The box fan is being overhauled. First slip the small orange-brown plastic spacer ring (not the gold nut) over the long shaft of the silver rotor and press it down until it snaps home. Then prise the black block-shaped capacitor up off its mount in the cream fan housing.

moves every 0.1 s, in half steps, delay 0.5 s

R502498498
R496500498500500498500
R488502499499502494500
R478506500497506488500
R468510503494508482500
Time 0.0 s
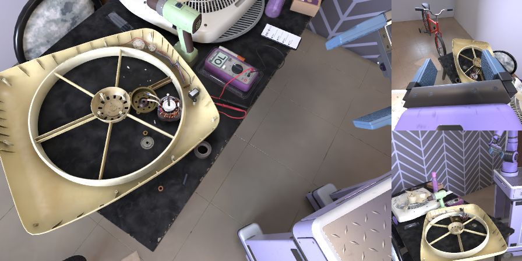C566 R550562293409529471461460583094e659474272

R460516504492512477500
R454522503491516473500
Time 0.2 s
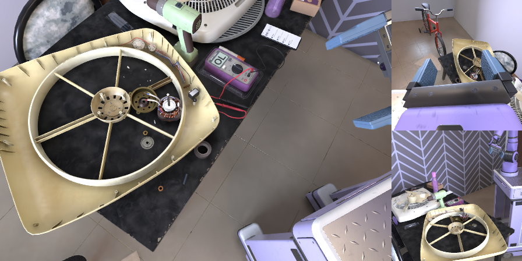C566 R550562293409529471461460583094e660474272

R456528500491516471500
R458532498491518471500
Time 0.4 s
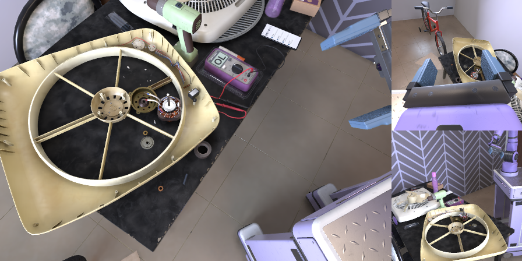C566 R548563293410532472460462584094e659474272

R457534494491520473500
R459538492493522475500
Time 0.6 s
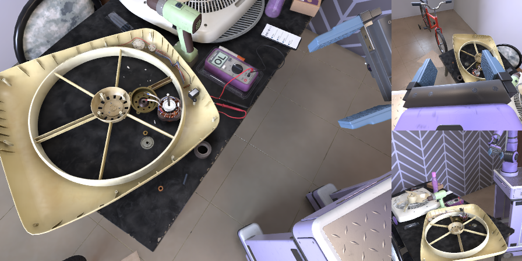C566 R544565294411538474461468586094e657474273

R459544490493524475500
R459548488494526477495
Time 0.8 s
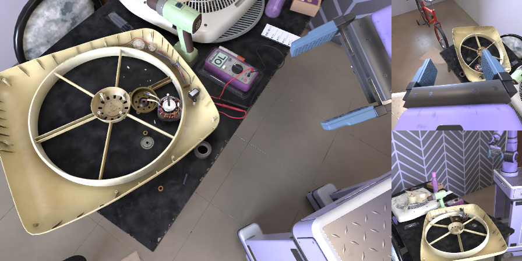C566 R538568294415547478463475589094e653474274

R456556484496528478500
R456560482496530480493
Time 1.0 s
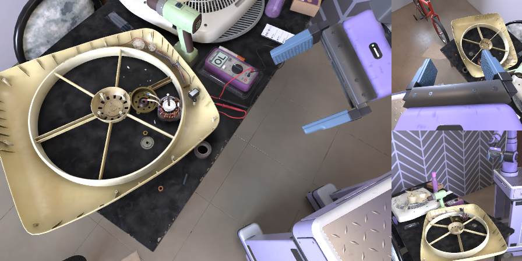C566 R534571294419555482467482593094e649475275

R454564481496530482500
R454566481498532484492e415528491
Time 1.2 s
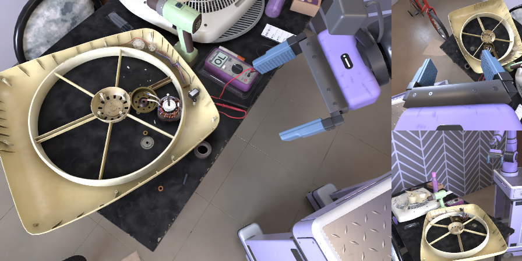C566 R529576294423563487473488596094e644476277

R458568478499532486500e414532467
R461568476499530488500e418534460
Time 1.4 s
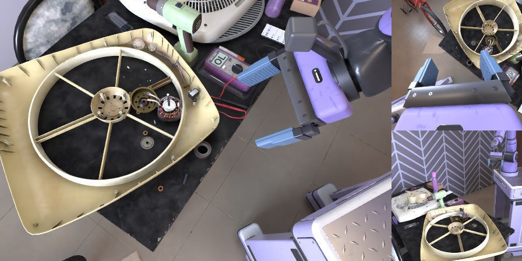C566 R525580293427568491480491598089e637477278

R464572478499530490492e416540466
R465580475501532492500e415546471
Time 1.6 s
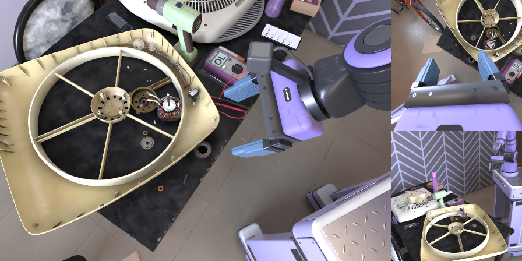C566 R519589290433575500493494600082e629479280

R467584475502534496493e414554463
R469588471504534500500
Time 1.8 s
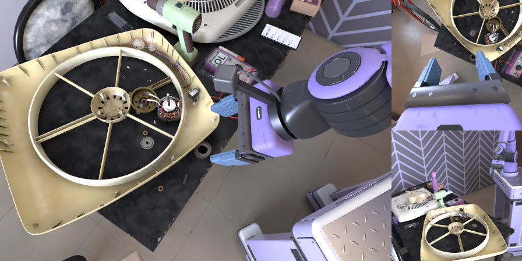C566 R514597288439579507505495600074e619482279

R471590471504532504492
R473592473505532506500
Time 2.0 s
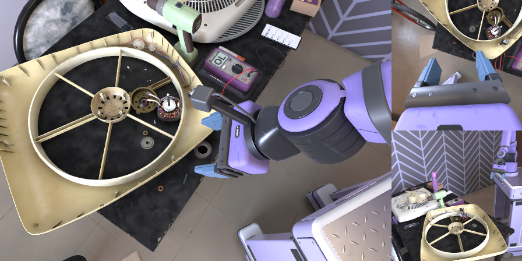C566 R509605286444581513517495598066e610486275

R477592474505532508492
R483592474505530510500
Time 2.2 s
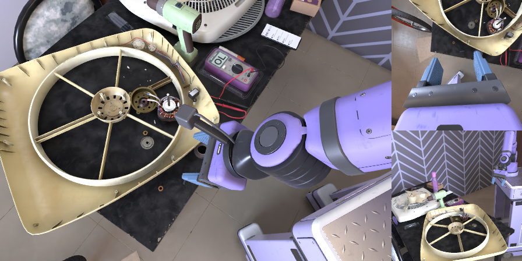C566 R506615283448583521529494596059e601491272

R487594475503528512493e437582450
R492594479503526514500e443584450
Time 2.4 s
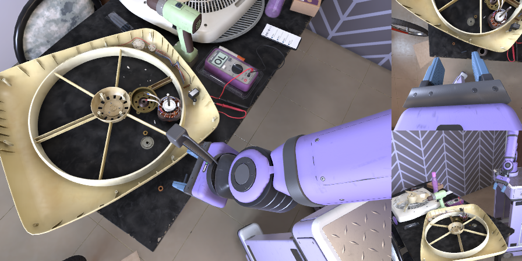C566 R502625280451583528541493591051e591498267

R496592478503524514492
R498576482503522514500
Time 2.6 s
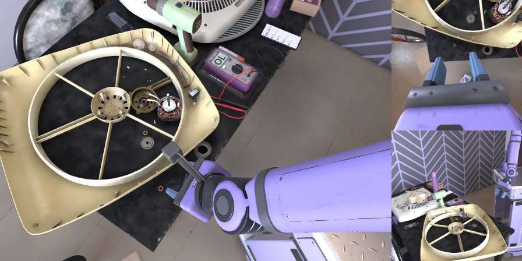C566 R499635278454581536552492585043e582506261

R499560486503516512500
R499540490503510510500
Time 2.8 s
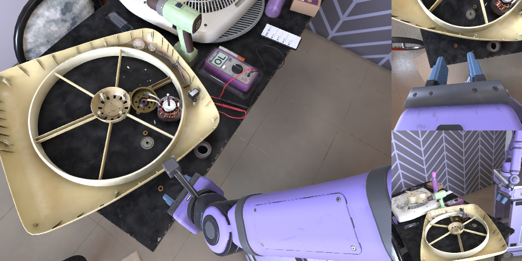C566 R497646275455579542561493579036e574515256

R501524494501506506500
hold
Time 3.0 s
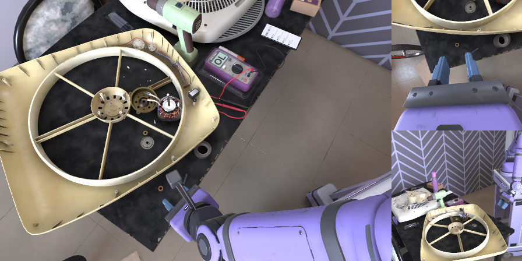C566 R496657273456576548569495572028e568524250

R502500500
R502498500
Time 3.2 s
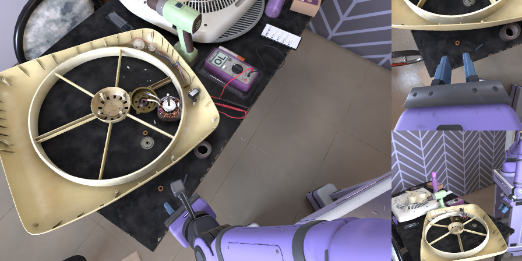C566 R496665271456573552575498566028e563533247

hold
hold
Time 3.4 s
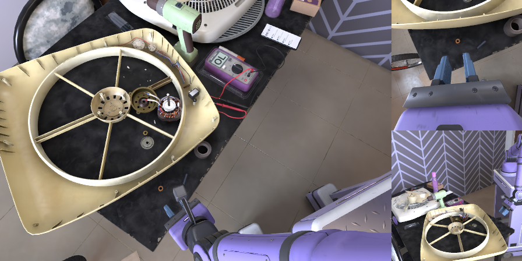C566 R495669270455571555577499564028e561538244

hold
hold
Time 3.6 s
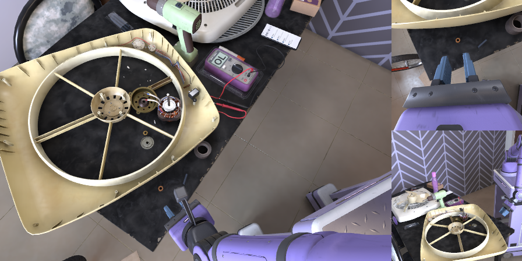C566 R495670270455571554577500563028e560539244

R504496500
hold
R504496498
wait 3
R499502506500500502497
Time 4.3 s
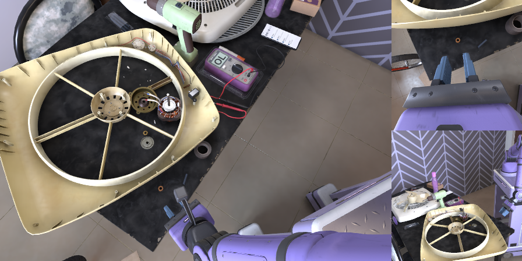C566 R496670270455571554577500564028e560539244

R491508513
R484518524
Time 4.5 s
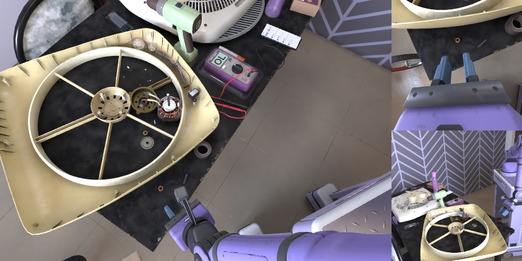C566 R496670270455571554577500564028e560539244

R477528532
R468538543e476548517
R463544550
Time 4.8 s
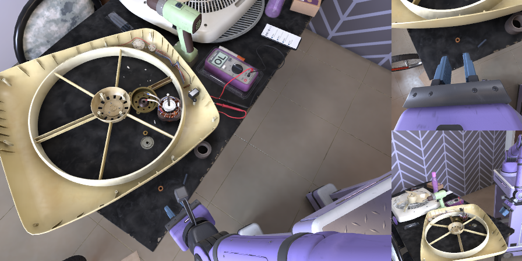C566 R496670270455571554577500564028e560539244

R466542546
R474536537
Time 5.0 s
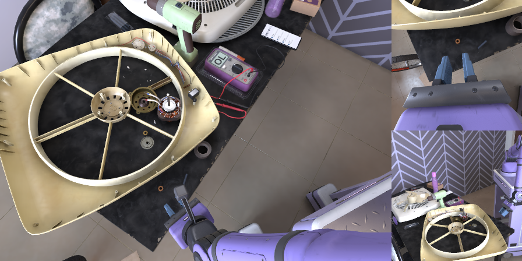C566 R495671272455571554577500563025e559540245

R484524522502500500500
R491512511
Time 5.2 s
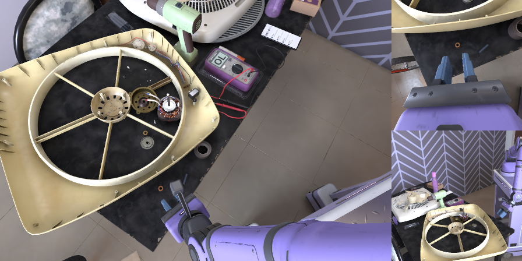C566 R492674275455571554577500563025e557544247

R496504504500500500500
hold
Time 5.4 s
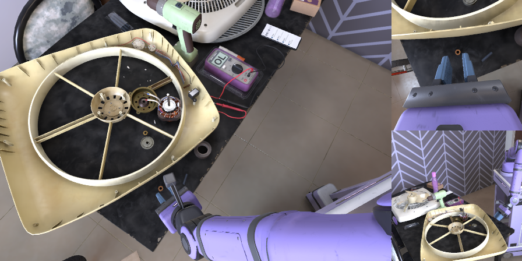C566 R487679281455571554577500563025e554550249

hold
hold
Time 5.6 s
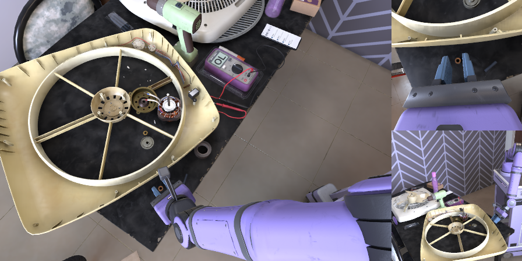C566 R484684285455571555577500563025e552555252

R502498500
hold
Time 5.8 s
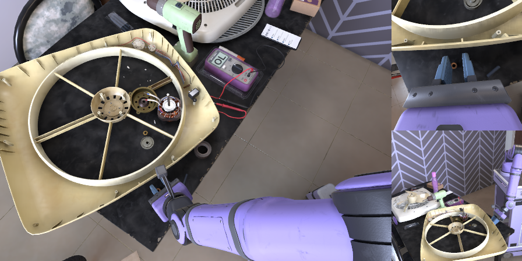C566 R483686287455571555577499563025e551557253

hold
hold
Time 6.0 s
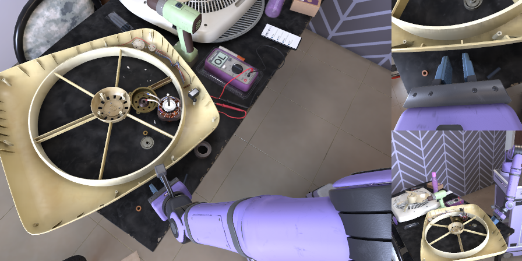C566 R483686287456571555577500563025e551557253

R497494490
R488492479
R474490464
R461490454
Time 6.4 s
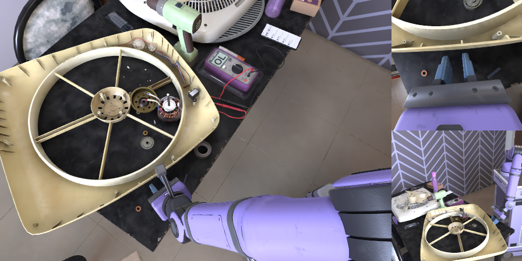C566 R483686287455571555577500563025e551557253

R451494451
R449502455
R461504472
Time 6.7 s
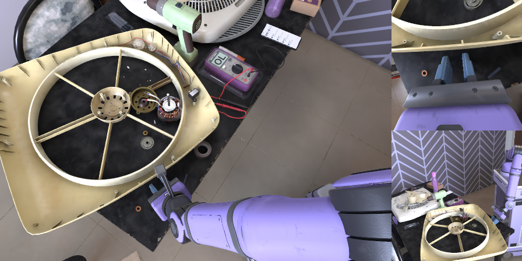C566 R482686286455571555577500563025e551557253

R476500484
R491500493
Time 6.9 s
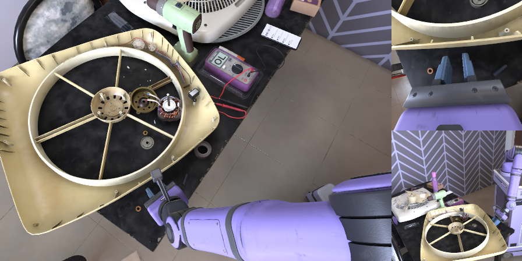C566 R479685283455571555577500563025e551558252

R498498496
hold
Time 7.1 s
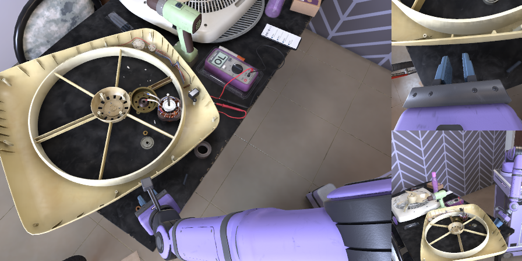C566 R474685277456571555577500563025e550560251

hold
hold
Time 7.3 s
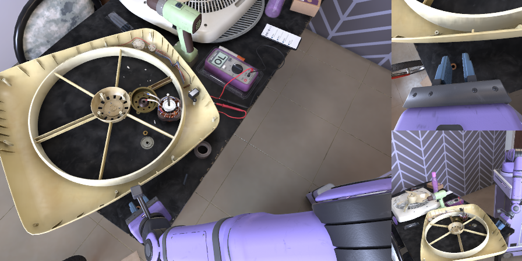C566 R469686274456571555578499563025e550564252

R498502500
R496506500
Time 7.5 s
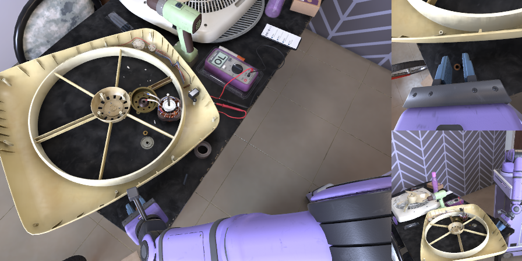C566 R468686273456571555578499563025e549565252

R498506500
R502504500
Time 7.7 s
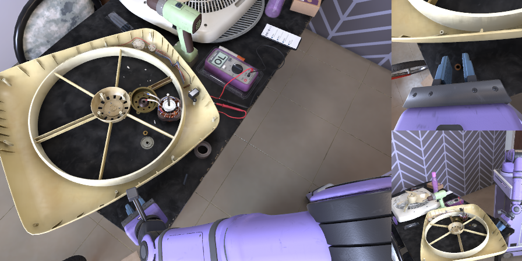C566 R467686273456571555577500563025e549565252

hold
hold
R502496498500500500475
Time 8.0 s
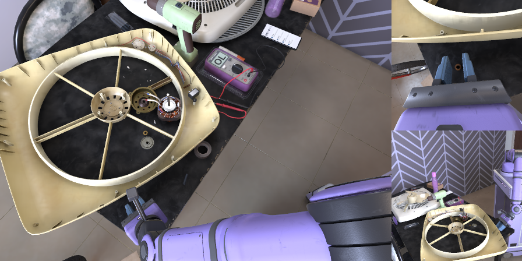C566 R467686273455571555577500563025e549566252

hold
hold
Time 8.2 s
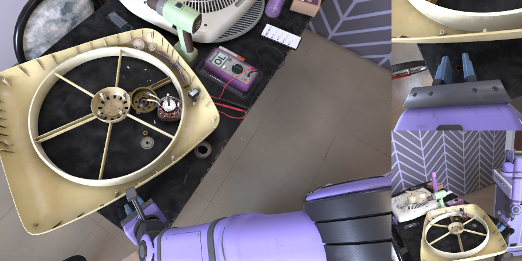C566 R466687273455571555577500563025e549567252

R502498500
hold
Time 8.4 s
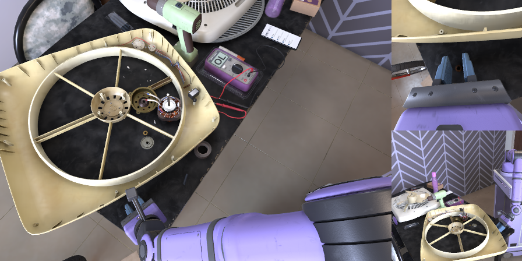C566 R466688273455571555577500563025e549567252

hold
R504488498e503492492
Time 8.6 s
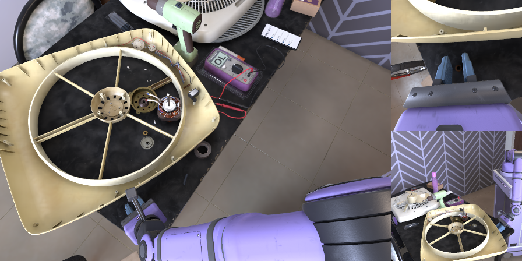C566 R467688273456571555577500563024e549567252

R506474495
R509452491
R513432491
R517414492500498502500
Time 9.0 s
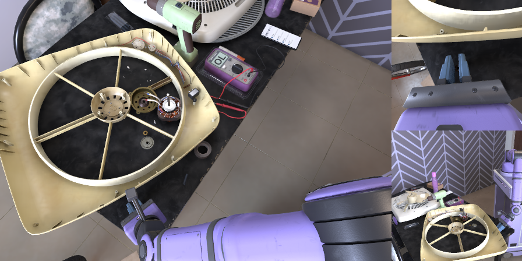C566 R466688273456571555577500563012e549567252

R525406506500494502500
R534424539502490502500
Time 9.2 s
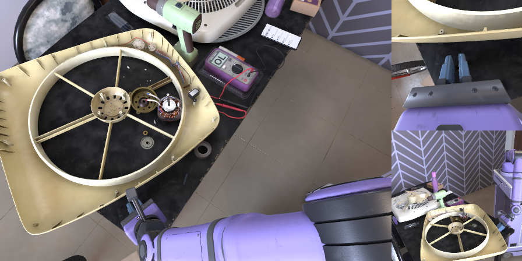C566 R467688273456571555577500563012e549566251

R540450572504488504500
R543472588504486504500
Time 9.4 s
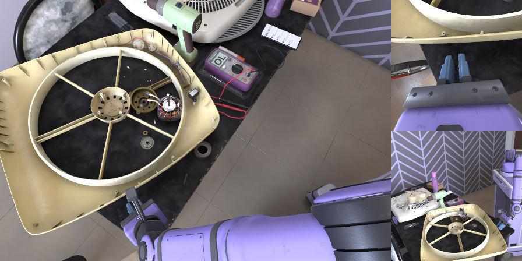C566 R467683272455571555577500563012e550562251

R544480592502484504500
R544484594502484504500e510466581
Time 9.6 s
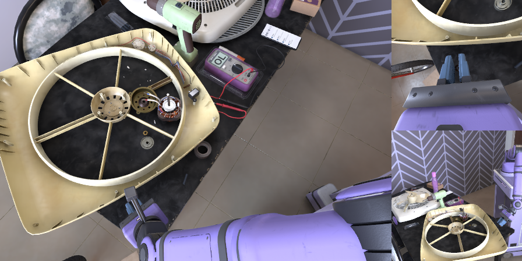C566 R469674271455570554577500564012e552554251

R544486596504482504500e512468615
R542484594504480504500
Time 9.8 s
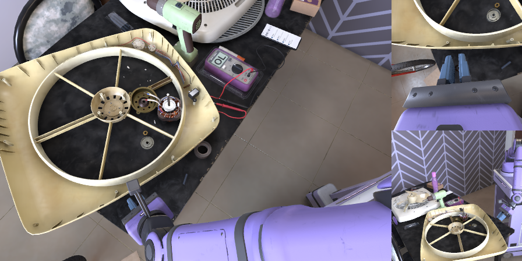C566 R472665275452570553574500567012e556544252

R542484592503480506500
R542484592503482506500
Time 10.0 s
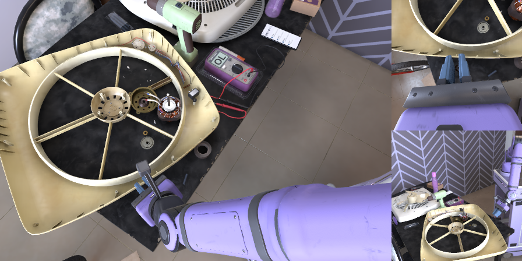C566 R477662285448568551571500571012e558539255

R542484594504482504500
R544484594504482504500e536486599
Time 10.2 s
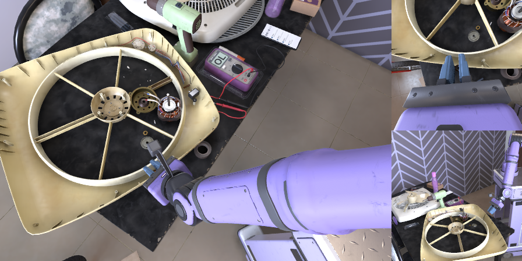C566 R481660295444567549566501575012e559535263

R542486592502484504500e540490598
R539488583502488504500e547494606
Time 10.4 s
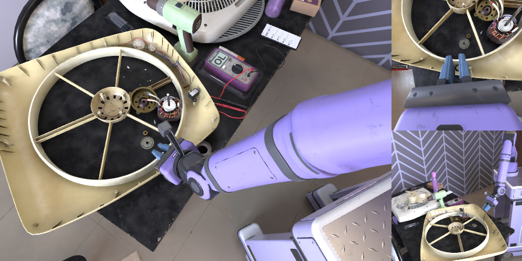C566 R485659303441566546562500578012e561532277

R533488569502490502500e551498605
R523490548502492502500e542500580
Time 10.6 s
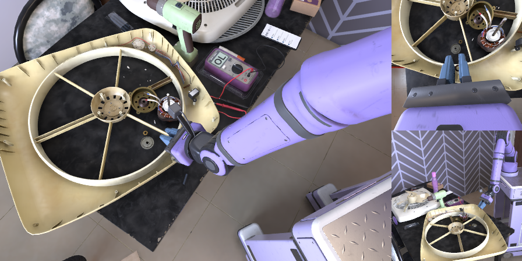C566 R489658313436564543556501583012e564530289

R515492529e529502549
R507496511e515504529
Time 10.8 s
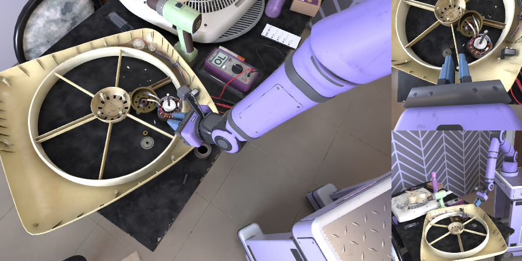C566 R493656324433563539550500586012e568528300

Re510504521
hold
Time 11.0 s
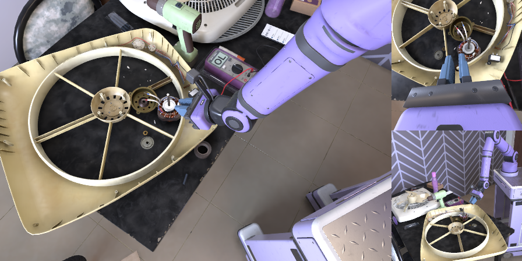C566 R498655336429561536545500589012e573527312

Re508504515
R500498500
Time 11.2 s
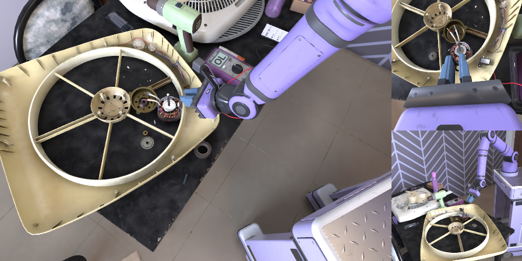C566 R501654341428561534543500590012e578527321

R502498502
hold
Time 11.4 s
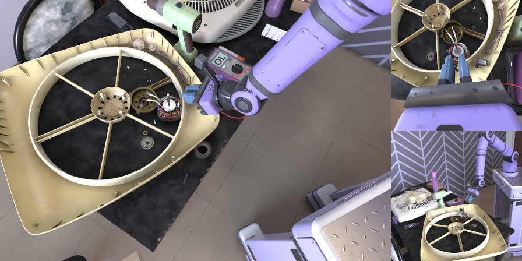C566 R502653343428560534542500591012e580528324

hold
R492502501503500506500
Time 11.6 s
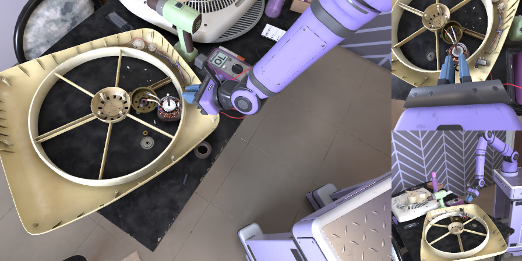C566 R502654344428560534542500591012e580528325

R484504506505500514500e497530528
R479508510510500523500e501548548
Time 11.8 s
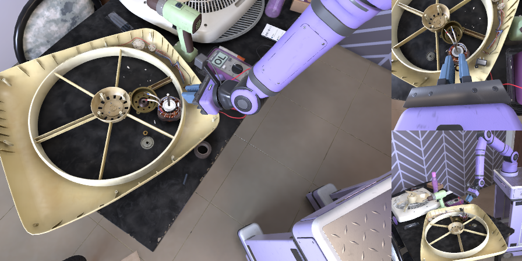C566 R502654344428560534542500591012e581528327

R475506515513500529500e504562558
R473508513513498531500e504570560
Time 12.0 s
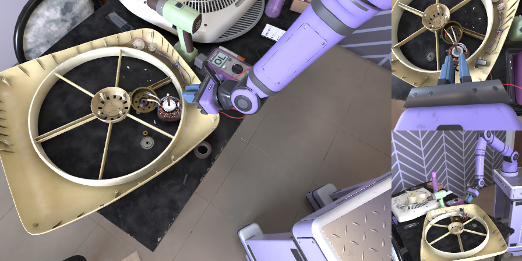C566 R502654344428560533542500591012e581528327

R475508511513498529500e506572558
R479506508512500523500e505564546
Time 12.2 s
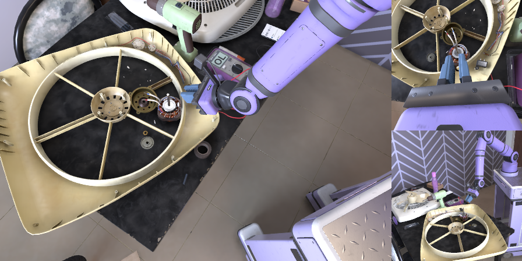C566 R500654344426558534542500591012e581529328

R485504508508500515500e503546530
R490502505503500510500e506530523
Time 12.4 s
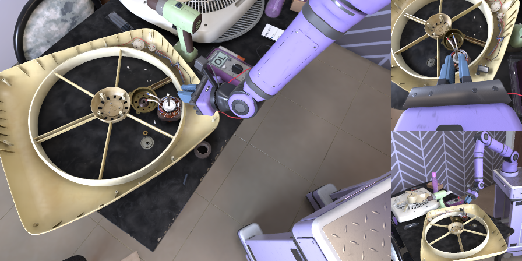C566 R498655345422552536542500591012e581534333

Re510518519
Re512512517
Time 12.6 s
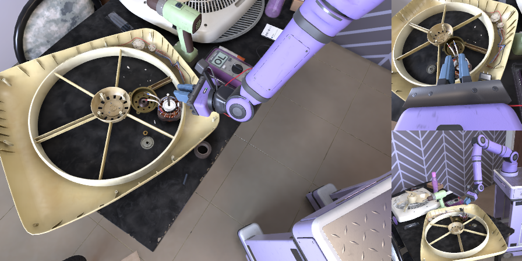C566 R494656347416538538541500591012e581541339

Re512510517
hold
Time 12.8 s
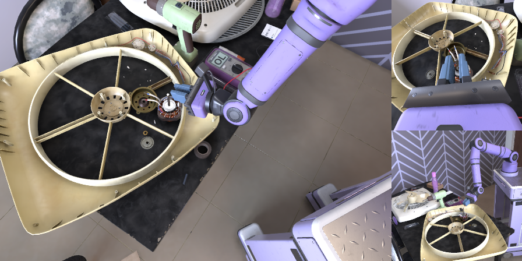C566 R493657348414531540542500591012e582549344

hold
hold
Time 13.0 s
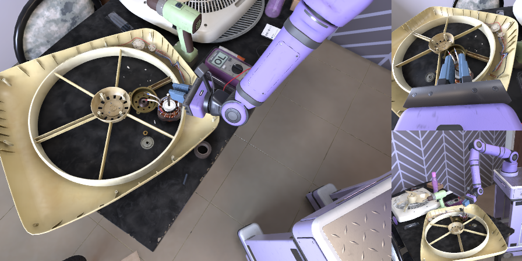C566 R491657349413527540542500591012e582552347

hold
hold
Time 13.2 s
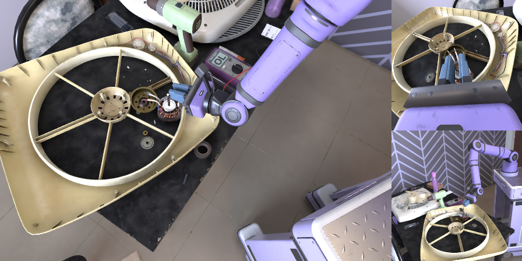C566 R491657349412527540542500591012e583553349

R498498500
R494498501
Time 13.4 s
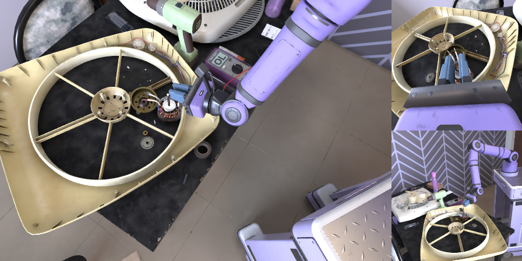C566 R491657349412527540542500591012e584554350

R492500499
R492498499
R492498501
R492498501
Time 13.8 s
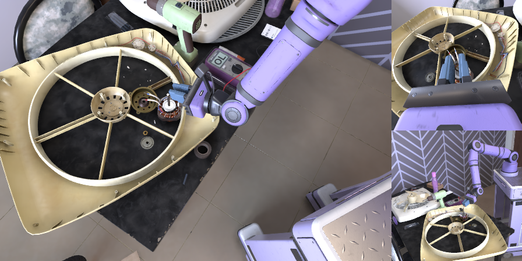C566 R491657349412527540542500591012e584554350

R492500499
R494500499
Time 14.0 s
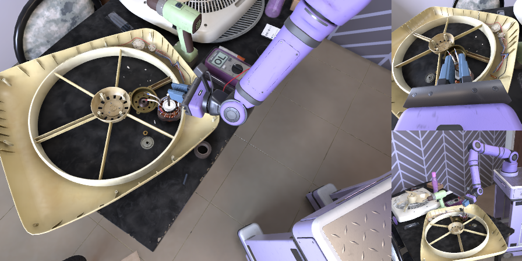C566 R490657349412527540542500591012e584554350

R496500500
R496502500
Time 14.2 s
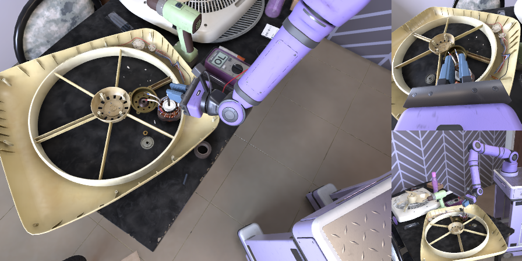C566 R489657349412527540542500591012e584555349

R502498498
hold
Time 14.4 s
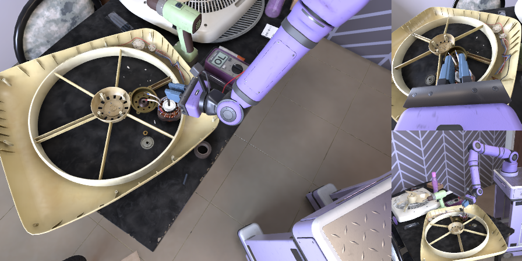C566 R488658349412527540542500591012e583555349

hold
hold
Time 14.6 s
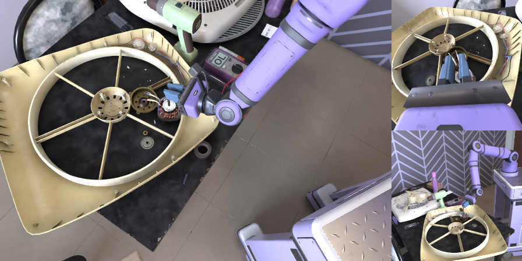C566 R487658349412527540542500591012e583556349

hold
hold
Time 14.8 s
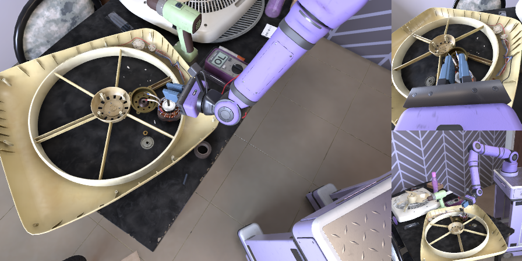C566 R487658349412527540542500591012e583556349

hold
R500496500
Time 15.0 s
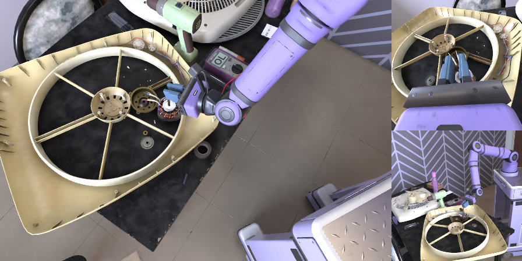C566 R487658349412527540542500591012e583556349

R498494500
R496494500
R494496501500500496500
R494498503494500484500
R494498503487500473500
R494500503484500465500
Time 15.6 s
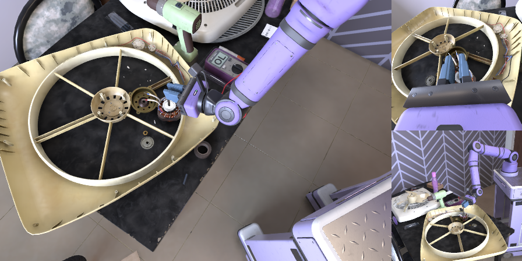C566 R487658349412527540542500591012e583556349

R494500503484500463500
R496500502484502465500
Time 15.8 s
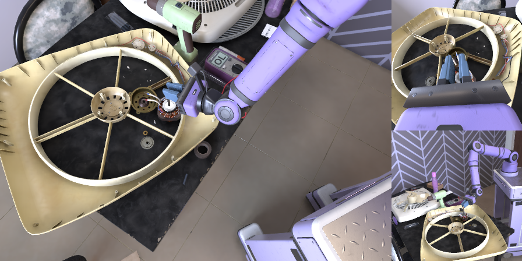C566 R486657349412527540542500591012e583556349

R496502500484502465500
R498504500485500467500
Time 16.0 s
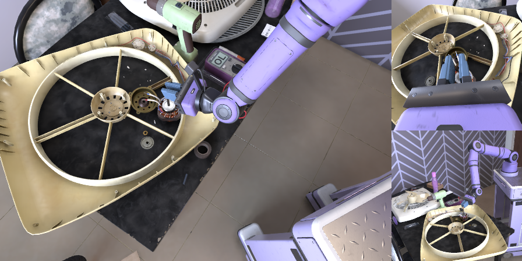C566 R486658350414532539542500591012e583554348

R498504500487500473500
R502504498495500488500
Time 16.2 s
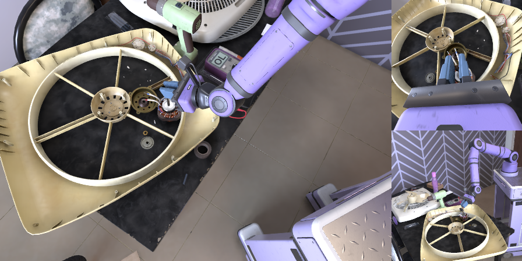C566 R485658350419546537541500591012e583549345

R504502498502500504500
hold
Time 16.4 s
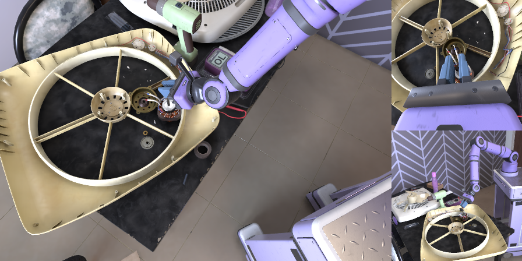C566 R484658351424555535541500591012e581544341

R502498498
R502496496500500502500
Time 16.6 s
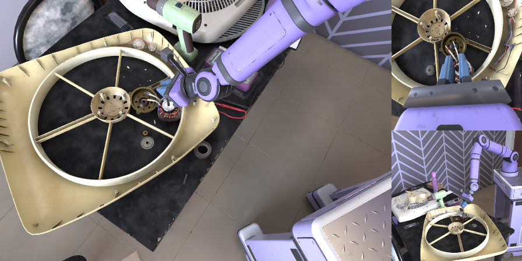C566 R484659351434569530541500591012e579540335

hold
hold
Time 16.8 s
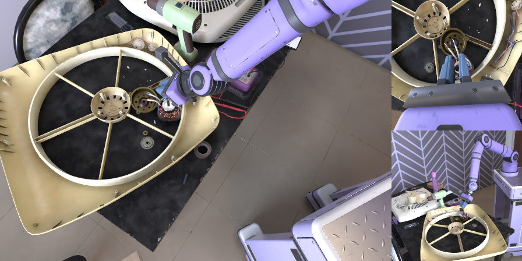C566 R483660351438573528541500591012e577539331

R502508500
R504520500
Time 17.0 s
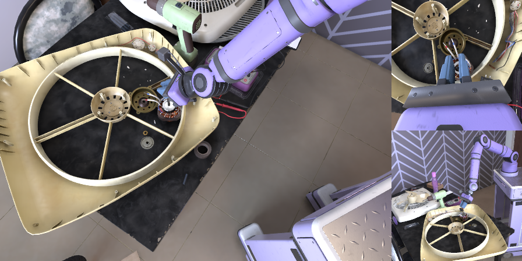C566 R484660351436571529542500591012e577540334

R504534498e489528507
R502544498
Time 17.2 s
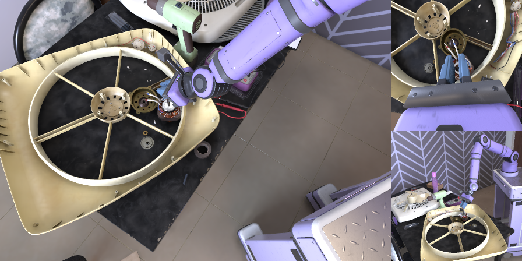C566 R484660350436571529541500591012e578540334

R502546498
R502542500
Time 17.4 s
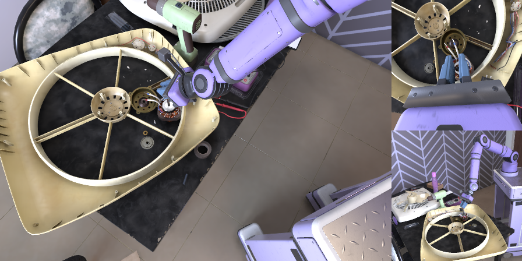C566 R484660350436571529541500591012e578540334

R502528500
R502516500
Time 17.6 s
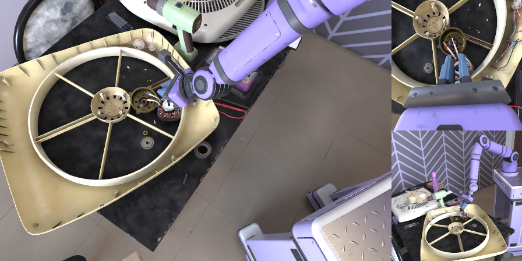C566 R484663351436571529542500591012e577542335

R502508498
R502504498
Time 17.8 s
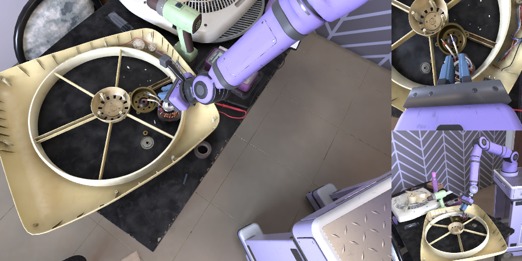C566 R484667350436571529542500591012e576546336

R502502498
R500502500
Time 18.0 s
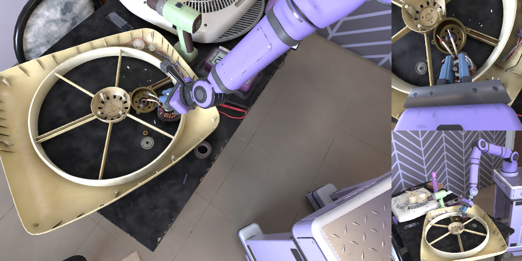C566 R484673350436571529542500591012e575551338

hold
hold
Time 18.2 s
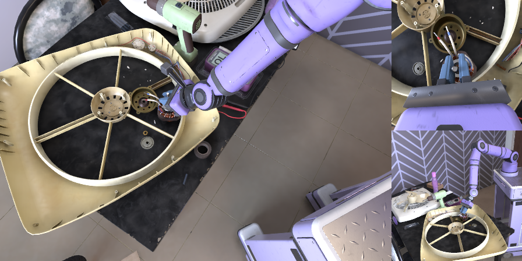C566 R484675351436571529542500591012e575552338

R502498500
hold
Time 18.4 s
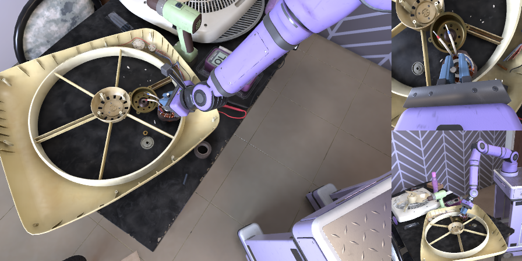C566 R484675350436571529542500591012e575553339

R500498498
hold
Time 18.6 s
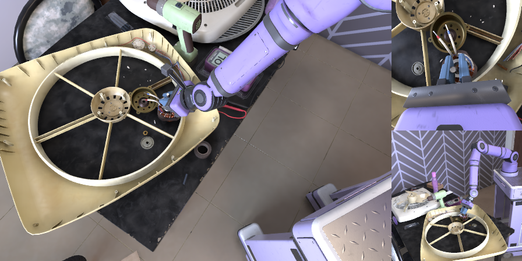C566 R484675350435571529542500591012e575553339

R500498498500500500514
hold
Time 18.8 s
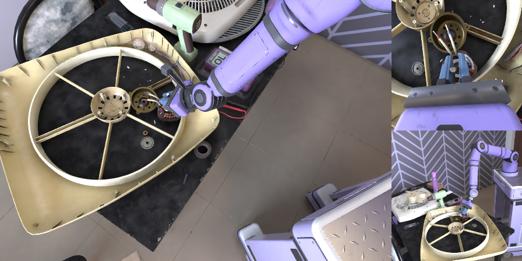C566 R484675350436571529542500591012e575553339

hold
hold
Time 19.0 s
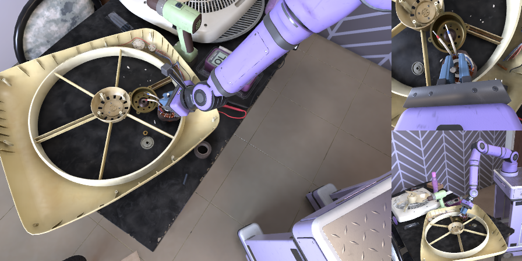C566 R484675350436571529542500591012e575553339

R502496500
hold
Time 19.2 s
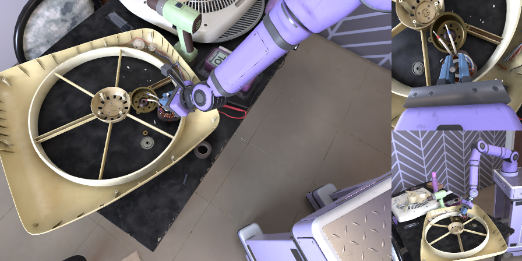C566 R484675350436571529542500591012e575553338

hold
R504490498500500500504
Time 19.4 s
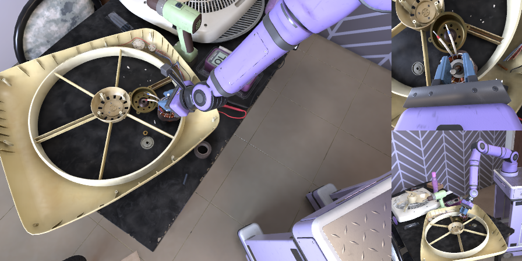C566 R484675350436571529542500591026e575553338

R508480495
R515464492
R525456487502498500500
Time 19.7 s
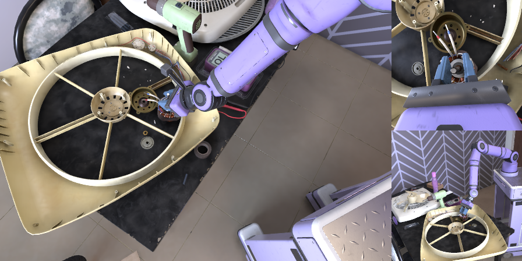C566 R484675350436571529542500591026e575553338

R527460485502486500500
R525472485500474498500
R525482489500468496500
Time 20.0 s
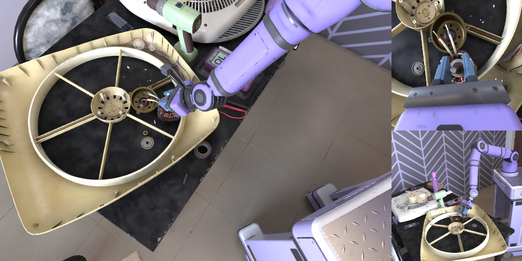C566 R485675350436571529542500591028e575552338

R525486491502466496500
R522490500500466498500
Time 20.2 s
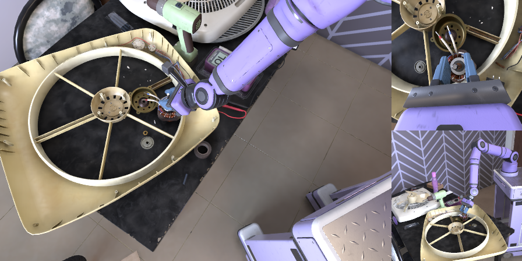C566 R485673350436571529541500591030e576549338

R521494504500466498500
R519498508500466498500
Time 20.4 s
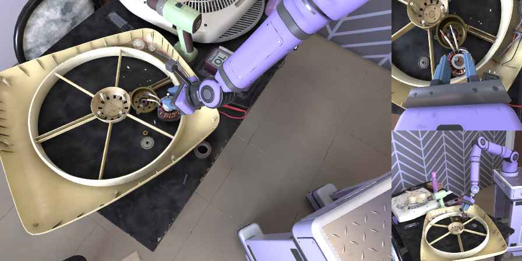C566 R489667348434571527537500593030e580545339

R517502510500466498500
R514504515500466498500
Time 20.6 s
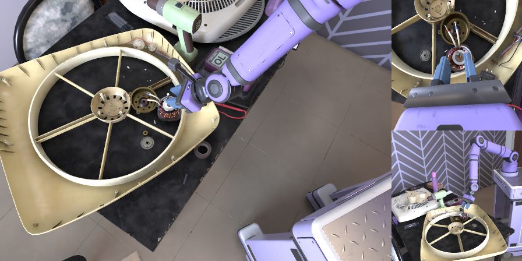C566 R491665347433572519526499597030e584543344

R511504513500466496500
R513504513500466496500
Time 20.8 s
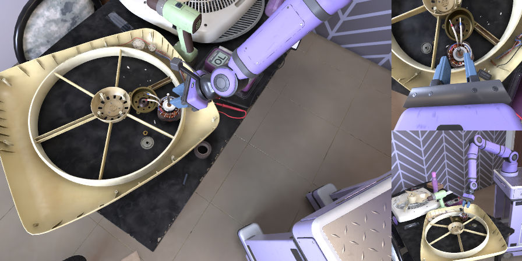C566 R493664346432572512516499599030e590544349

R514504515500466498500
R512506515500466498500
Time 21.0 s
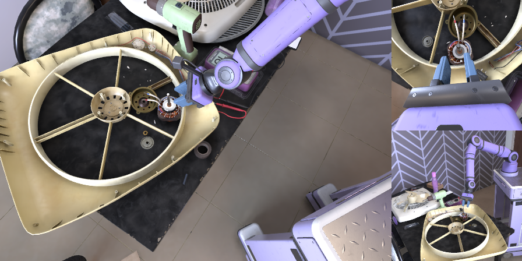C566 R496664347432573501500499600030e595546355

R512506515502466498500e536554535
R514508515502466498500
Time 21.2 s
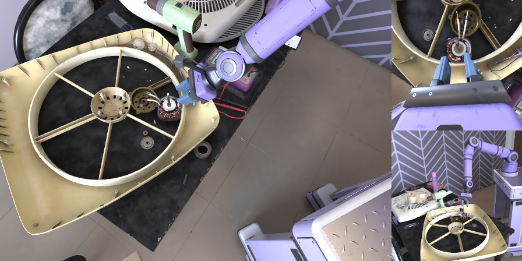C566 R497664349433573492487499599030e600550361

R516512516500466496500
R511518513500466496500
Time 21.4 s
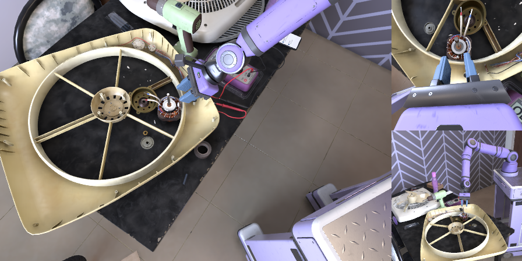C566 R498665350435574486477499597030e605554365

R509522509500470498500
R507522505500480498500
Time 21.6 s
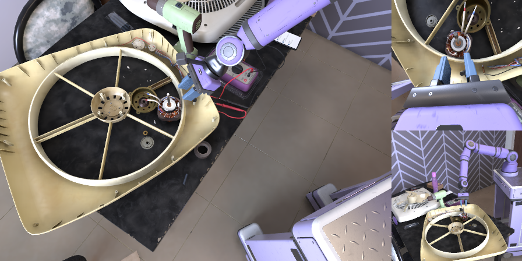C566 R499665352438575477465499594030e609560370

R502520500500490500500
R500510496500496500500
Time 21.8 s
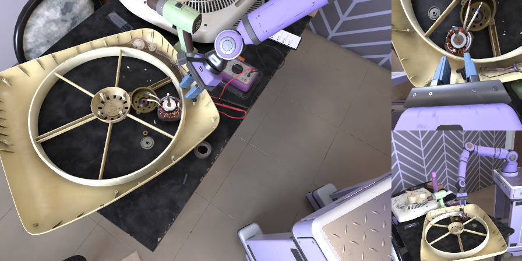C566 R501667354443576468450499586030e613565373

hold
R500498500
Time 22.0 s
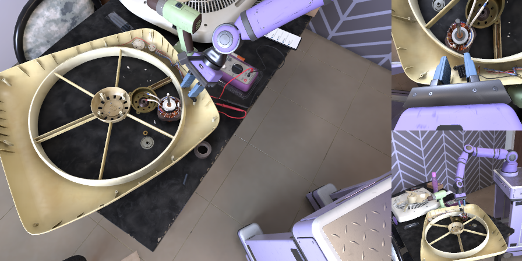C566 R502669356449576461439500579030e614571375

hold
hold
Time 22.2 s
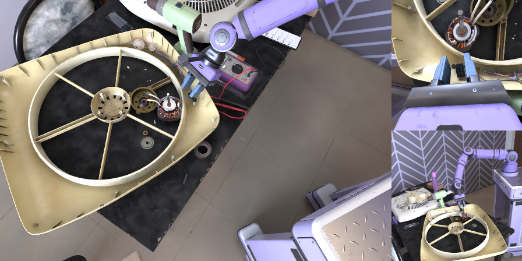C566 R503671357453577456432500574030e614576376

hold
hold
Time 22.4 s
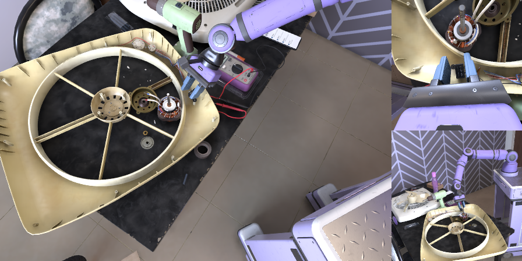C566 R503673357453577455431500572030e614578376

hold
R500498496
hold
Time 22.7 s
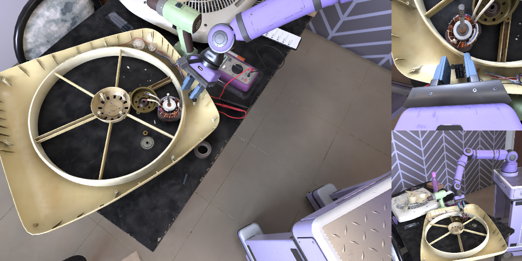C566 R503673357454577456431500572030e614578376

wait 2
R498502496500500500497
R495508494
R495512492
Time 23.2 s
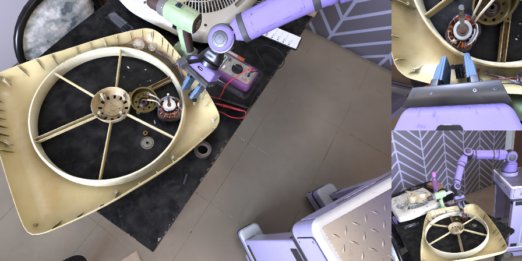C566 R503673357454577456431500572030e613578376

R495514492
R497514494500498500500
R500512496
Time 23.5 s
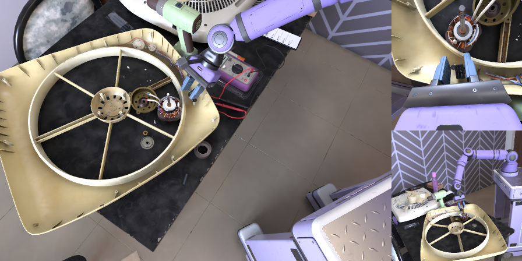C566 R503673357454577456431500572030e613578376

hold
hold
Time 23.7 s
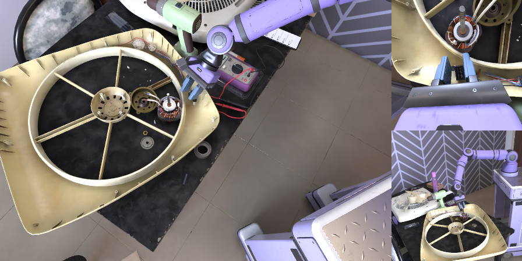C566 R502674356454577455431500572027e613578376

R502498500502500500473
hold
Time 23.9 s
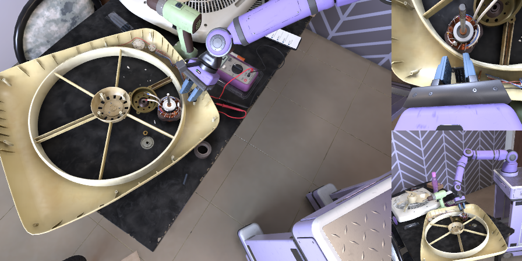C566 R501676355454577455431500572027e612580375

hold
hold
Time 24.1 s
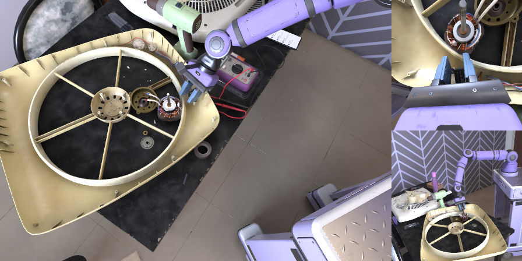C566 R501678355454577455430500572027e611581375

hold
hold
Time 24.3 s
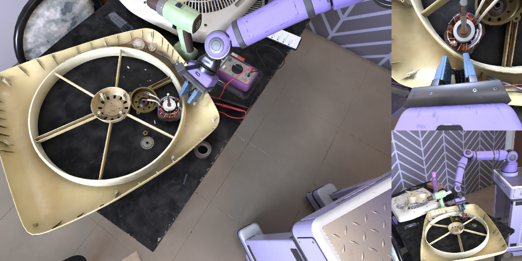C566 R501678355454577455430500572027e611581375

R500494498503500506500
R502490498507500507500
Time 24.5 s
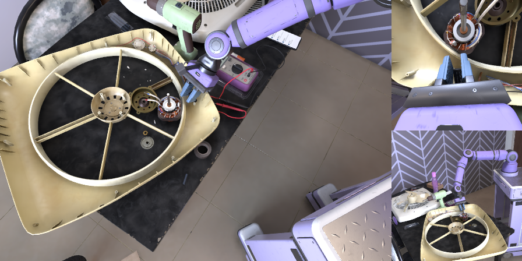C566 R501678355454577455430500572019e611581375

R502488498502500502500
R500486498495500494500
R500490500
R500494500498500498500
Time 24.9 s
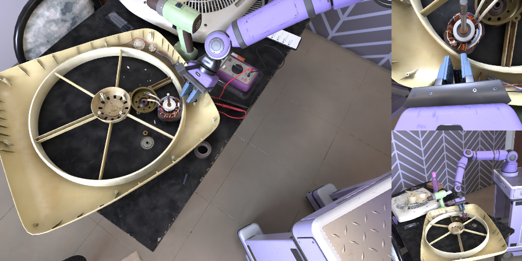C566 R501678355454577456430499572019e611581375

hold
hold
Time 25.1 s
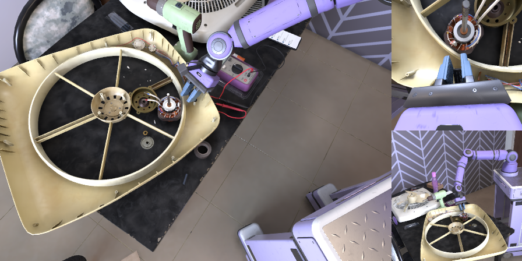C566 R501677355452577457430496572019e612580375

R502488498e506498503
R504474496e508488503
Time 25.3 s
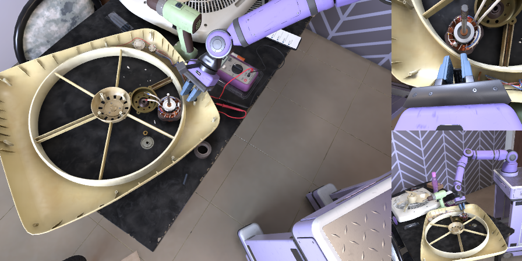C566 R501676355453577456430499572019e612579375

R505452489e510464499
R502436478e508448495
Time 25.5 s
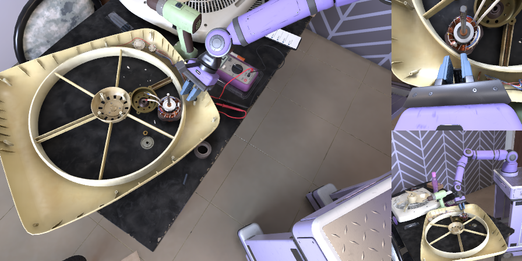C566 R501675355454577455430500572019e611579375

R493446448
R484466419500502500500
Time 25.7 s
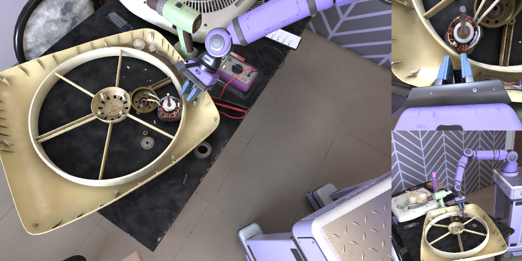C566 R501675355454577455430500572019e611579375

R476482406500514500500
R475494412500526500500
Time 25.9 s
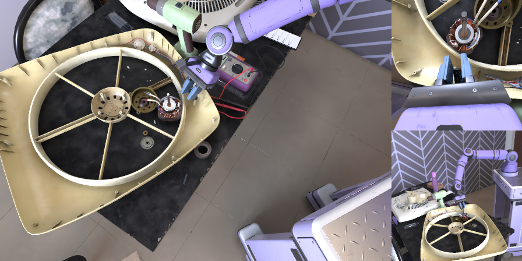C566 R502672355454577455430500572019e612578375

R476498420500532502500
R479498430500534502500
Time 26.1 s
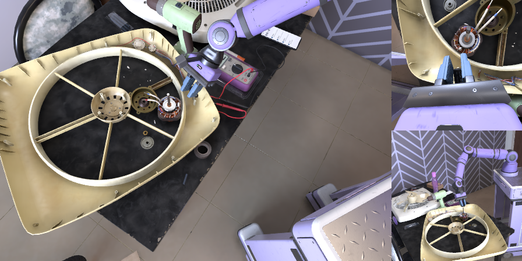C566 R502666353454577455430500572019e613572375

R482498438500534500500
R482498442500534500500
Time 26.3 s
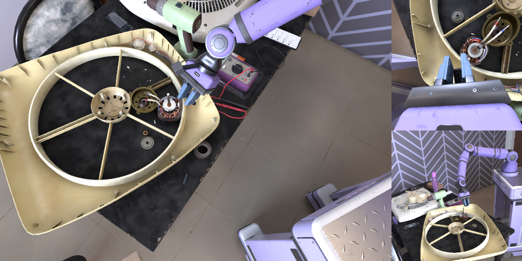C566 R499662342453577456432500573019e610567372

R484496445500534500500
R484496445500536500500
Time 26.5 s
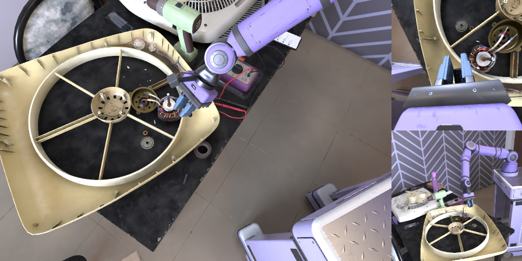C566 R497662332448577462441500581019e604560367

R485498447502536500500
R485498447502534500500e437460390
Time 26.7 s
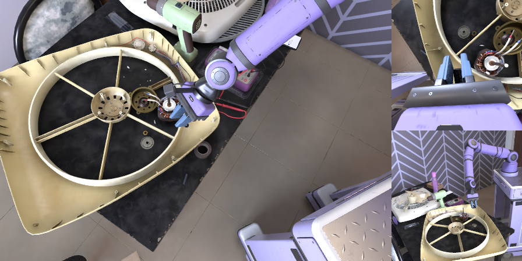C566 R495662327445576467449500586019e598554361

R485498449500534500500e442466387
R487498449500536500500e448474389
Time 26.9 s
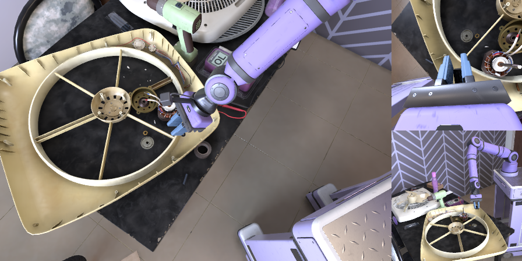C566 R492663319440576476464501593019e591548353

R487496449502536500500
R489498449502534500500
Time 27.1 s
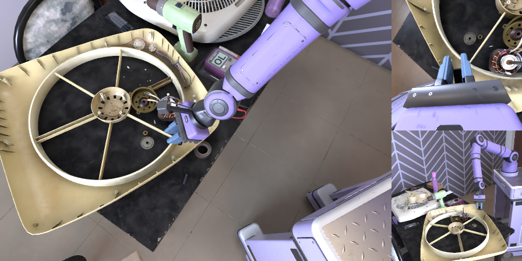C566 R491663313438577485477501597019e584542343

R489498447500534502500
R486498445500536500500
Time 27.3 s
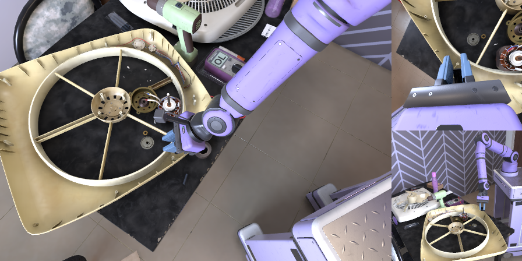C566 R489663308436577493490500599019e577538331

R486498443500536500500
R486498443500534500500
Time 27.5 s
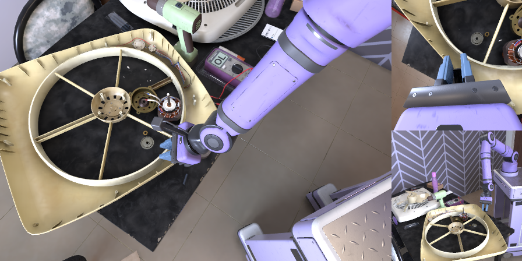C566 R488663304436577500500501600019e572535319

R488500439500534500500e481508377
R486506437500534500500e484518379
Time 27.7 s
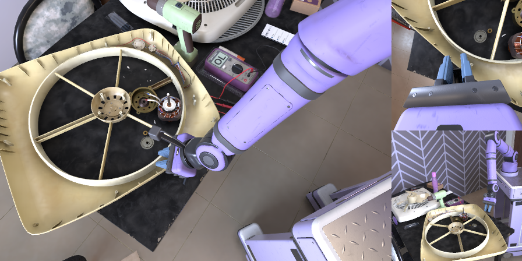C566 R486663297437577510517500599019e567533307

R480526446502536500500e478540404
R478550462500534500500e469564437
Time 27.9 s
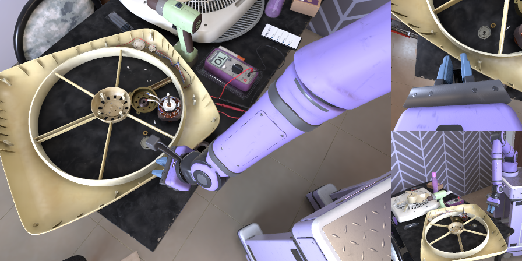C566 R484663291439577519530500595019e564532296

R480572486500522500500
R483578512
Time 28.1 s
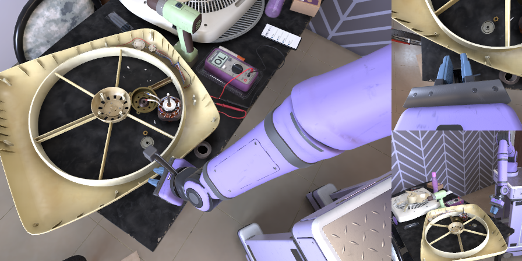C566 R483663287441577525539501592019e561533284

R490564519500502500500
R493544513
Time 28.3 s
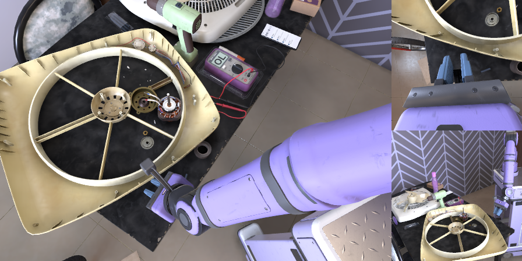C566 R481664278446577534554500584019e559534270

R497526506
R499514506
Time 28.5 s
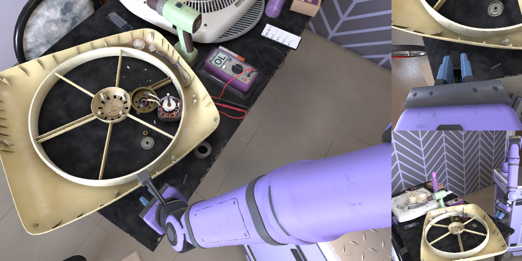C566 R479669276450577540562500578019e556541263

R500504502
R502500500
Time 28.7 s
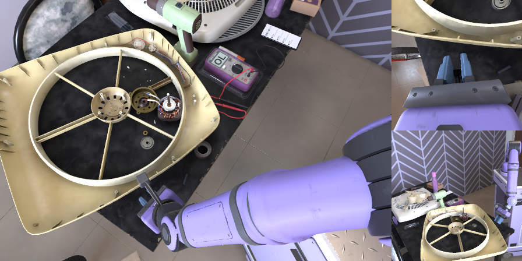C566 R476680277452577542565499576019e553550263

hold
hold
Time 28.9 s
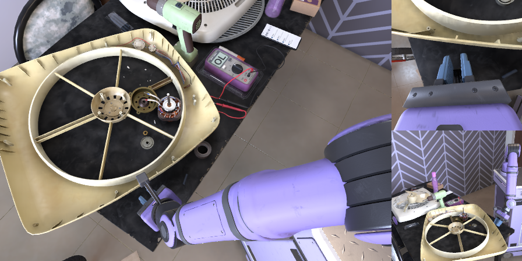C566 R475685278452577542565499576019e551555263

hold
hold
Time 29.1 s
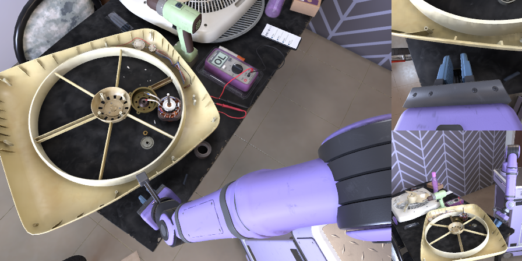C566 R475686279452577542565500576019e550556264

hold
R504496500
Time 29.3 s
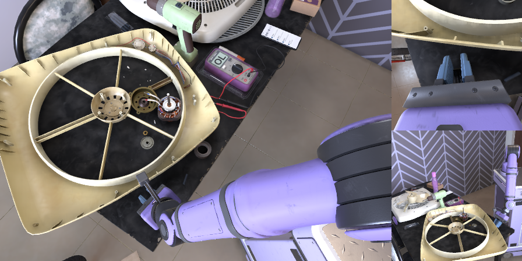C566 R475686279452577542565500576019e550557264

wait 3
R502496498500500500514
hold
hold
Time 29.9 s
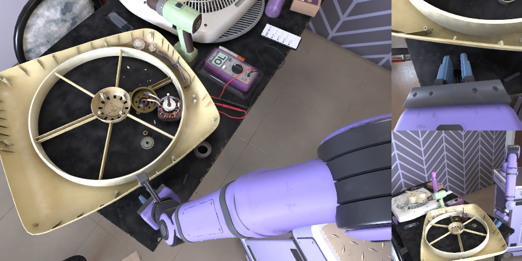C566 R475686279452577542565500576019e550557264

R502498500
R504494498
R508488495
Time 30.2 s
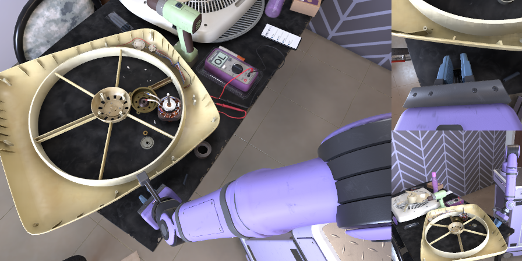C566 R475686279452577542565500576019e550557264

R515474488
R522460482e514460484
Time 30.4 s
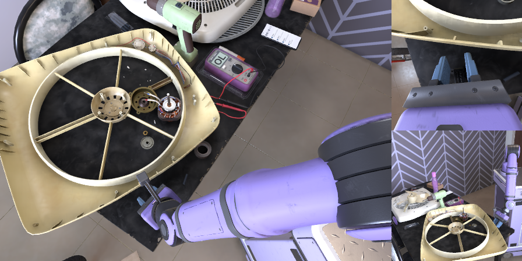C566 R475686279452577542565500576033e550556264

R528442475
R531428473
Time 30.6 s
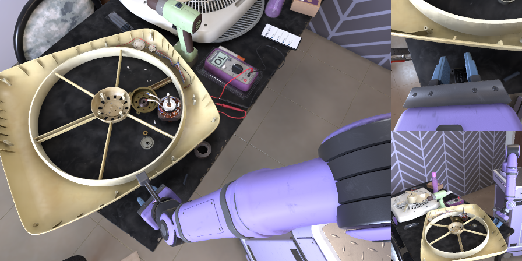C566 R475686279452577542565500576033e550556264

R532426475
R528436477
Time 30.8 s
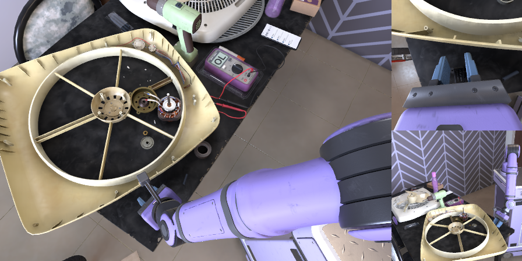C566 R476685279452577542565500576033e550555264

R520452482
R513468489
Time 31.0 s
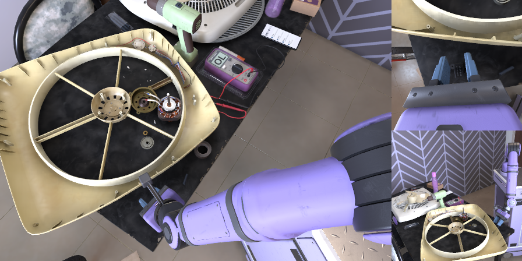C566 R478681277452577542565500576033e552551263

R508482495
hold
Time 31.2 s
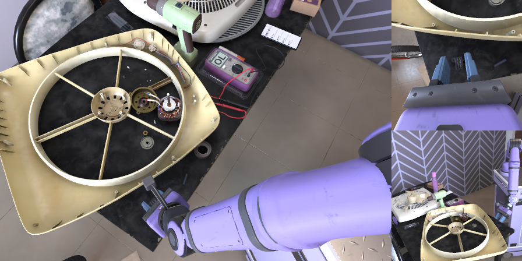C566 R481674274451577542565500576033e555544261

hold
hold
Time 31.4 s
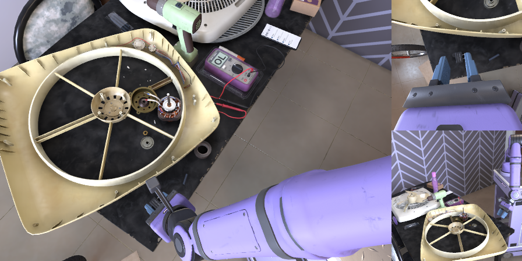C566 R484667271451577542565500576033e558537260

hold
hold
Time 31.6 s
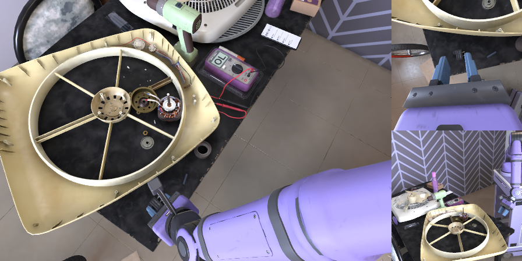C566 R486663270452577542565500576033e560534260

hold
hold
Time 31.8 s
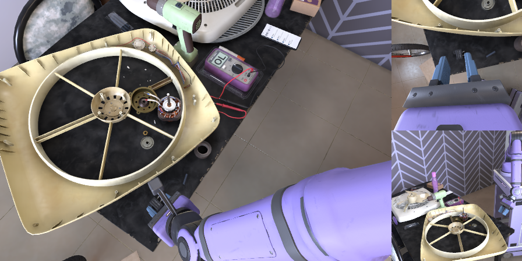C566 R486662270452577542565500576033e561533260

R502496498
hold
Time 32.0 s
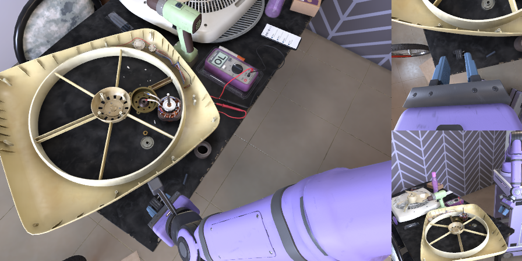C566 R486662270452577542565500576033e560533260

hold
hold
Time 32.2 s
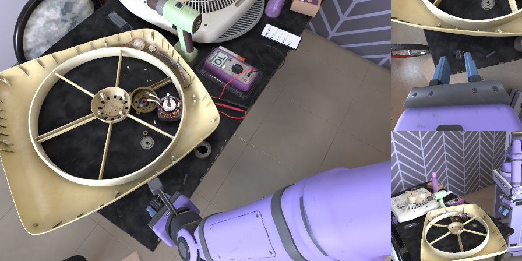C566 R486662270452577542565500576033e560533260

hold
hold
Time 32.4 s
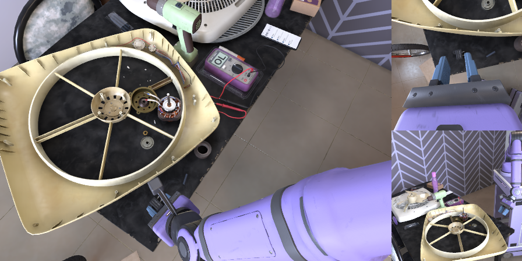C566 R486662270452577542565500576033e560533260

hold
hold
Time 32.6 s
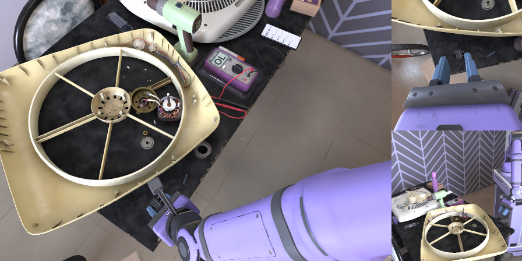C566 R486662270452577542565500576033e561533260

done
